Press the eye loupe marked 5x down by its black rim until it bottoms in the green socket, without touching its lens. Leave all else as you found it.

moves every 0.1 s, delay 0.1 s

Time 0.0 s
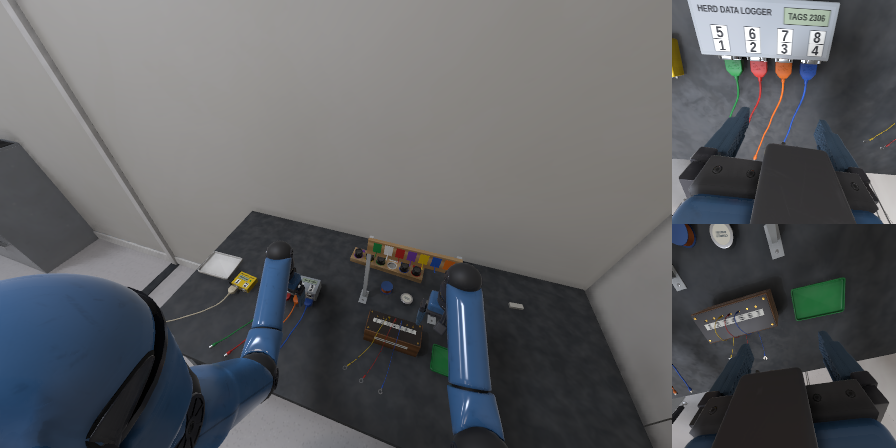C541 R577674340500600500592500460094e566640265 L462694377500600501592500460094e461645297

hold
L494495502
L484488505
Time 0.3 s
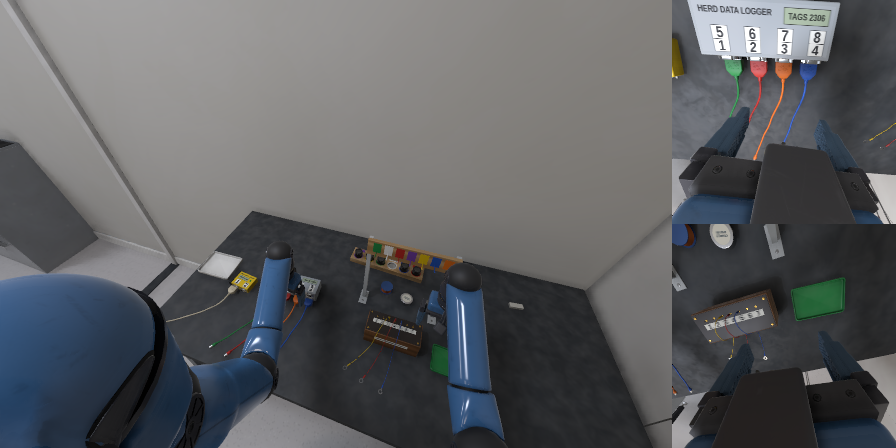C541 R577674340500600500592500460094e566640265 L462694377500600500592500460094e461645297

L472481510
L463475513
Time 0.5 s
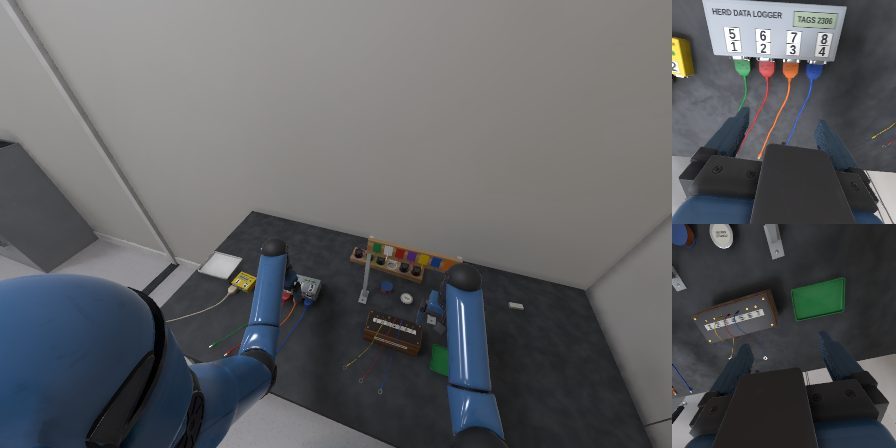C541 R577674340500600500592500460094e566640265 L455689379500600501592500460094e459644300

L458472514
L457471514
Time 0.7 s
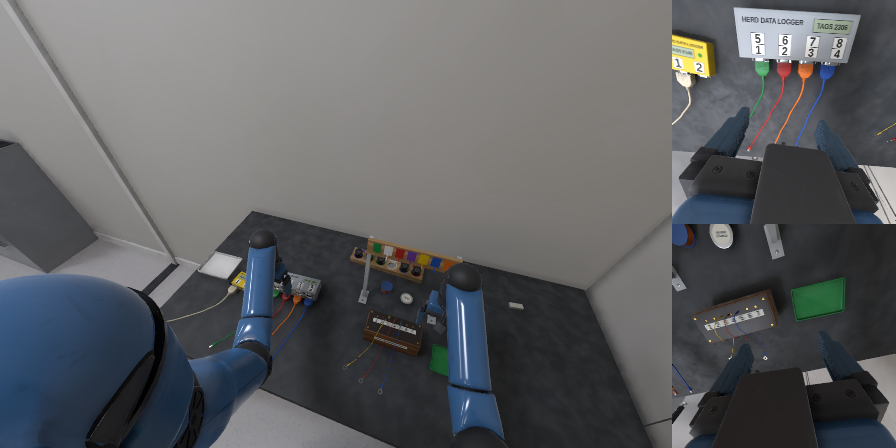C541 R577674340500600500592500460094e566640265 L448684382500600501592500460094e457643302

L457471514
L457470514
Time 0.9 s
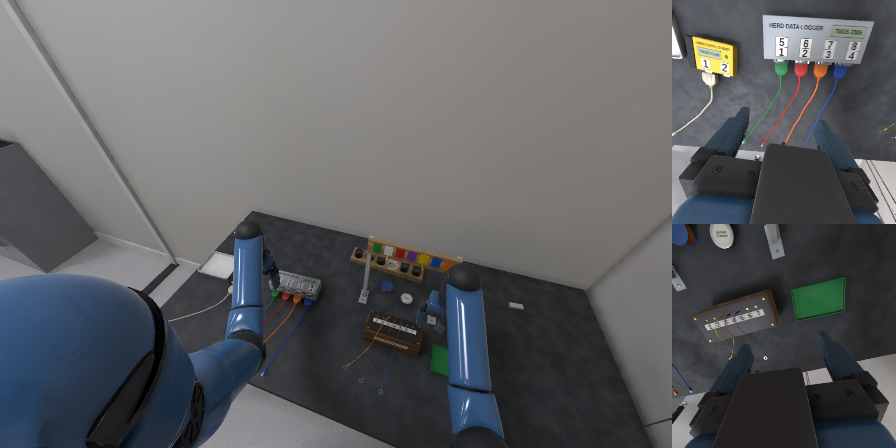C541 R577674340500600500592500460094e566640265 L439678385500600501592500460094e453640307

L458470514
L458471515501500501500
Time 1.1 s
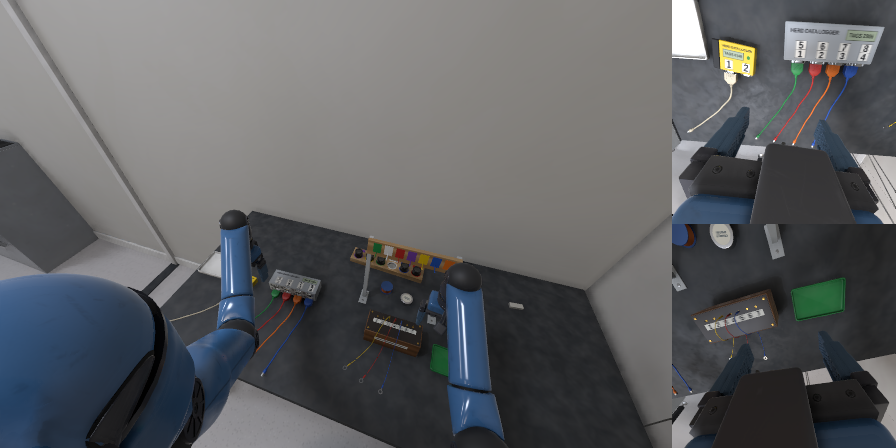C541 R577674340500600500592500460094e566640265 L429671388500600501592500460094e449637312

L457471515502500501500
L457470514
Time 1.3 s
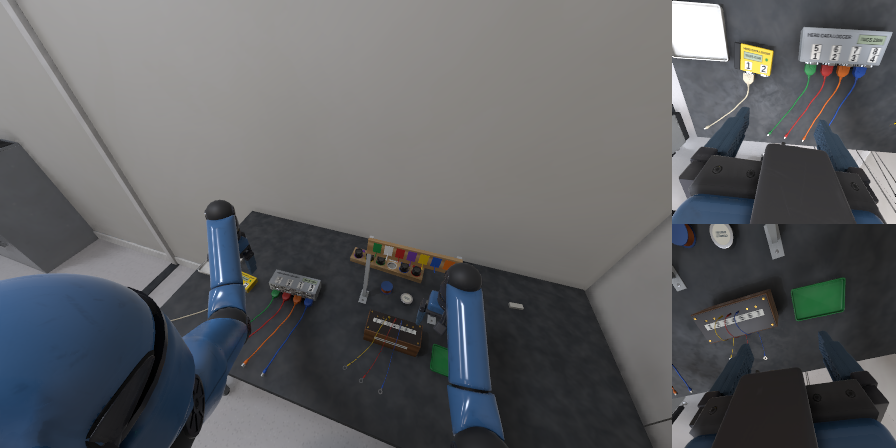C541 R577674340500600500592500460094e566640265 L420665391500600502592501460094e444632317

L461473513
L466477511
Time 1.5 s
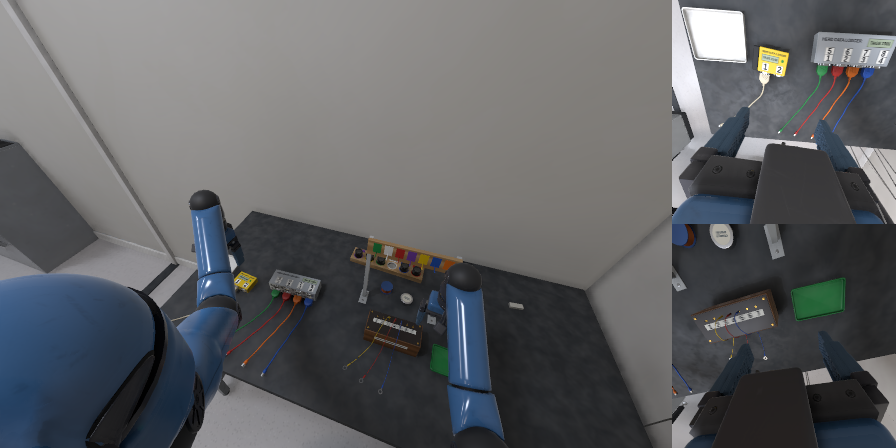C541 R577674340500600500592500460094e566640265 L410659394500600502592501460094e439627321

L475482508
L484488505500500500500
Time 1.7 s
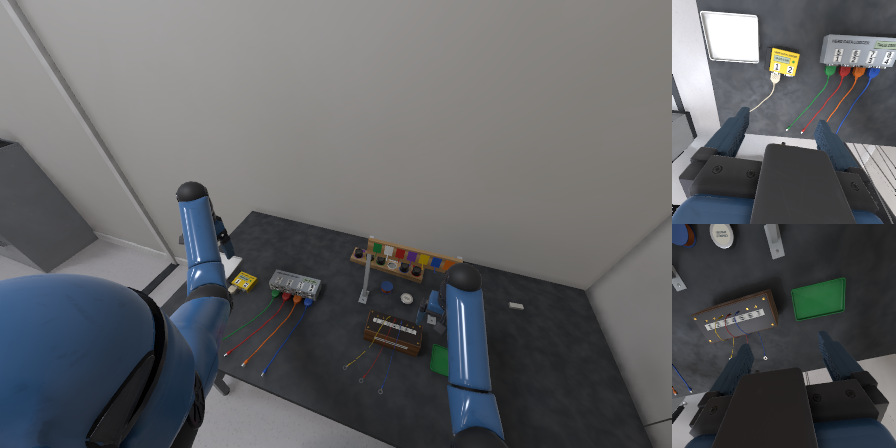C541 R577674340500600500592500460094e566640265 L403654396500600502592501460094e434622325

L492494502
L498497501
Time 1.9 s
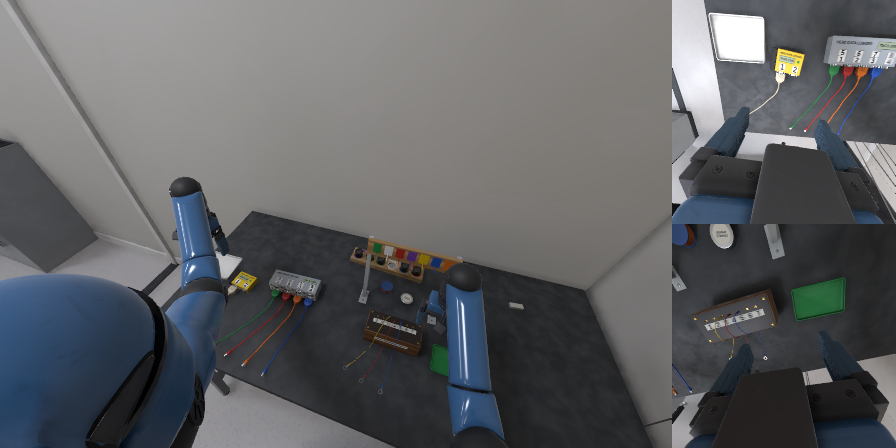C541 R577674340500600500592500460094e566640265 L400652397500600502592501460094e432618327

hold
hold
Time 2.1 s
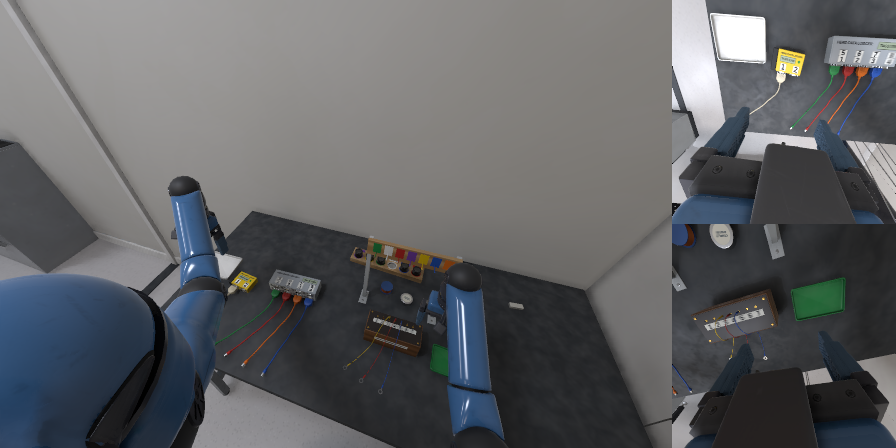C541 R577674340500600500592500460094e566640265 L400652397500600502592501460094e431618327

hold
B500501498
B498504494
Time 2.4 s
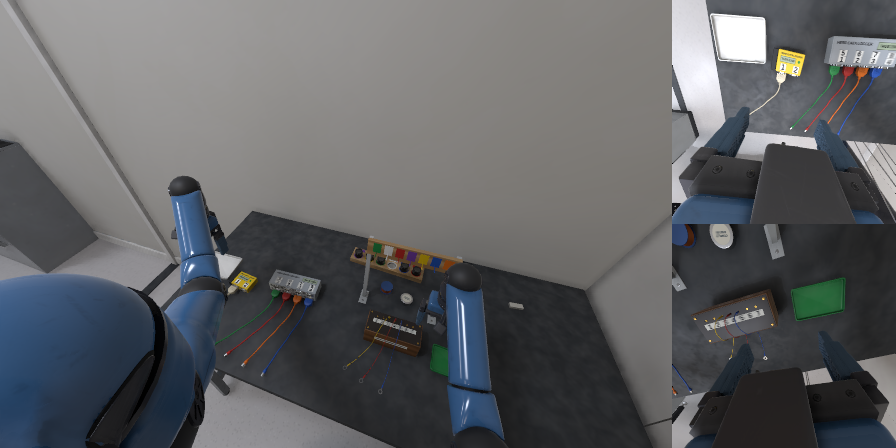C541 R577674340500600500592500460094e566640265 L400652398500600502592501460094e431618327

B496507489
B495511483
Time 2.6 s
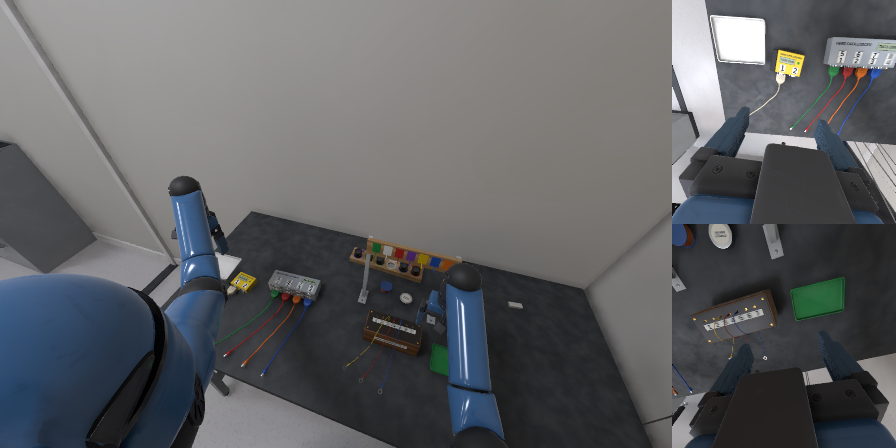C541 R577674340500600500592500460094e566640265 L400652397500600502592501460094e431618327

L498500499 B494515478
B492519473
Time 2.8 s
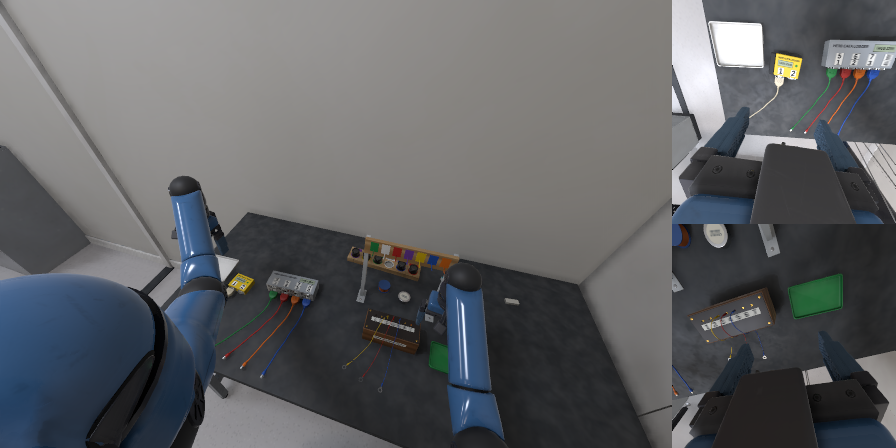C541 R577674340500600500592500460094e565640265 L400651398500600502592501460094e431618327

B491522467
B490525462
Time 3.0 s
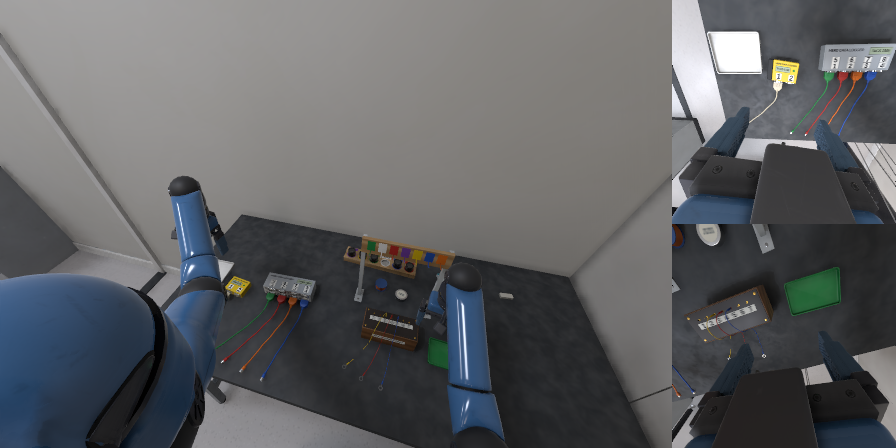C541 R577674340500600500592500460094e566640265 L400652398500600502592501460094e431618327

B488528458
B487531453
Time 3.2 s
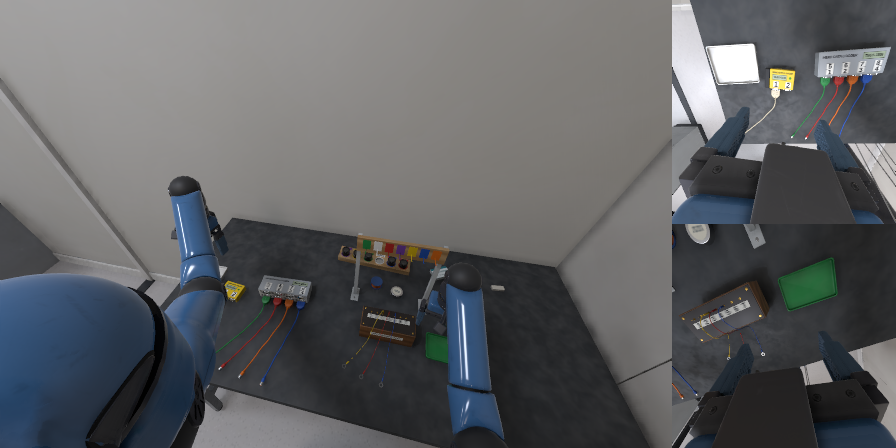C541 R577674340500600500592500460094e566640265 L400652398500600502592501460094e431618327

B486534449
B486537446
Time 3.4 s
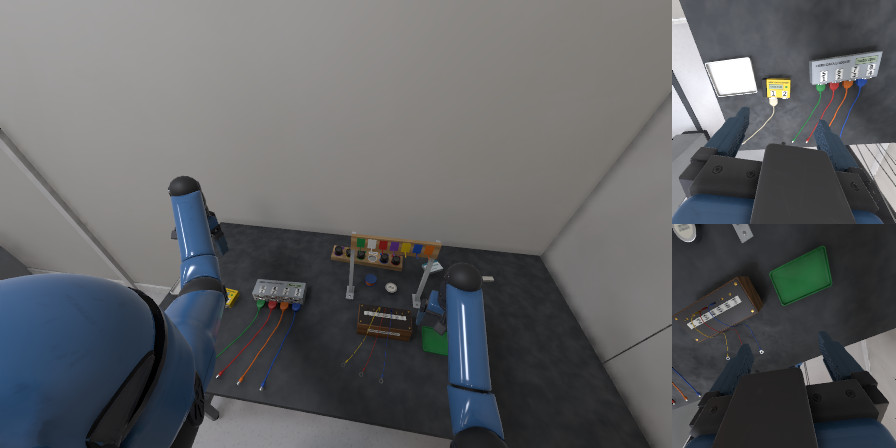C541 R577674340500600500592500460094e566640265 L400652397500600502592501460094e431618327

B485539443
B484540439
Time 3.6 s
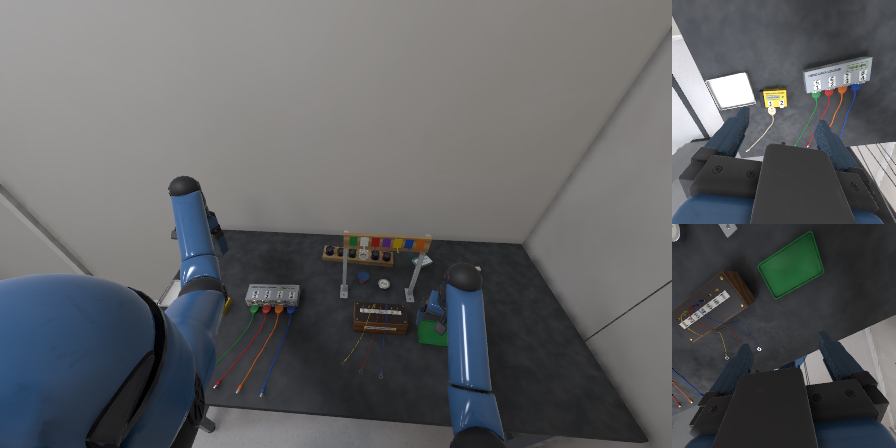C541 R577674340500600500592500460094e566640265 L400651398500600502592501460094e431618328

B483542437
B483543436
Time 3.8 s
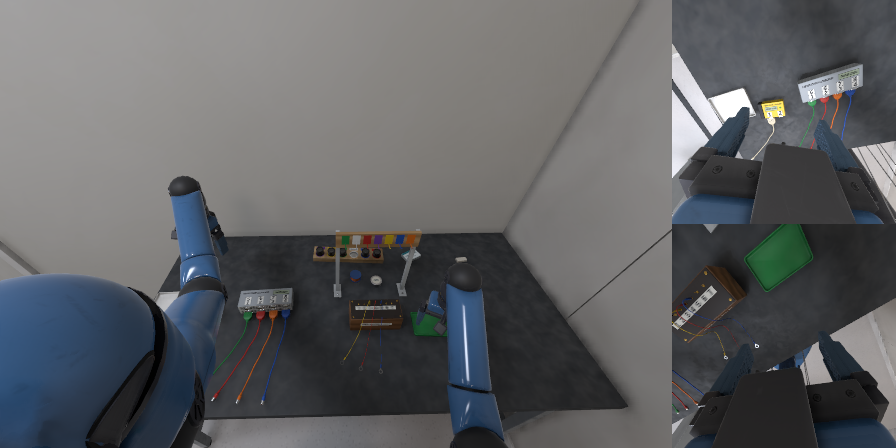C541 R577674340500600500592500460094e566640265 L400652398500600502592501460094e431618327

B483544435
B483545433
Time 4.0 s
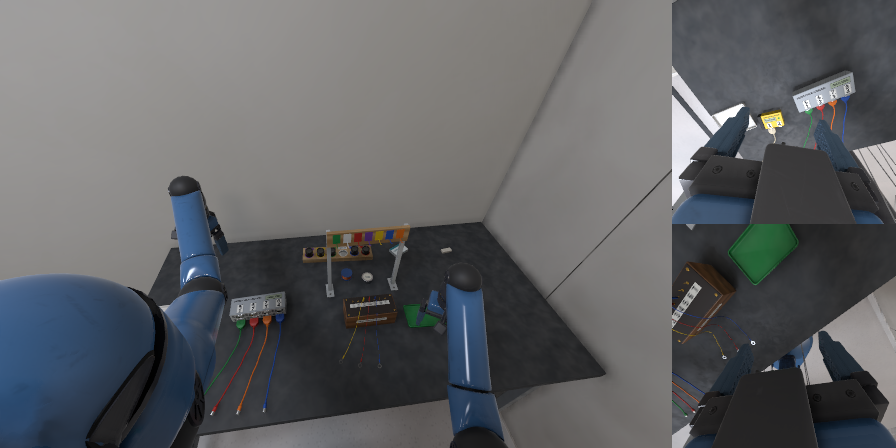C541 R577674340500600500592500460094e566640265 L400652398500600502592501460094e431618327

B483546432
B483545432
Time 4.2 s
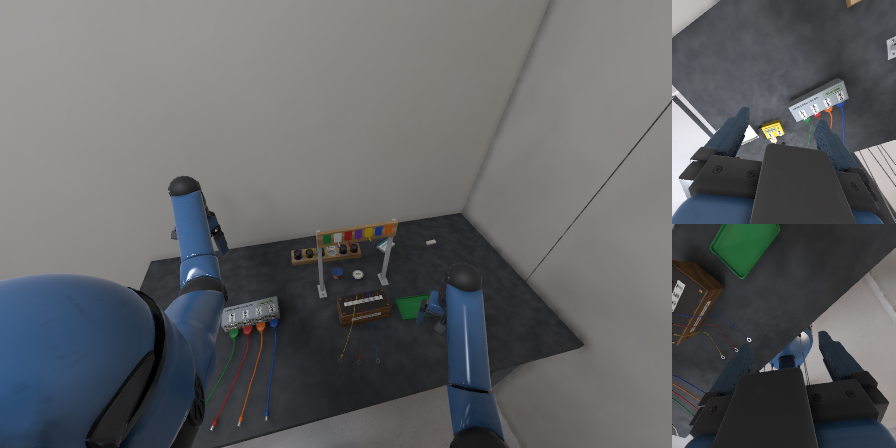C541 R577674340500600500592500460094e566640265 L400651398500600502592501460094e431618328

B483545433
B483544434
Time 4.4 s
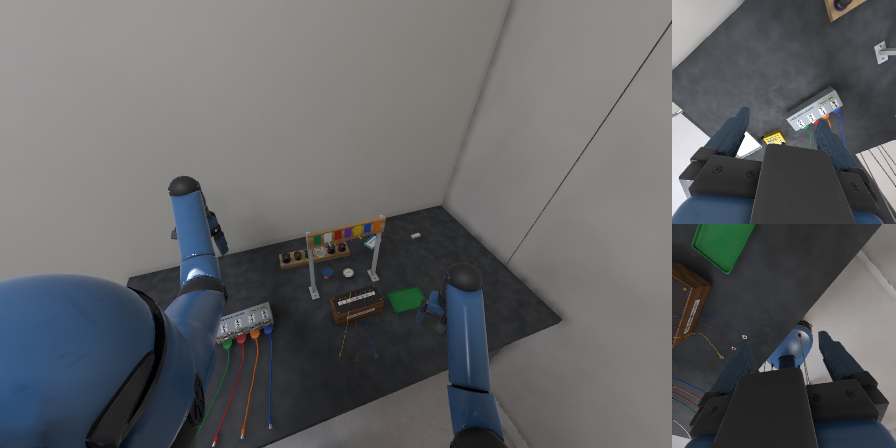C541 R577674340500600500592500460094e566640265 L400652398500600502592501460094e432618327

B483543435
B484542438
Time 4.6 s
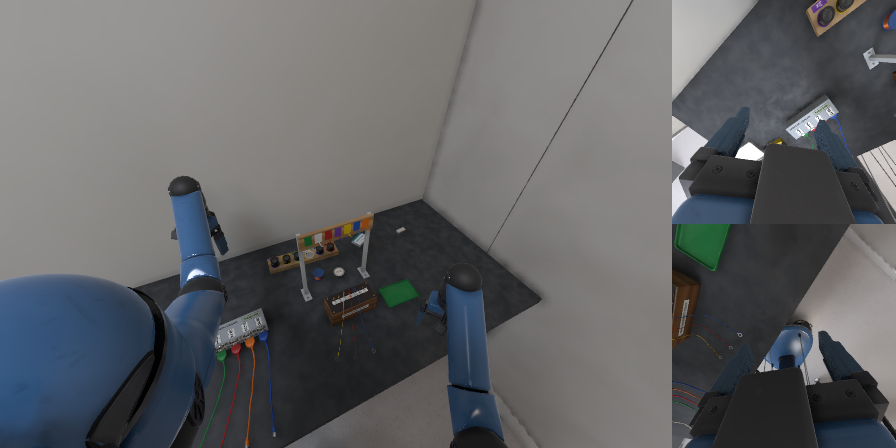C541 R577674340500600500592500460094e566640265 L400652398500600502592501460094e431618327

B484541440
B484538443
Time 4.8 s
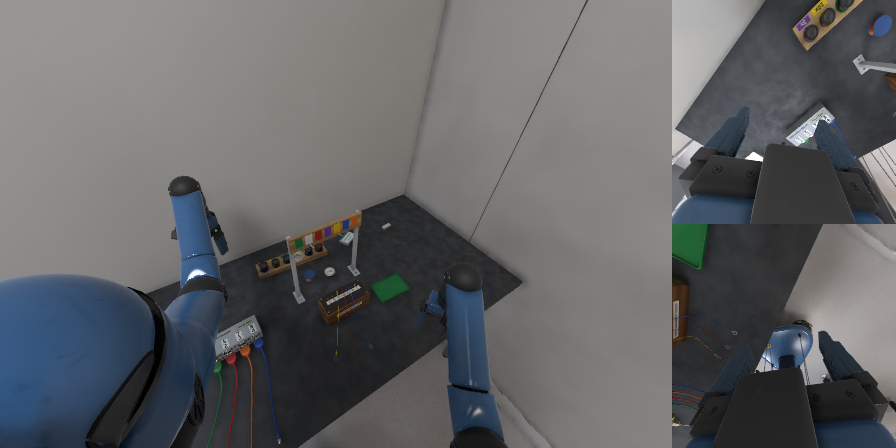C541 R577674340500600500592500460094e566640265 L400652398500600502592501460094e431618327

B485536446
B487534449
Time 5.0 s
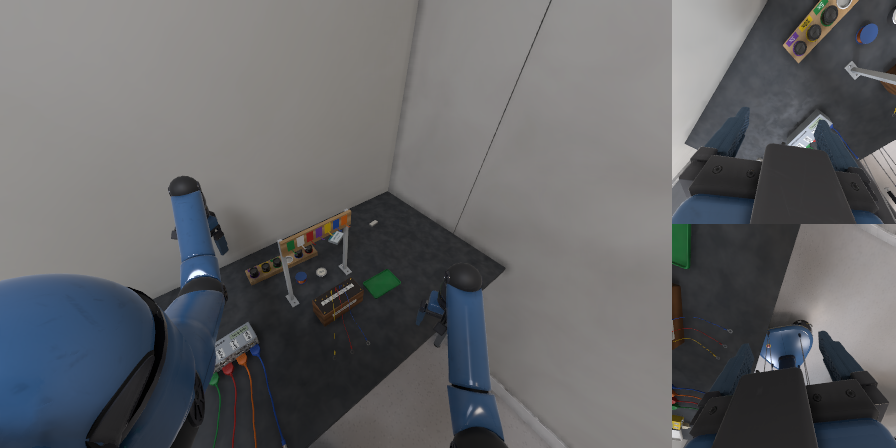C541 R577674340500600500592500460094e566640265 L400652398500600502592501460094e432618327

B488531453
R501500500 B488528457
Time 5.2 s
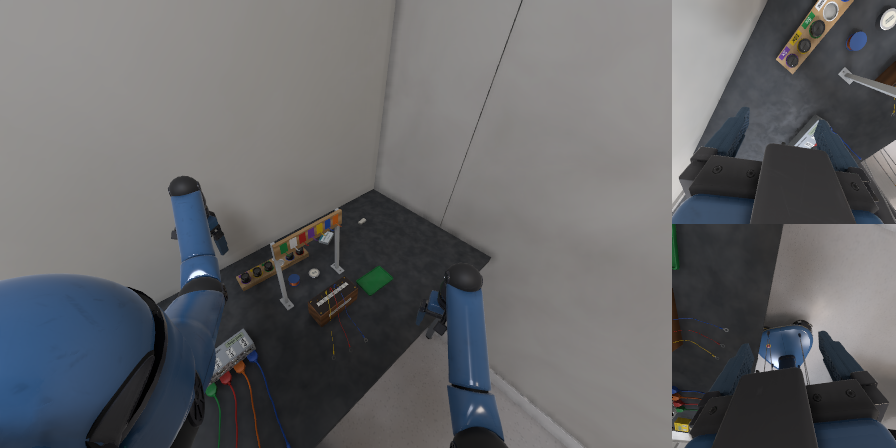C541 R577674340500600500592500460094e567640265 L400652398500600502592501460094e432618327

B489525462
B491522467
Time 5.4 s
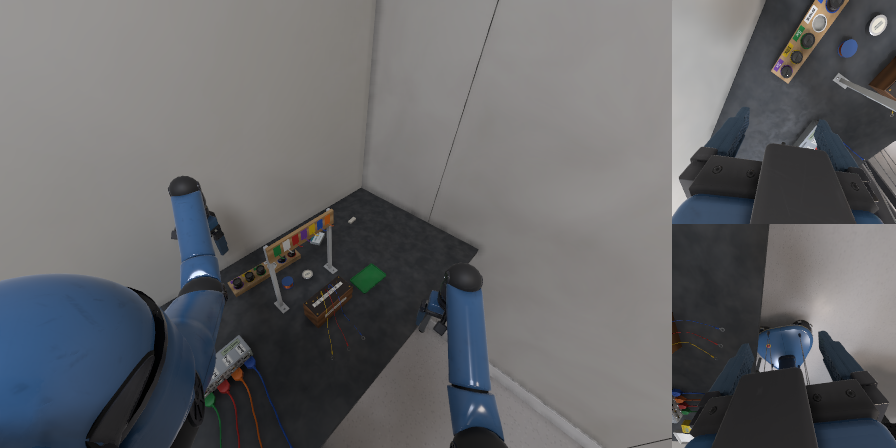C541 R577674340500600500592500460094e566640265 L400652397500600502592501460094e432618327

B492519472
B493515477
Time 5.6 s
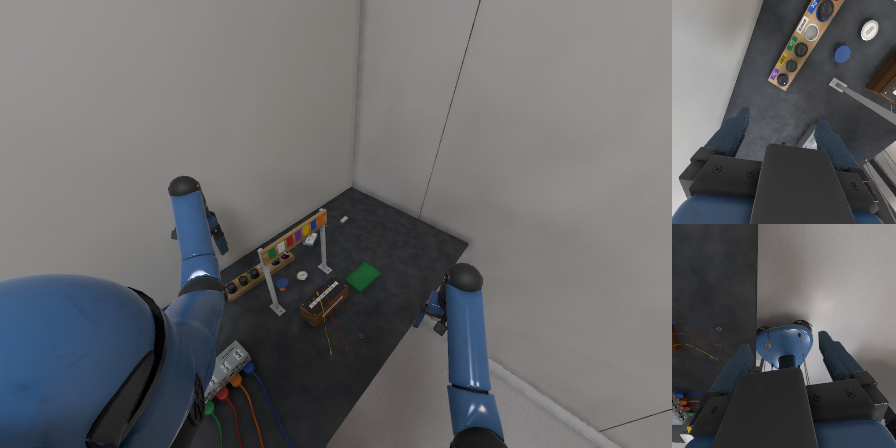C541 R577674340500600500592500460094e566640265 L400652398500600502592501460094e432618327

B495511482
B497508488
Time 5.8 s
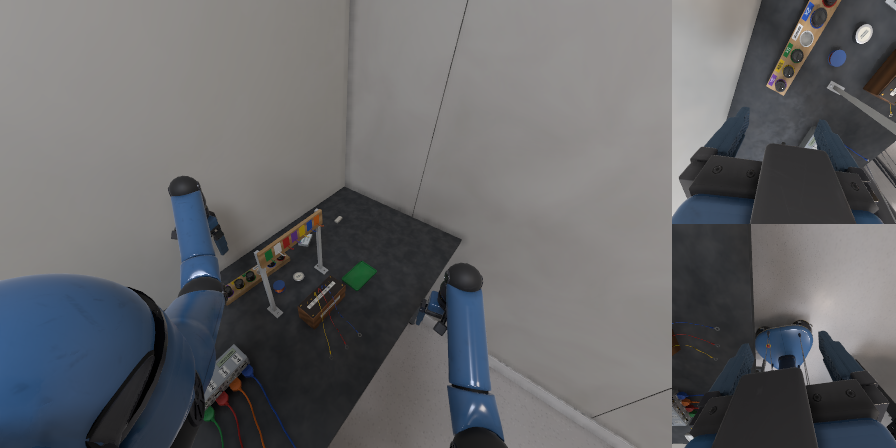C541 R577674340500600500592500460094e567640265 L400652397500600502592501460094e432618327

B498504494
hold
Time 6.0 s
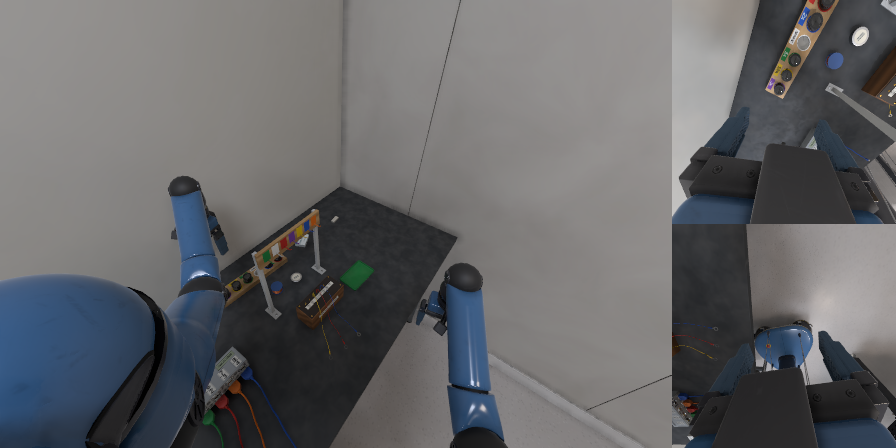C541 R577674340500600500592500460094e566640265 L400652398500600502592501460094e432618327

hold
hold
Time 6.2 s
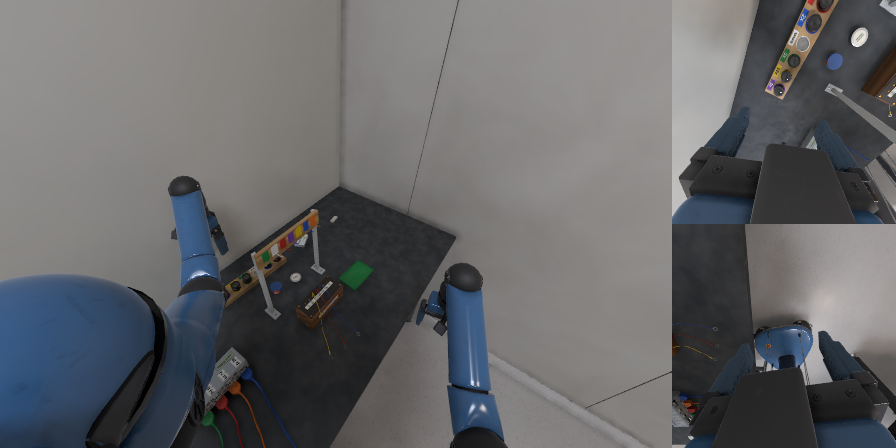C541 R577674340500600500592500460094e566640265 L400652397500600502592501460094e432618327

hold
hold
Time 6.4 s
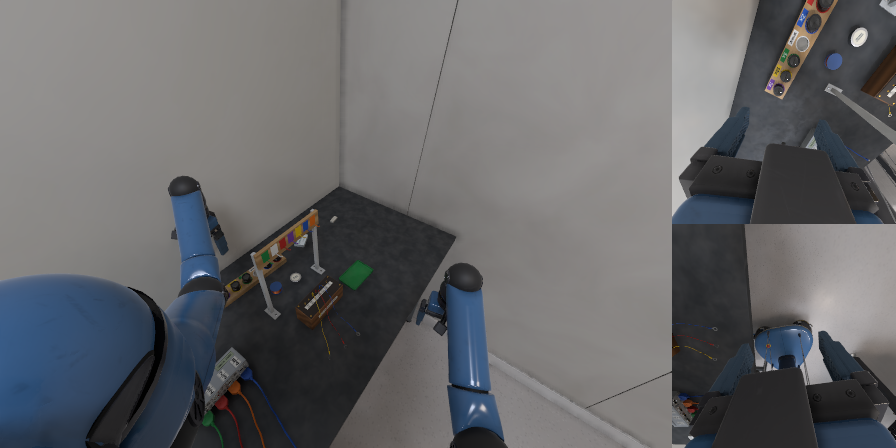C541 R577674340500600500592500460094e566640265 L400652398500600502592501460094e431618327

hold
R500503500e500503500 L500503500e500503500
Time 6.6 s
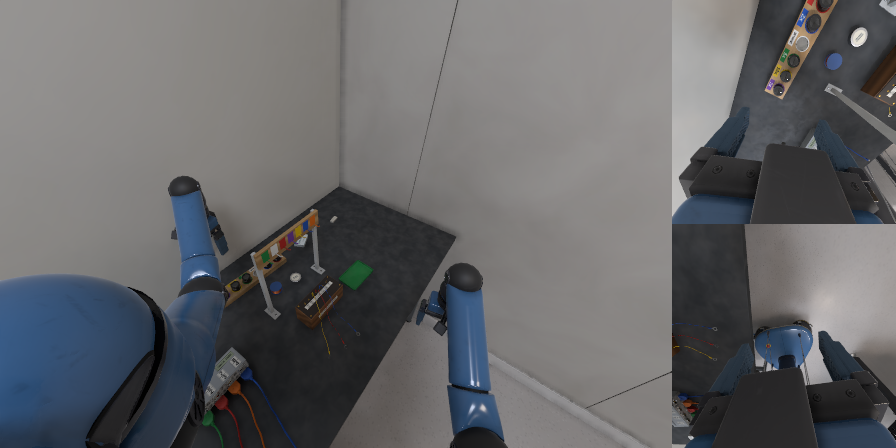C541 R577674340500600500592500460094e566640265 L400652398500600502592501460094e431618327

R500508500e500509500 L500508500e500509500
R500514499e500515500 L500514499e500515500
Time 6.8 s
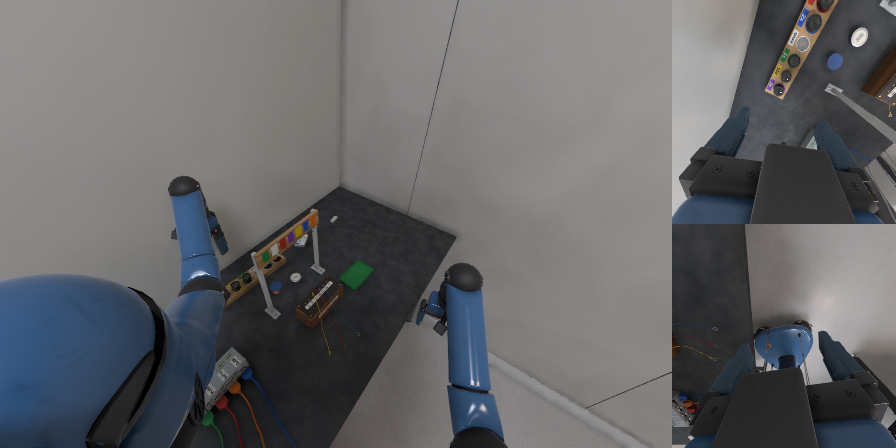C541 R577674340500600500592500460094e566640265 L400652398500600502592501460094e432618327

R500519500e500519500 L500519500e500519500
R500524500e500521499 L500523500e500521499
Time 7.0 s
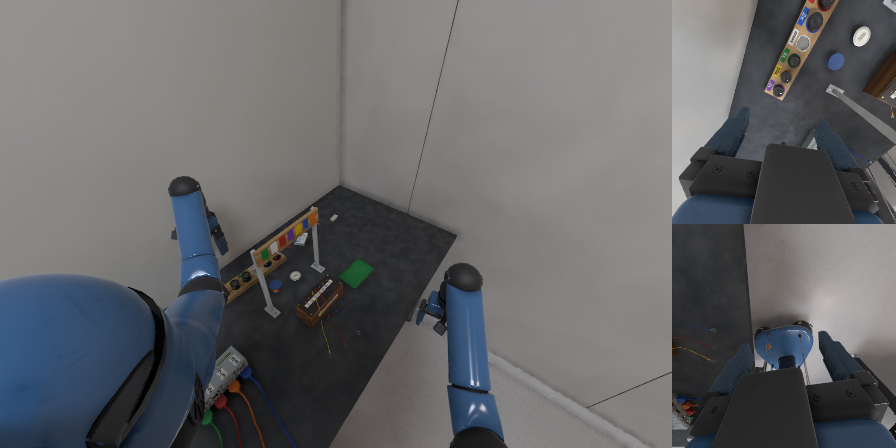C541 R577674340500600500592500460094e566640265 L400652397500600502592501460094e431618327

R500525500e500521499 L500524500e501522499
R500523500e500521499 L500524500e500521499
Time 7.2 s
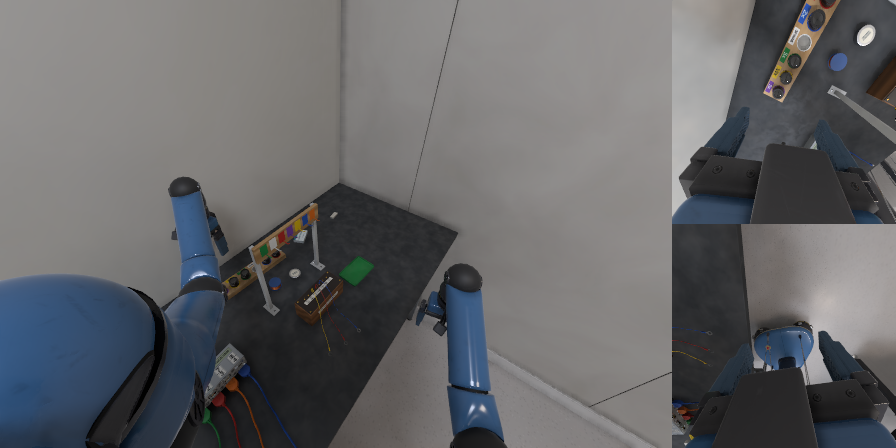C541 R577675340500600500592500460094e566640265 L400653397500600502592501460094e431618327

R500520500e500520500 L500521500e500521500
R500520500e500520500 L500520499e500520500
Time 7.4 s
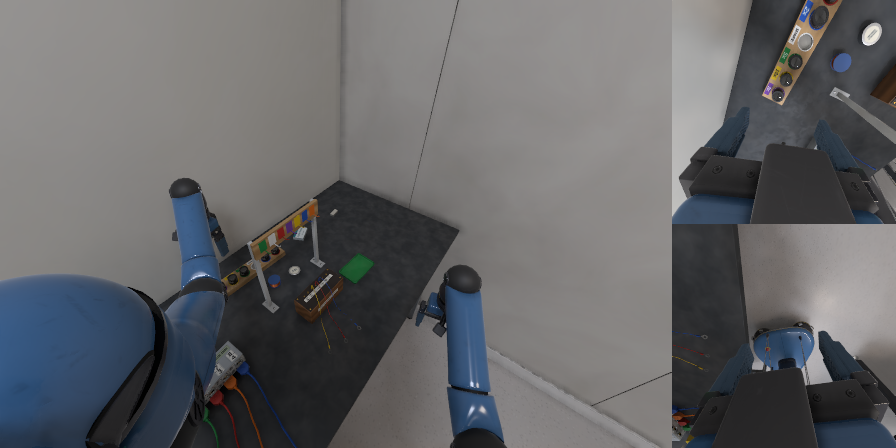C541 R577676340500600500592500460094e566640264 L400654397500600502592501460094e432618327

R500518500e500520500 L500518499e500520500
R500518499e500520500 L500519500e500520500
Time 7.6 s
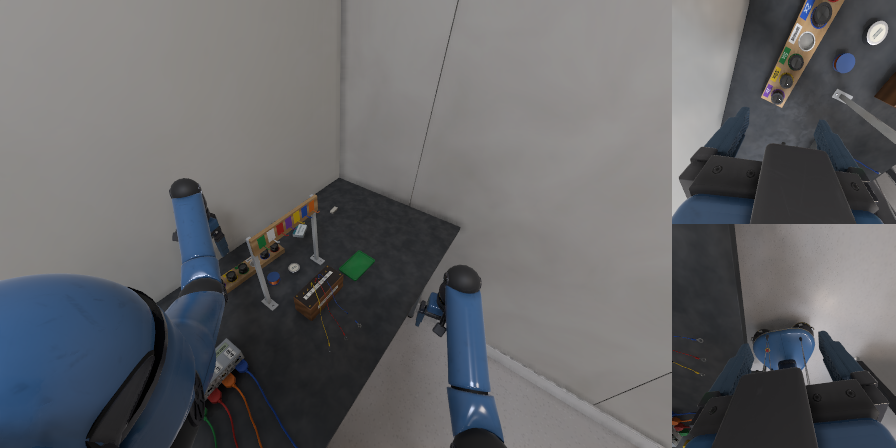C541 R577676340500600500592500460094e566640264 L400654397500600502592501460094e432618327

R500519500e500520500 L500519500e500520500
R500520500e500520500 L500520500e500520500
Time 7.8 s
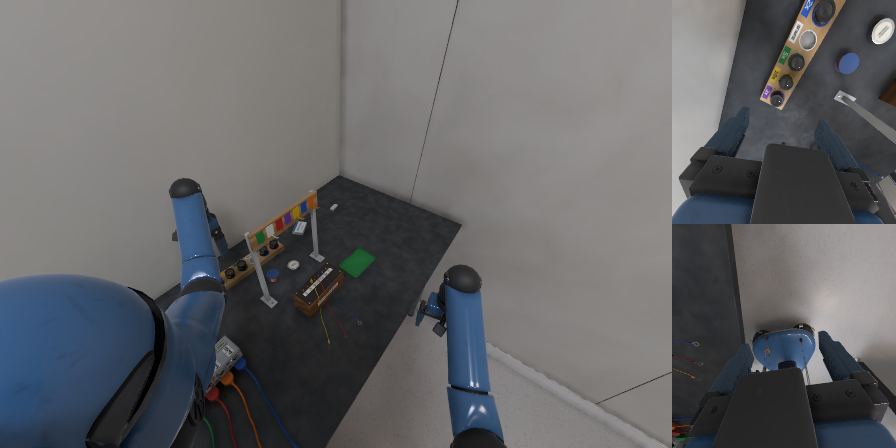C541 R577676340500600500592500460094e566640264 L400653397500600502592501460094e431618327

R500520500e500520500 L500519500e500520500
R500519499e500520500 L500519500e500520500
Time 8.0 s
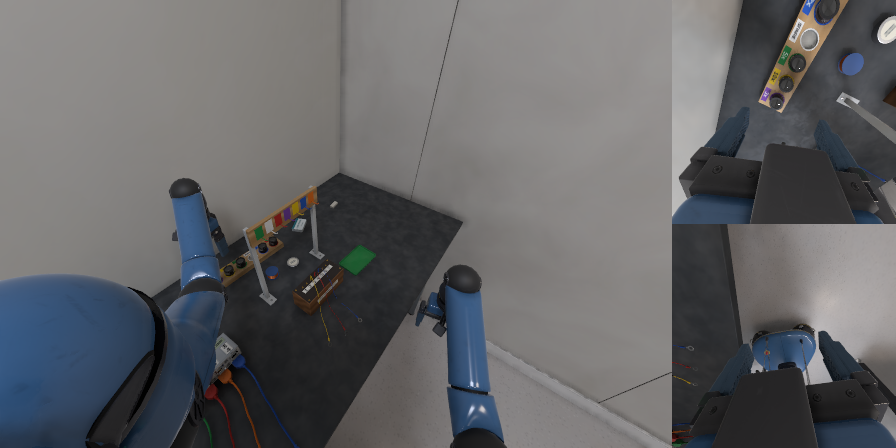C541 R577676340500600500592500460094e566640264 L400653397500600502592501460094e431618327

R500519499e500520500 L500519500e500520500
R500520500e500520500 L500520499e500520500
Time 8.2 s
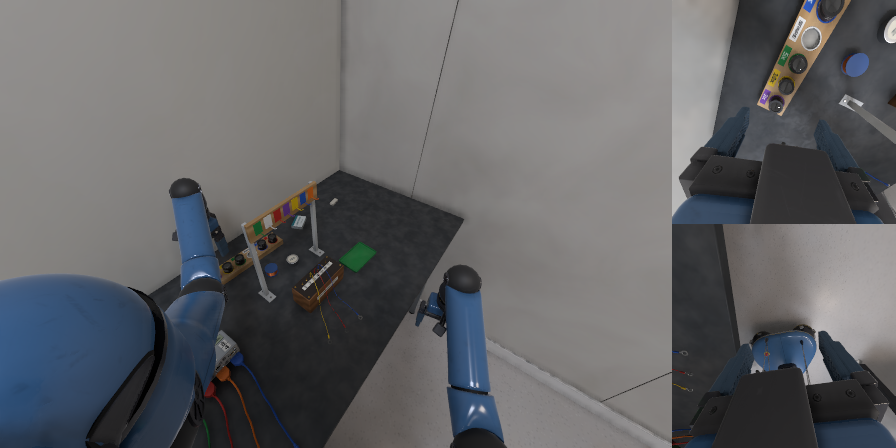C541 R577676340500600500592500460094e566640264 L400653398500600502592501460094e431618327

R500519500e500520500 L500519499e500520500
R500518500e500520501 L500518500e500520500
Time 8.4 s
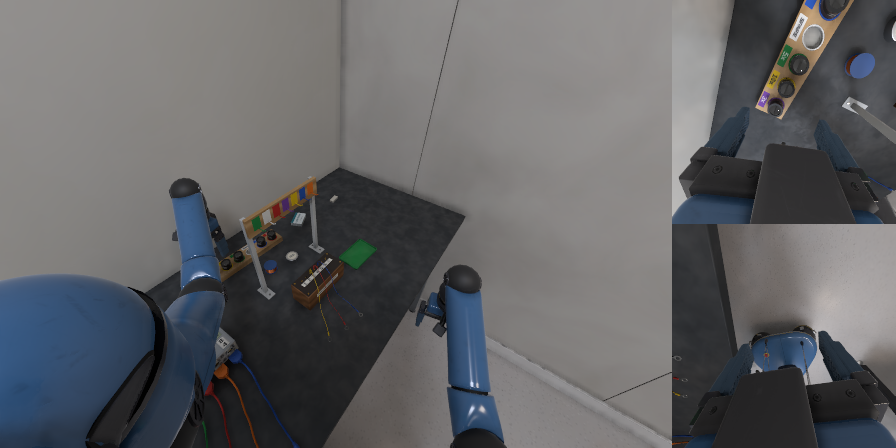C541 R577676340500600500592500460094e566640264 L400653398500600502592501460094e431618327

R500515500e500520501 L500515500e500519501
R500510500e500515501 L500510500e500514501
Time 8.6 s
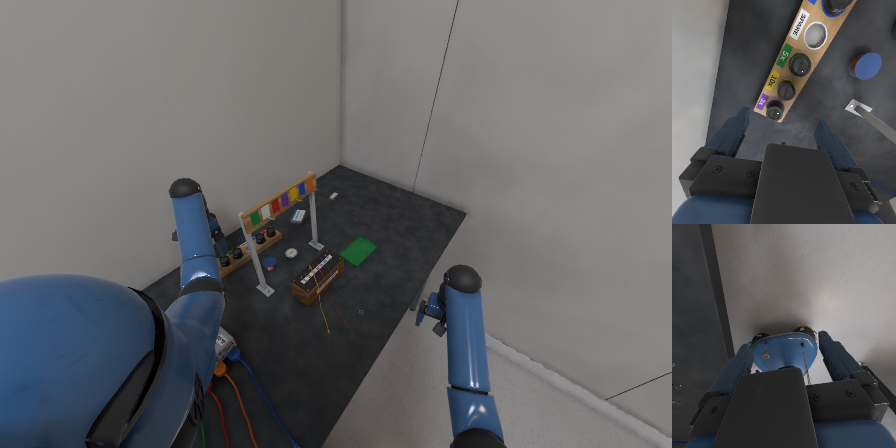C541 R577676340500600500592500460094e566640264 L400653397500600502592501460094e431618327

R500504500e500507501 Le500506501
hold
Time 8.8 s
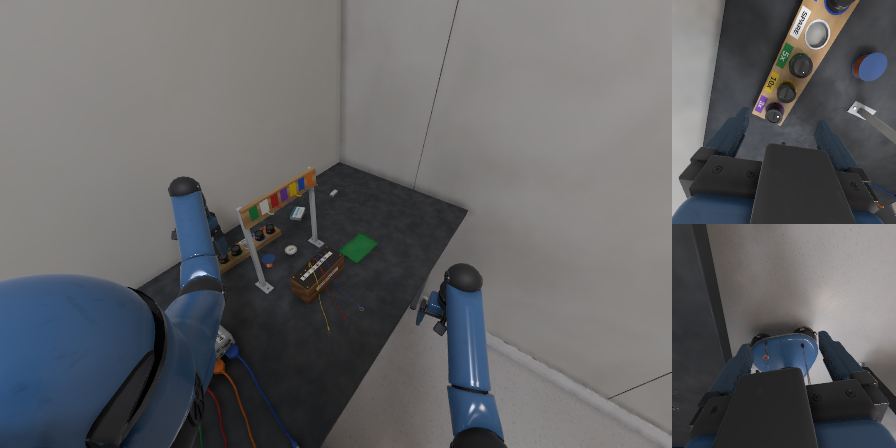C541 R577674340500600500592500460094e566640265 L400652397500600502592501460094e431618327

hold
hold
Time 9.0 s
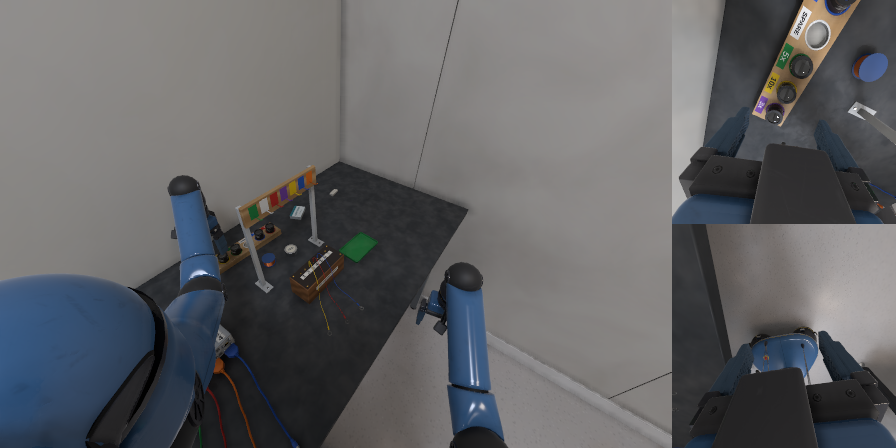C541 R577674340500600500592500460094e566640265 L400651398500600502592501460094e431618327

hold
L507503512500508500483
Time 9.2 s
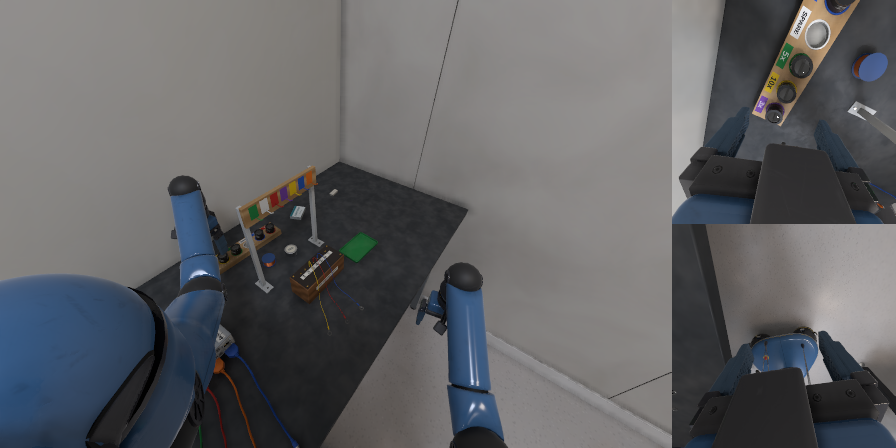C541 R577674340500600500592500460094e566640265 L400651398500600502592501460094e431618327

L514506523500518500476
L521505528500524500500
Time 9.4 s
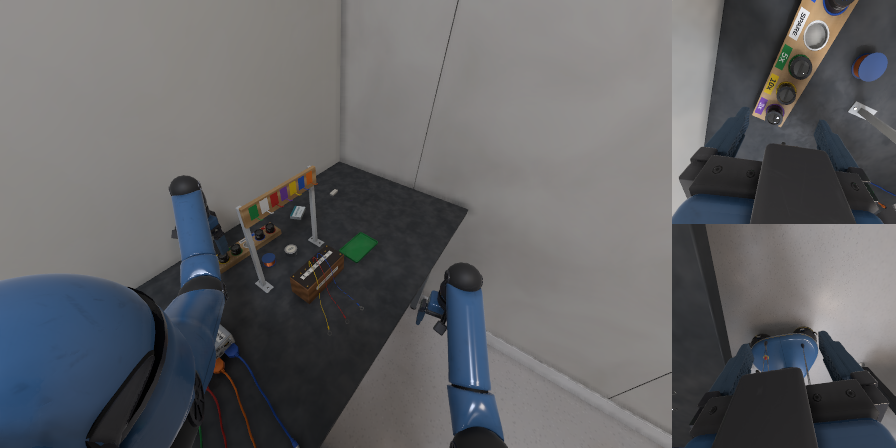C541 R577674340500600500592500460094e566640265 L401652400500600502590501456094e432617329

L525503527500525499500
L520504520500520499500
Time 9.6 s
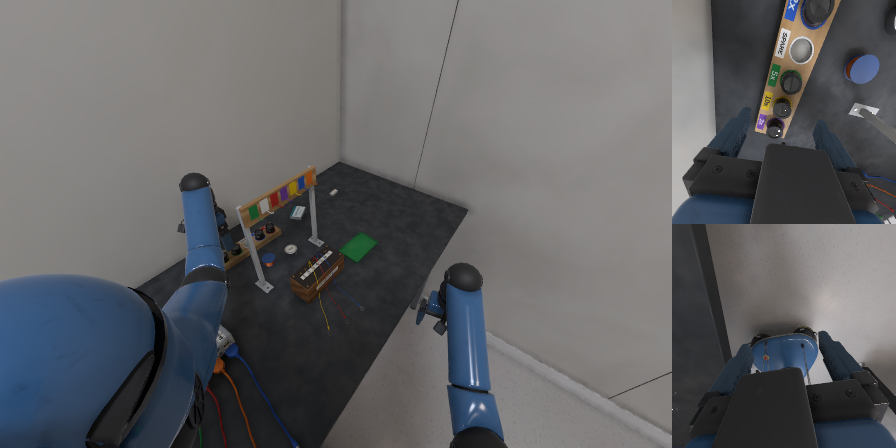C541 R577674340500600500592500460094e566640265 L405653406500600502580501440083e434612332

L511507511500514500500
L504506504500507500500
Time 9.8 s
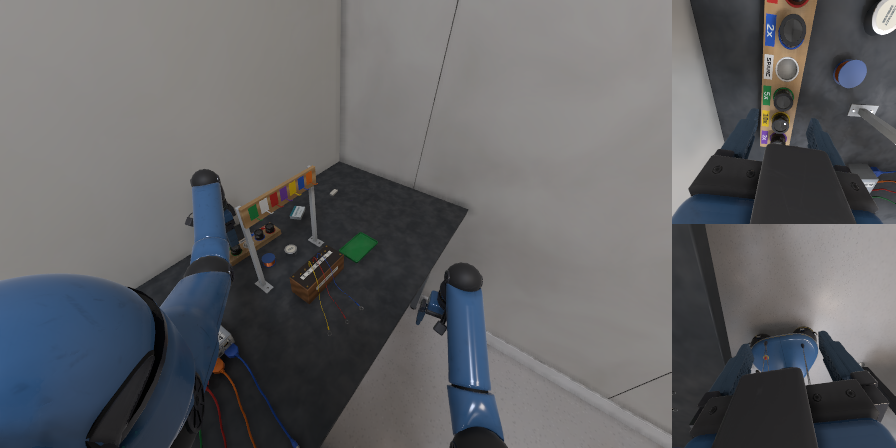C541 R577674340500600500592500460094e566640265 L410654411501600501569500428070e435609335

hold
hold
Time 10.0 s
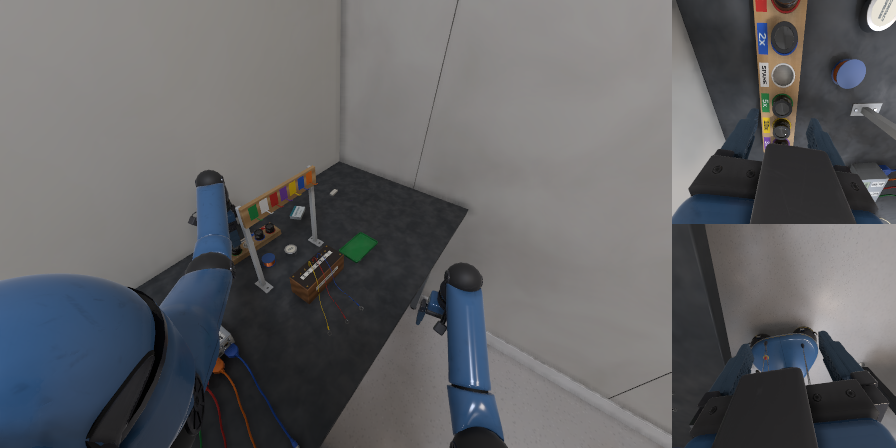C541 R577674340500600500592500460094e566640265 L411656412501600500564499424070e436608336

L500500499
hold
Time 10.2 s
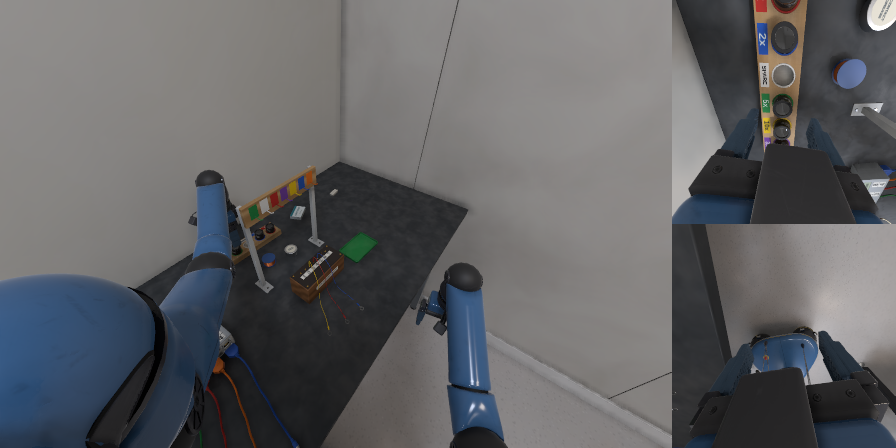C541 R577674340500600500592500460094e566640265 L411656412502600501564500424070e436608336

L500500500
hold
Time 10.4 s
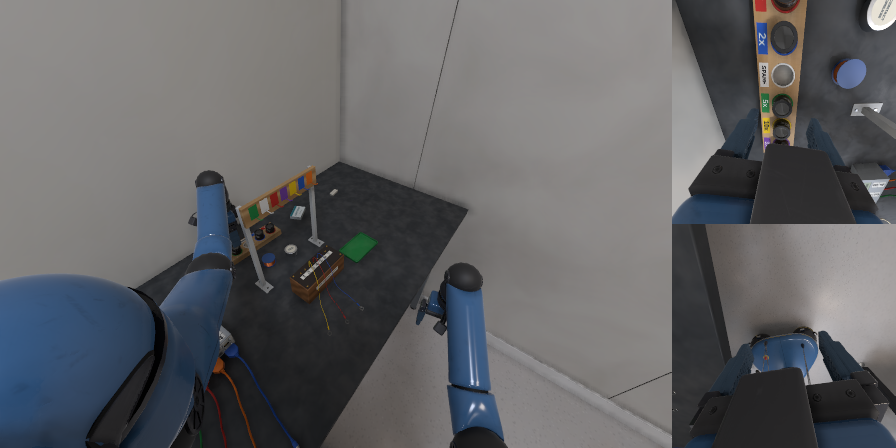C541 R577674340500600500592500460094e566640265 L411656412501600501565500424070e436608336

L500500500500501500482
L499505500
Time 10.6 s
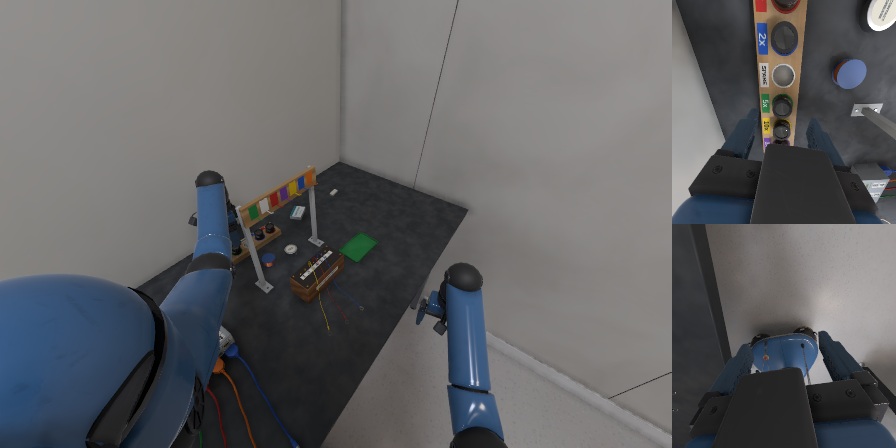C541 R577674340500600500592500460094e566640265 L411656412502600501564500424070e436608336

L499510500
L499515500
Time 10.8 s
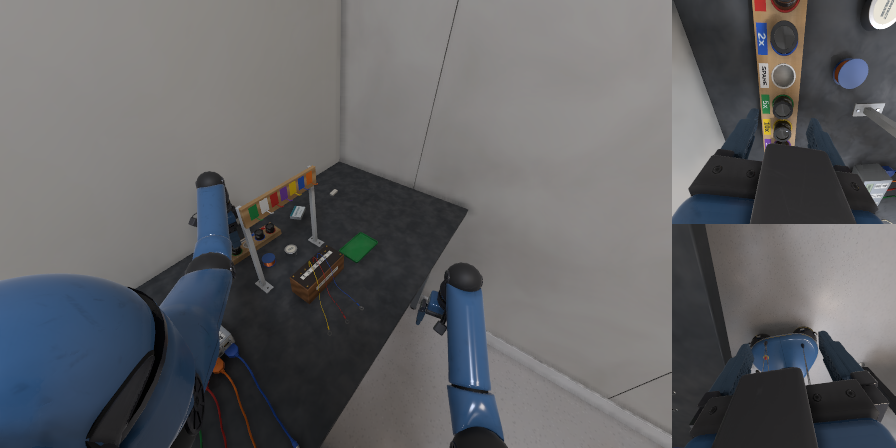C541 R577674340500600500592500460094e566640265 L411658412501600501564500423068e436608336

L499519500501500500500
L500518500
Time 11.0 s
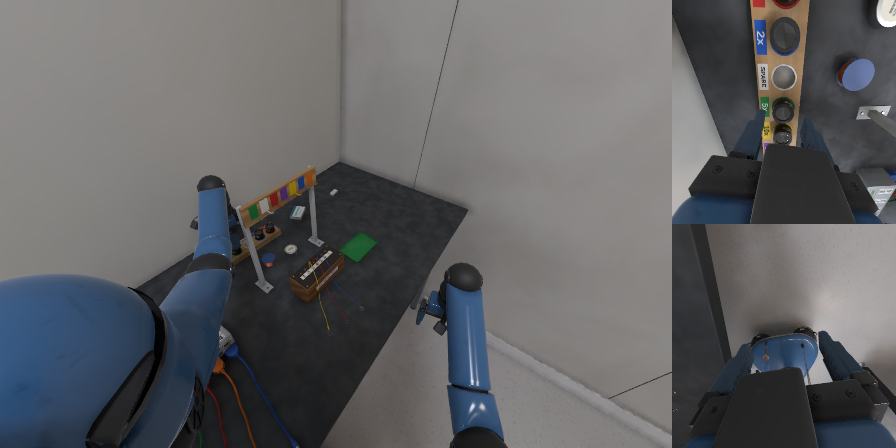C541 R577674340500600500592500460094e566640265 L411661412502600501564500423052e436608336

L500515500
L500510500
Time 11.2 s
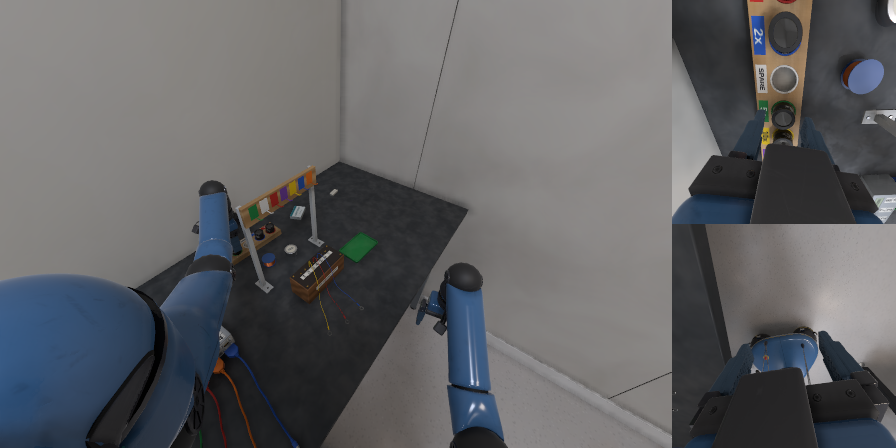C541 R577674340500600500592500460094e566640265 L411665412502600501564500423052e436609336

L500506499
hold
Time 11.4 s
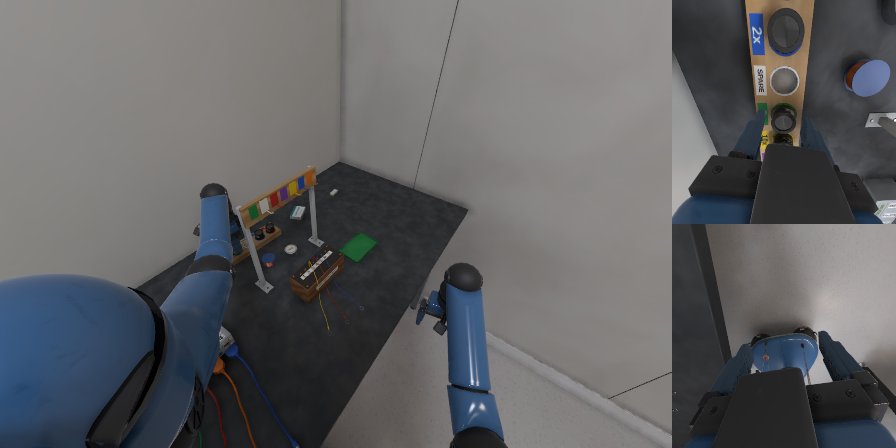C541 R577674340500600500592500460094e566640265 L411667412502600501564500423052e436609336

hold
L500500500500500500470
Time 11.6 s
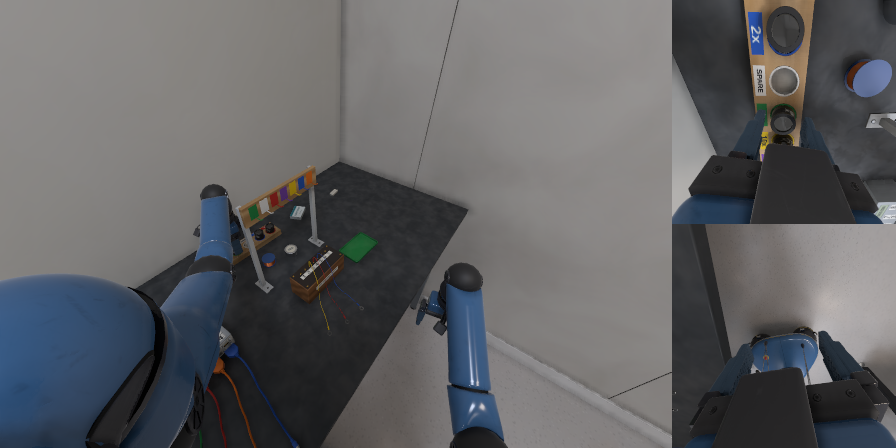C541 R577674340500600500592500460094e566640265 L411668412502600502564500423052e436609335

hold
hold
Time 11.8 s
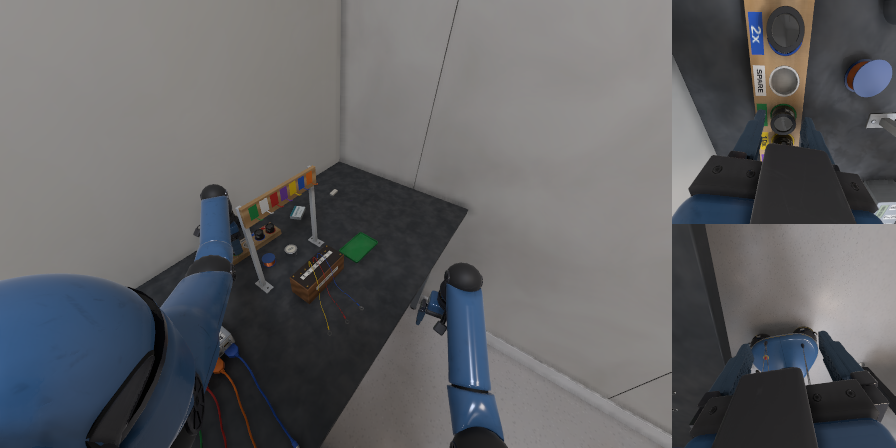C541 R577674340500600500592500460094e566640265 L411668412502600501564500423052e436609336

hold
hold
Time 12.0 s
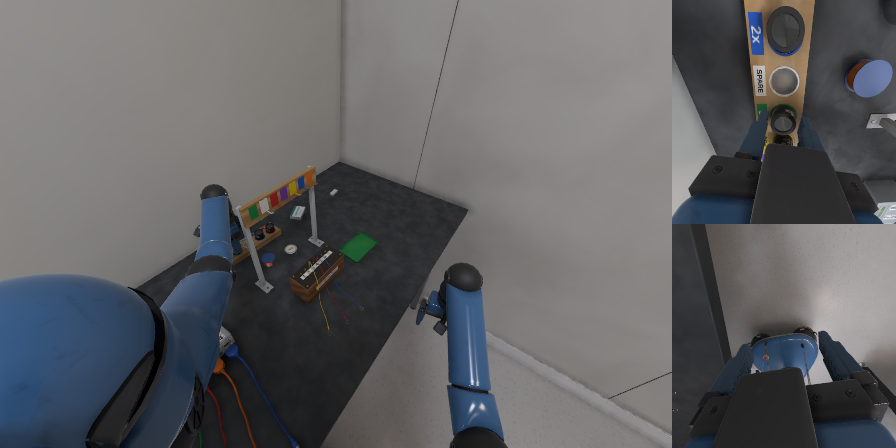C541 R577674340500600500592500460094e566640265 L411668412502600501564500423036e436609336

hold
hold
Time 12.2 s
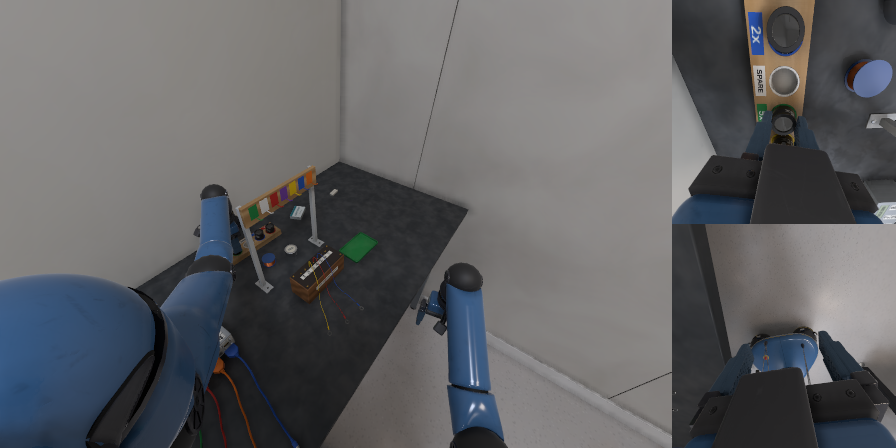C541 R577674340500600500592500460094e566640265 L411668412502600501564500423034e436609336

hold
L500501500
L500503500
L500505499
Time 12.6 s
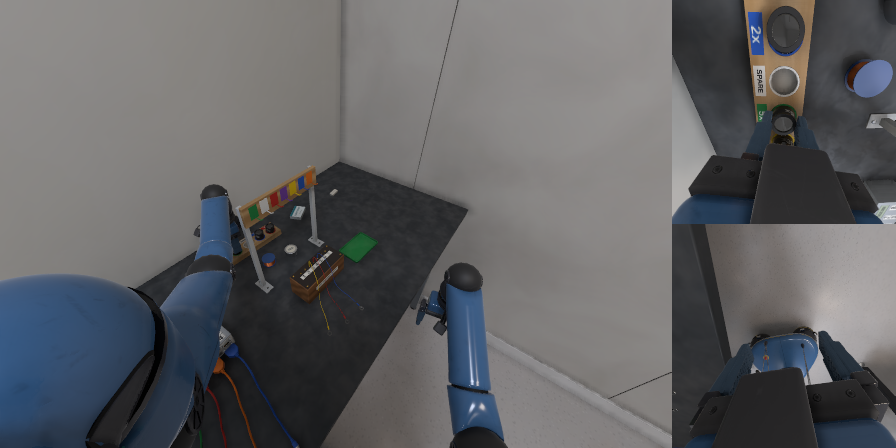C541 R577674340500600500592500460094e566640265 L411668412502600501564500423034e436609336

R500500500 L500507499
L500509500
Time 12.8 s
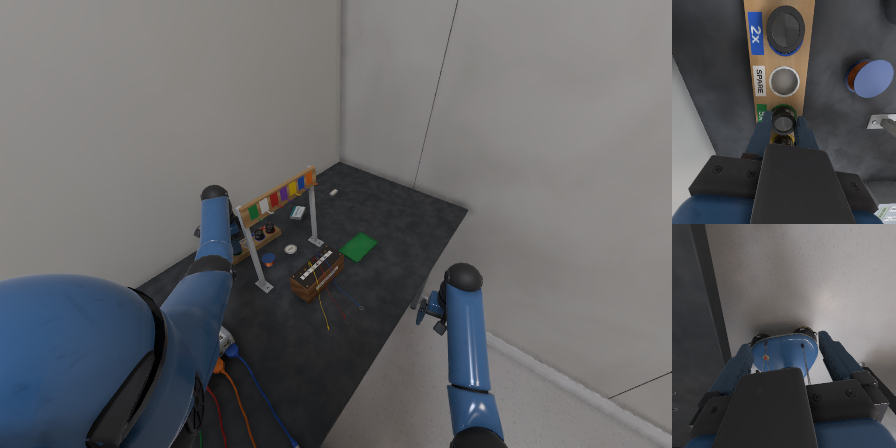C541 R577674340500600500592500460094e566640265 L411668412501600502564501423034e436609336

L500511500
L500512500
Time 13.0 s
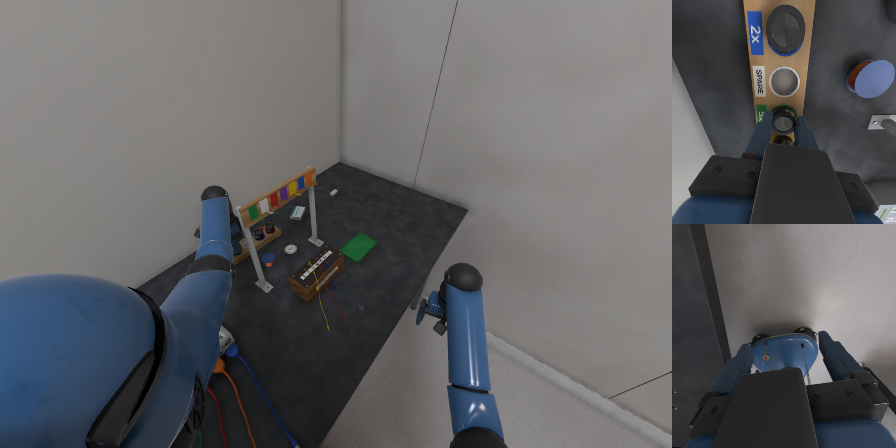C541 R577674340500600500592500460094e566640265 L411669413501600502564501423034e435609336

L500512500
L500512499
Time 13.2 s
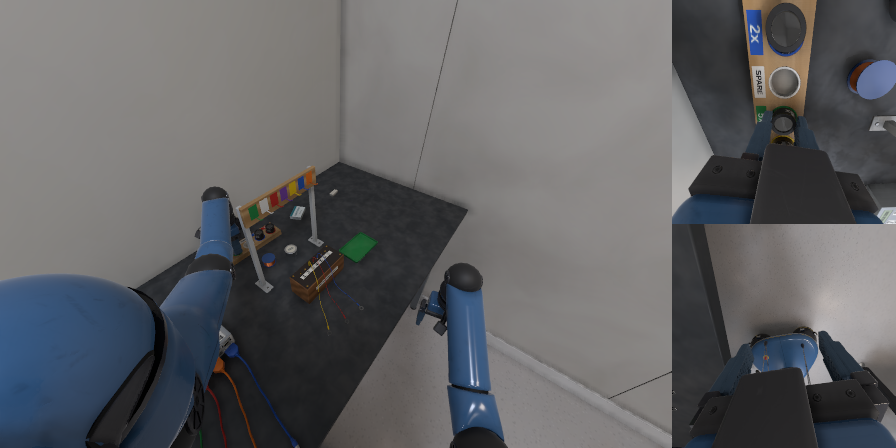C541 R577674340500600500592500460094e566640265 L411670413501600502564501423034e435608337

hold
L500511499499500500500
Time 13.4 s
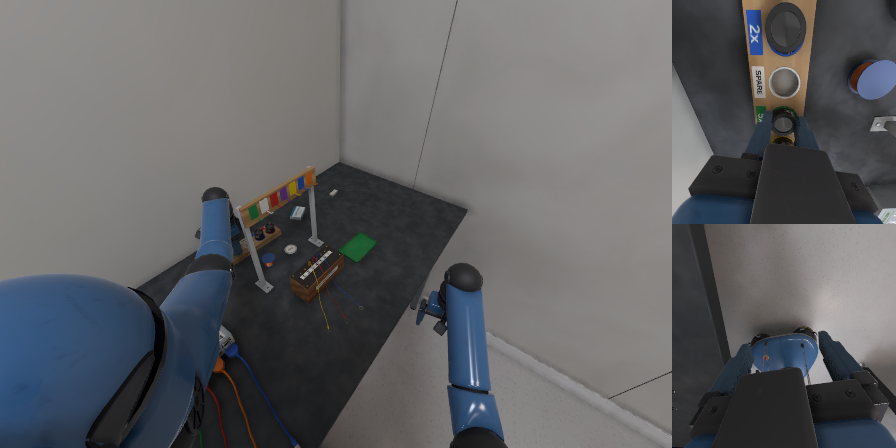C541 R577674341500600500592500460094e566640266 L410670413501600502564501423034e435608337

hold
hold
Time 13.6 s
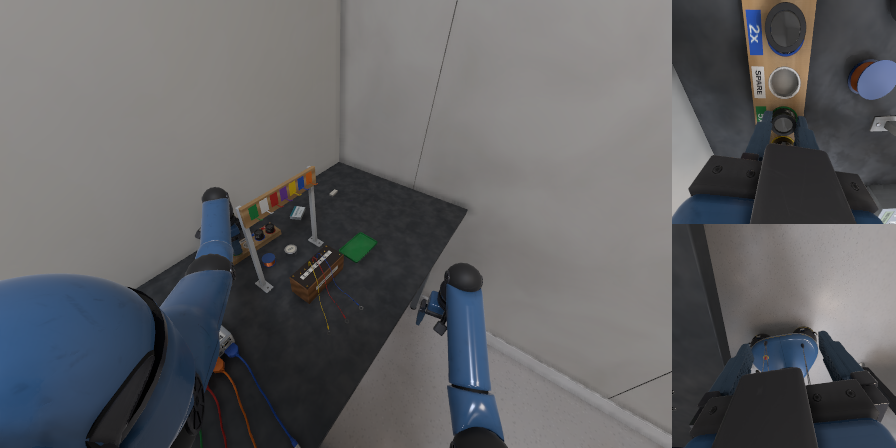C541 R577674340500600500592500460094e566640266 L410670413501600502564501423034e435608337

L500506499499500500510
L500503499499500500514
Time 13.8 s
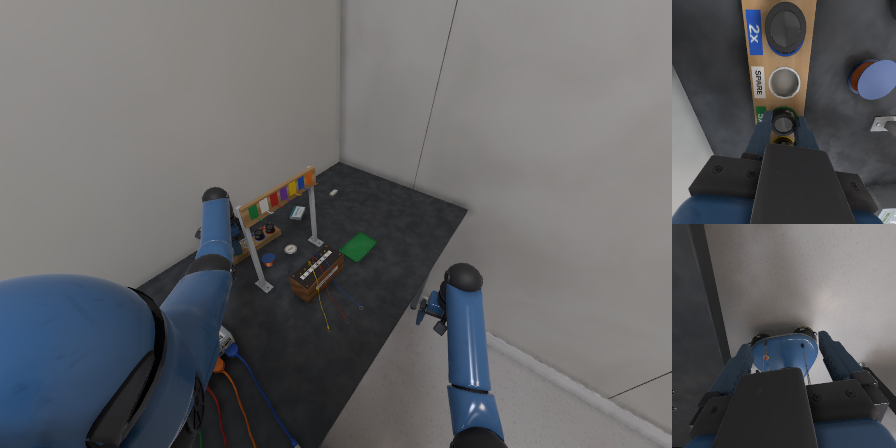C541 R577674340500600500592500460094e566640266 L410670413501600502564501423034e435608337

L500502499
hold
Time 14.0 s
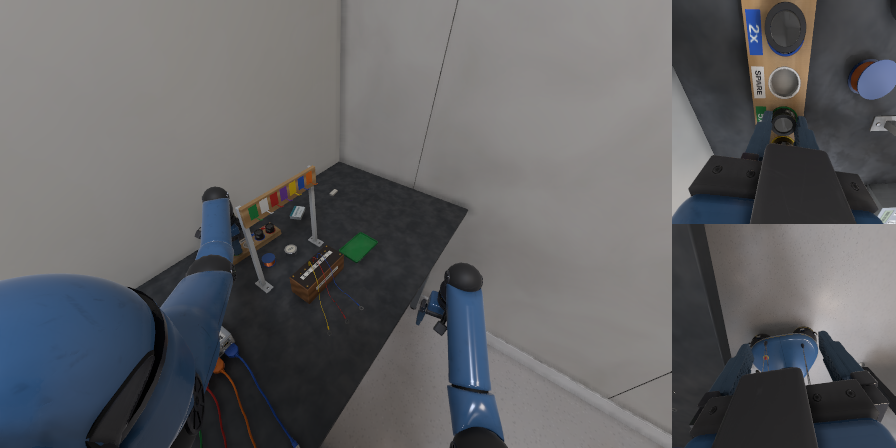C541 R577674340500600500592500460094e566640265 L411670412501600501564501423039e436609336

hold
L500496500500500500533
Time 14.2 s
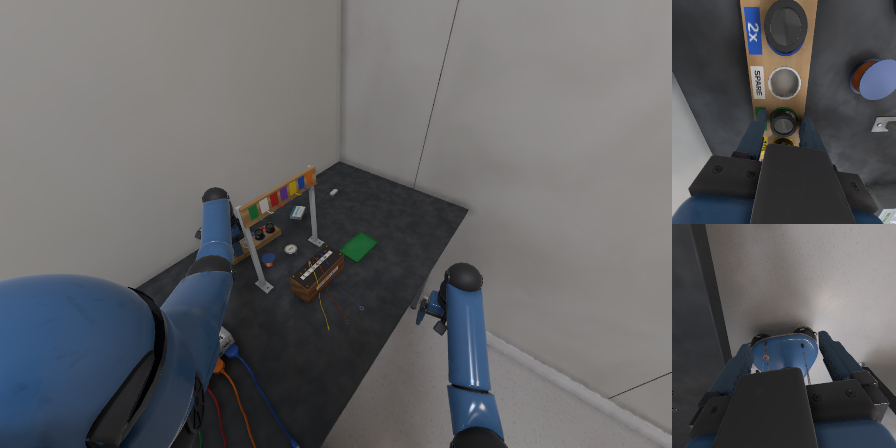C541 R577674340500600500592500460094e566640265 L411671412501600501564500423048e436609335

L500488500
L501478500500500500532
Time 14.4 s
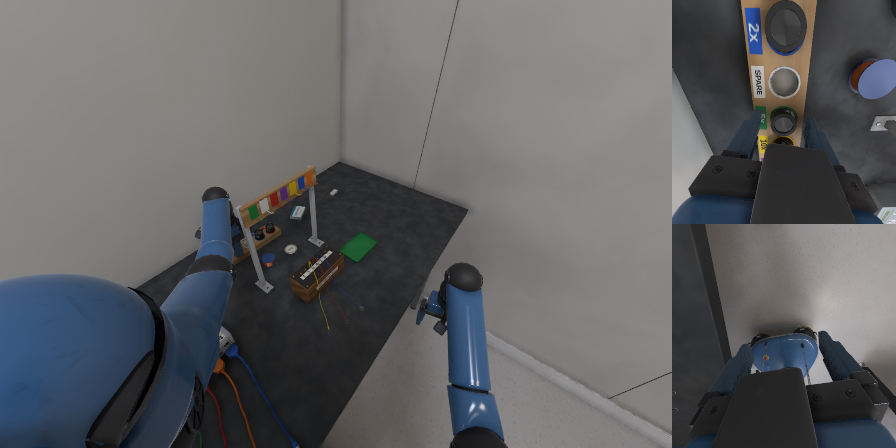C541 R577674340500600500592500460094e566640265 L411669412501600501564500423069e436609336

L501468497
L502462494
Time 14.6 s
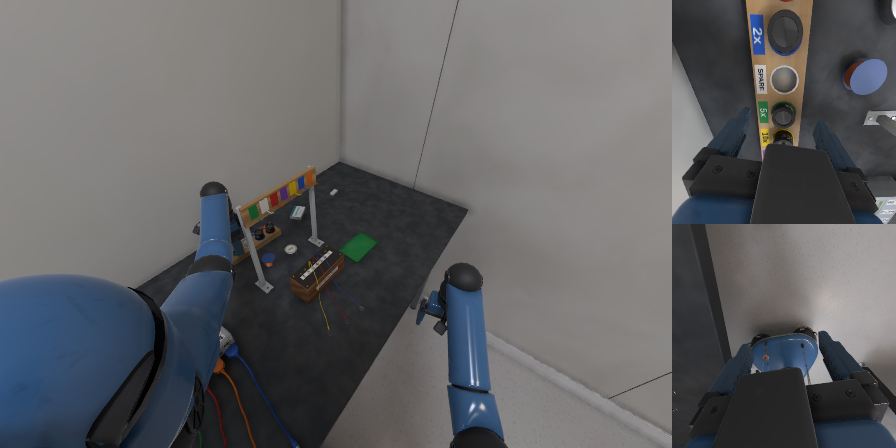C541 R577674340500600500592500460094e566640265 L411664412501600501564500423094e436609336

L503464488
L505471484
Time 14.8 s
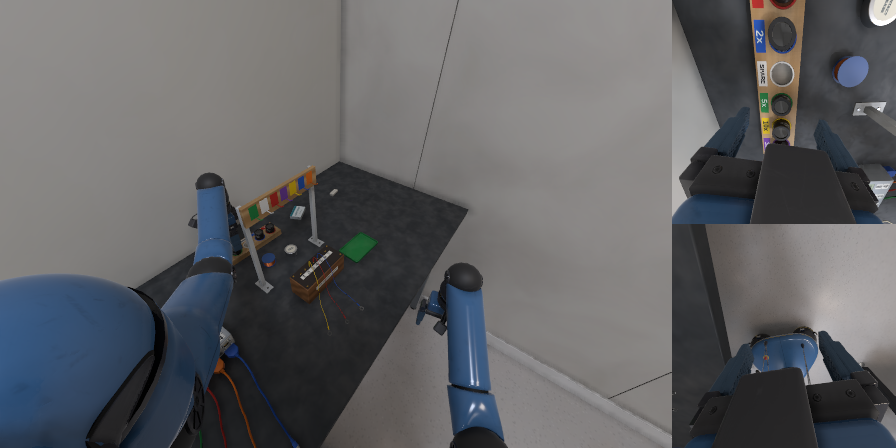C541 R577674340500600500592500460094e566640265 L411655410501600502564501423094e436610335

L504482486
L503491490500500500500
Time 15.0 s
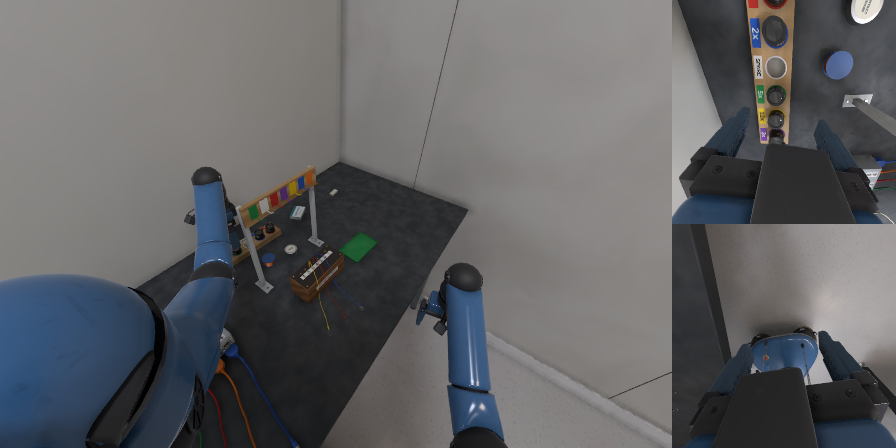C541 R577674340500600500592500460094e566640265 L413649407501600502564501423094e437612334

L501496495
hold
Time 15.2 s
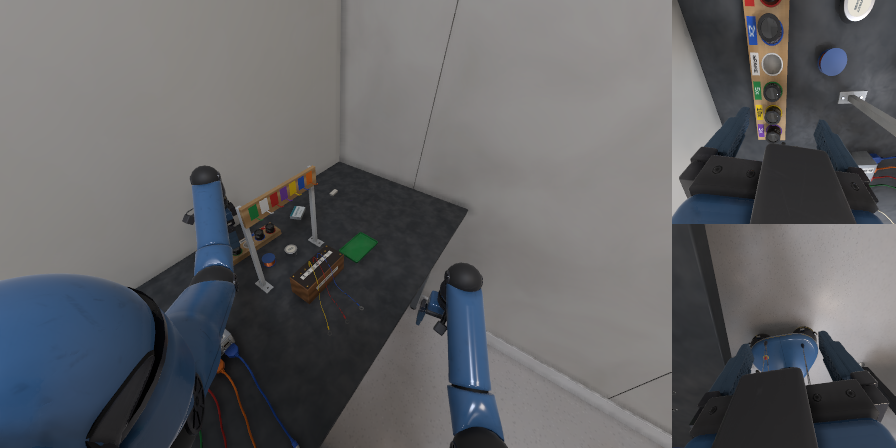C541 R577674340500600500592500460094e566640265 L413648405500600502564501423094e437614332

hold
hold
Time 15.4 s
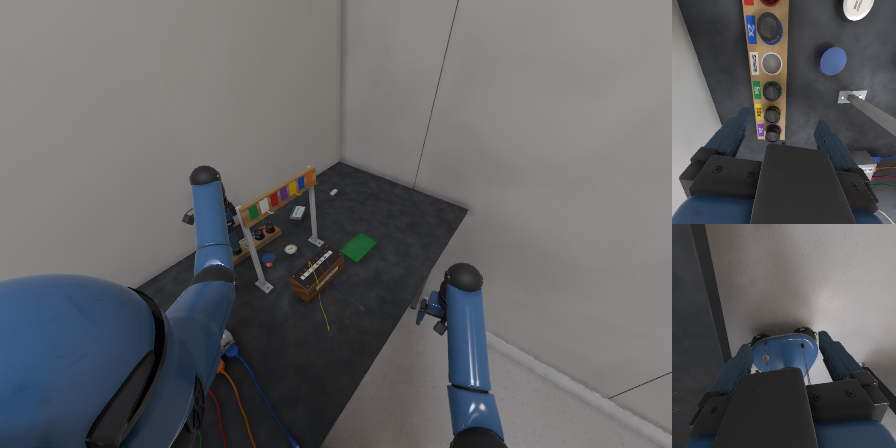C541 R577674340500600500592500460094e566640265 L413648405501600502564501423094e437615332

hold
hold
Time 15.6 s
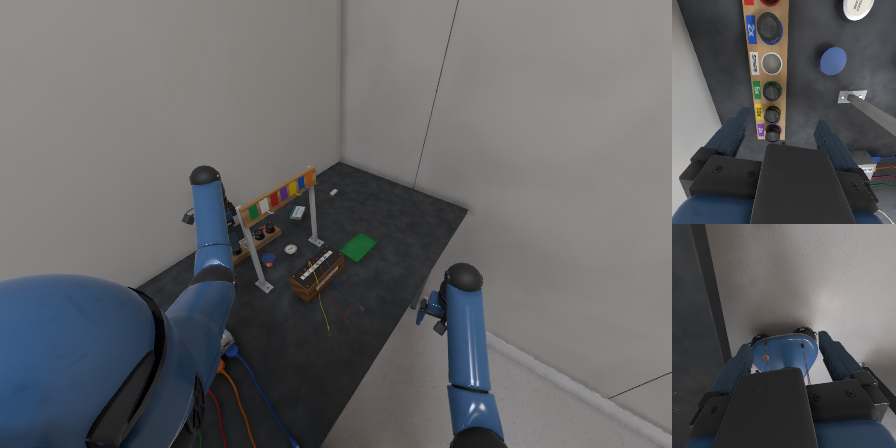C541 R577674340500600500592500460094e566640265 L413648405501600502564501423094e437614332

hold
hold
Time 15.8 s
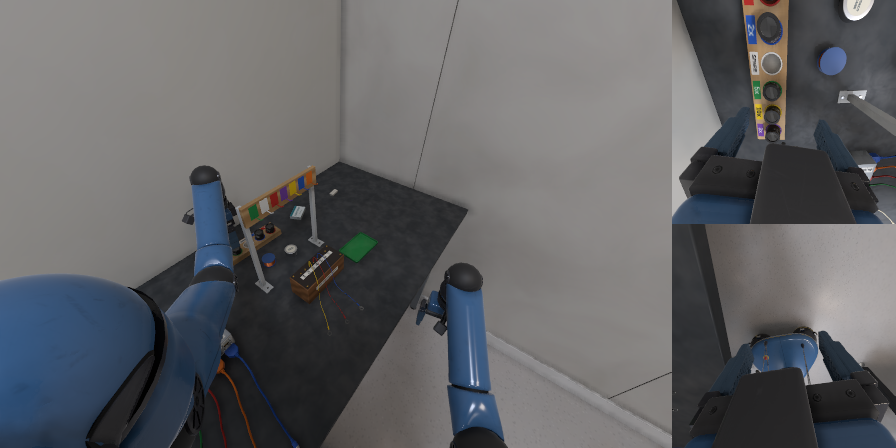C541 R577674340500600500592500460094e566640265 L413648405501600502564501423094e437614332

hold
hold
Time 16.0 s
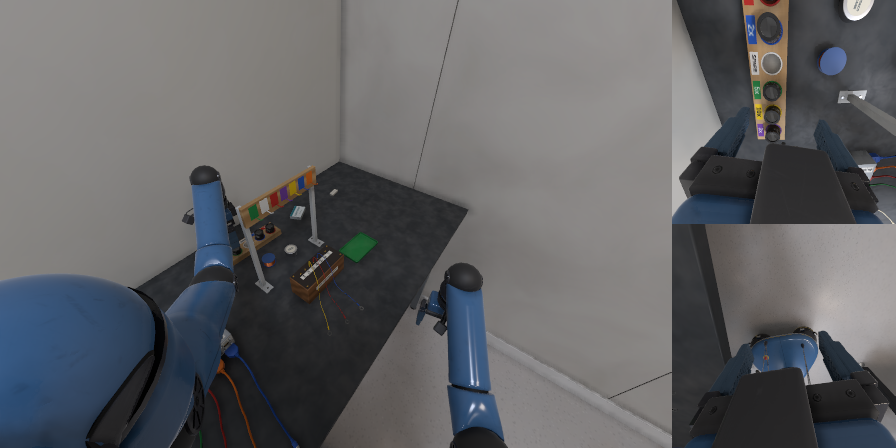C541 R577674340500600500592500460094e566640265 L413648405501600502564501423094e437614332

done
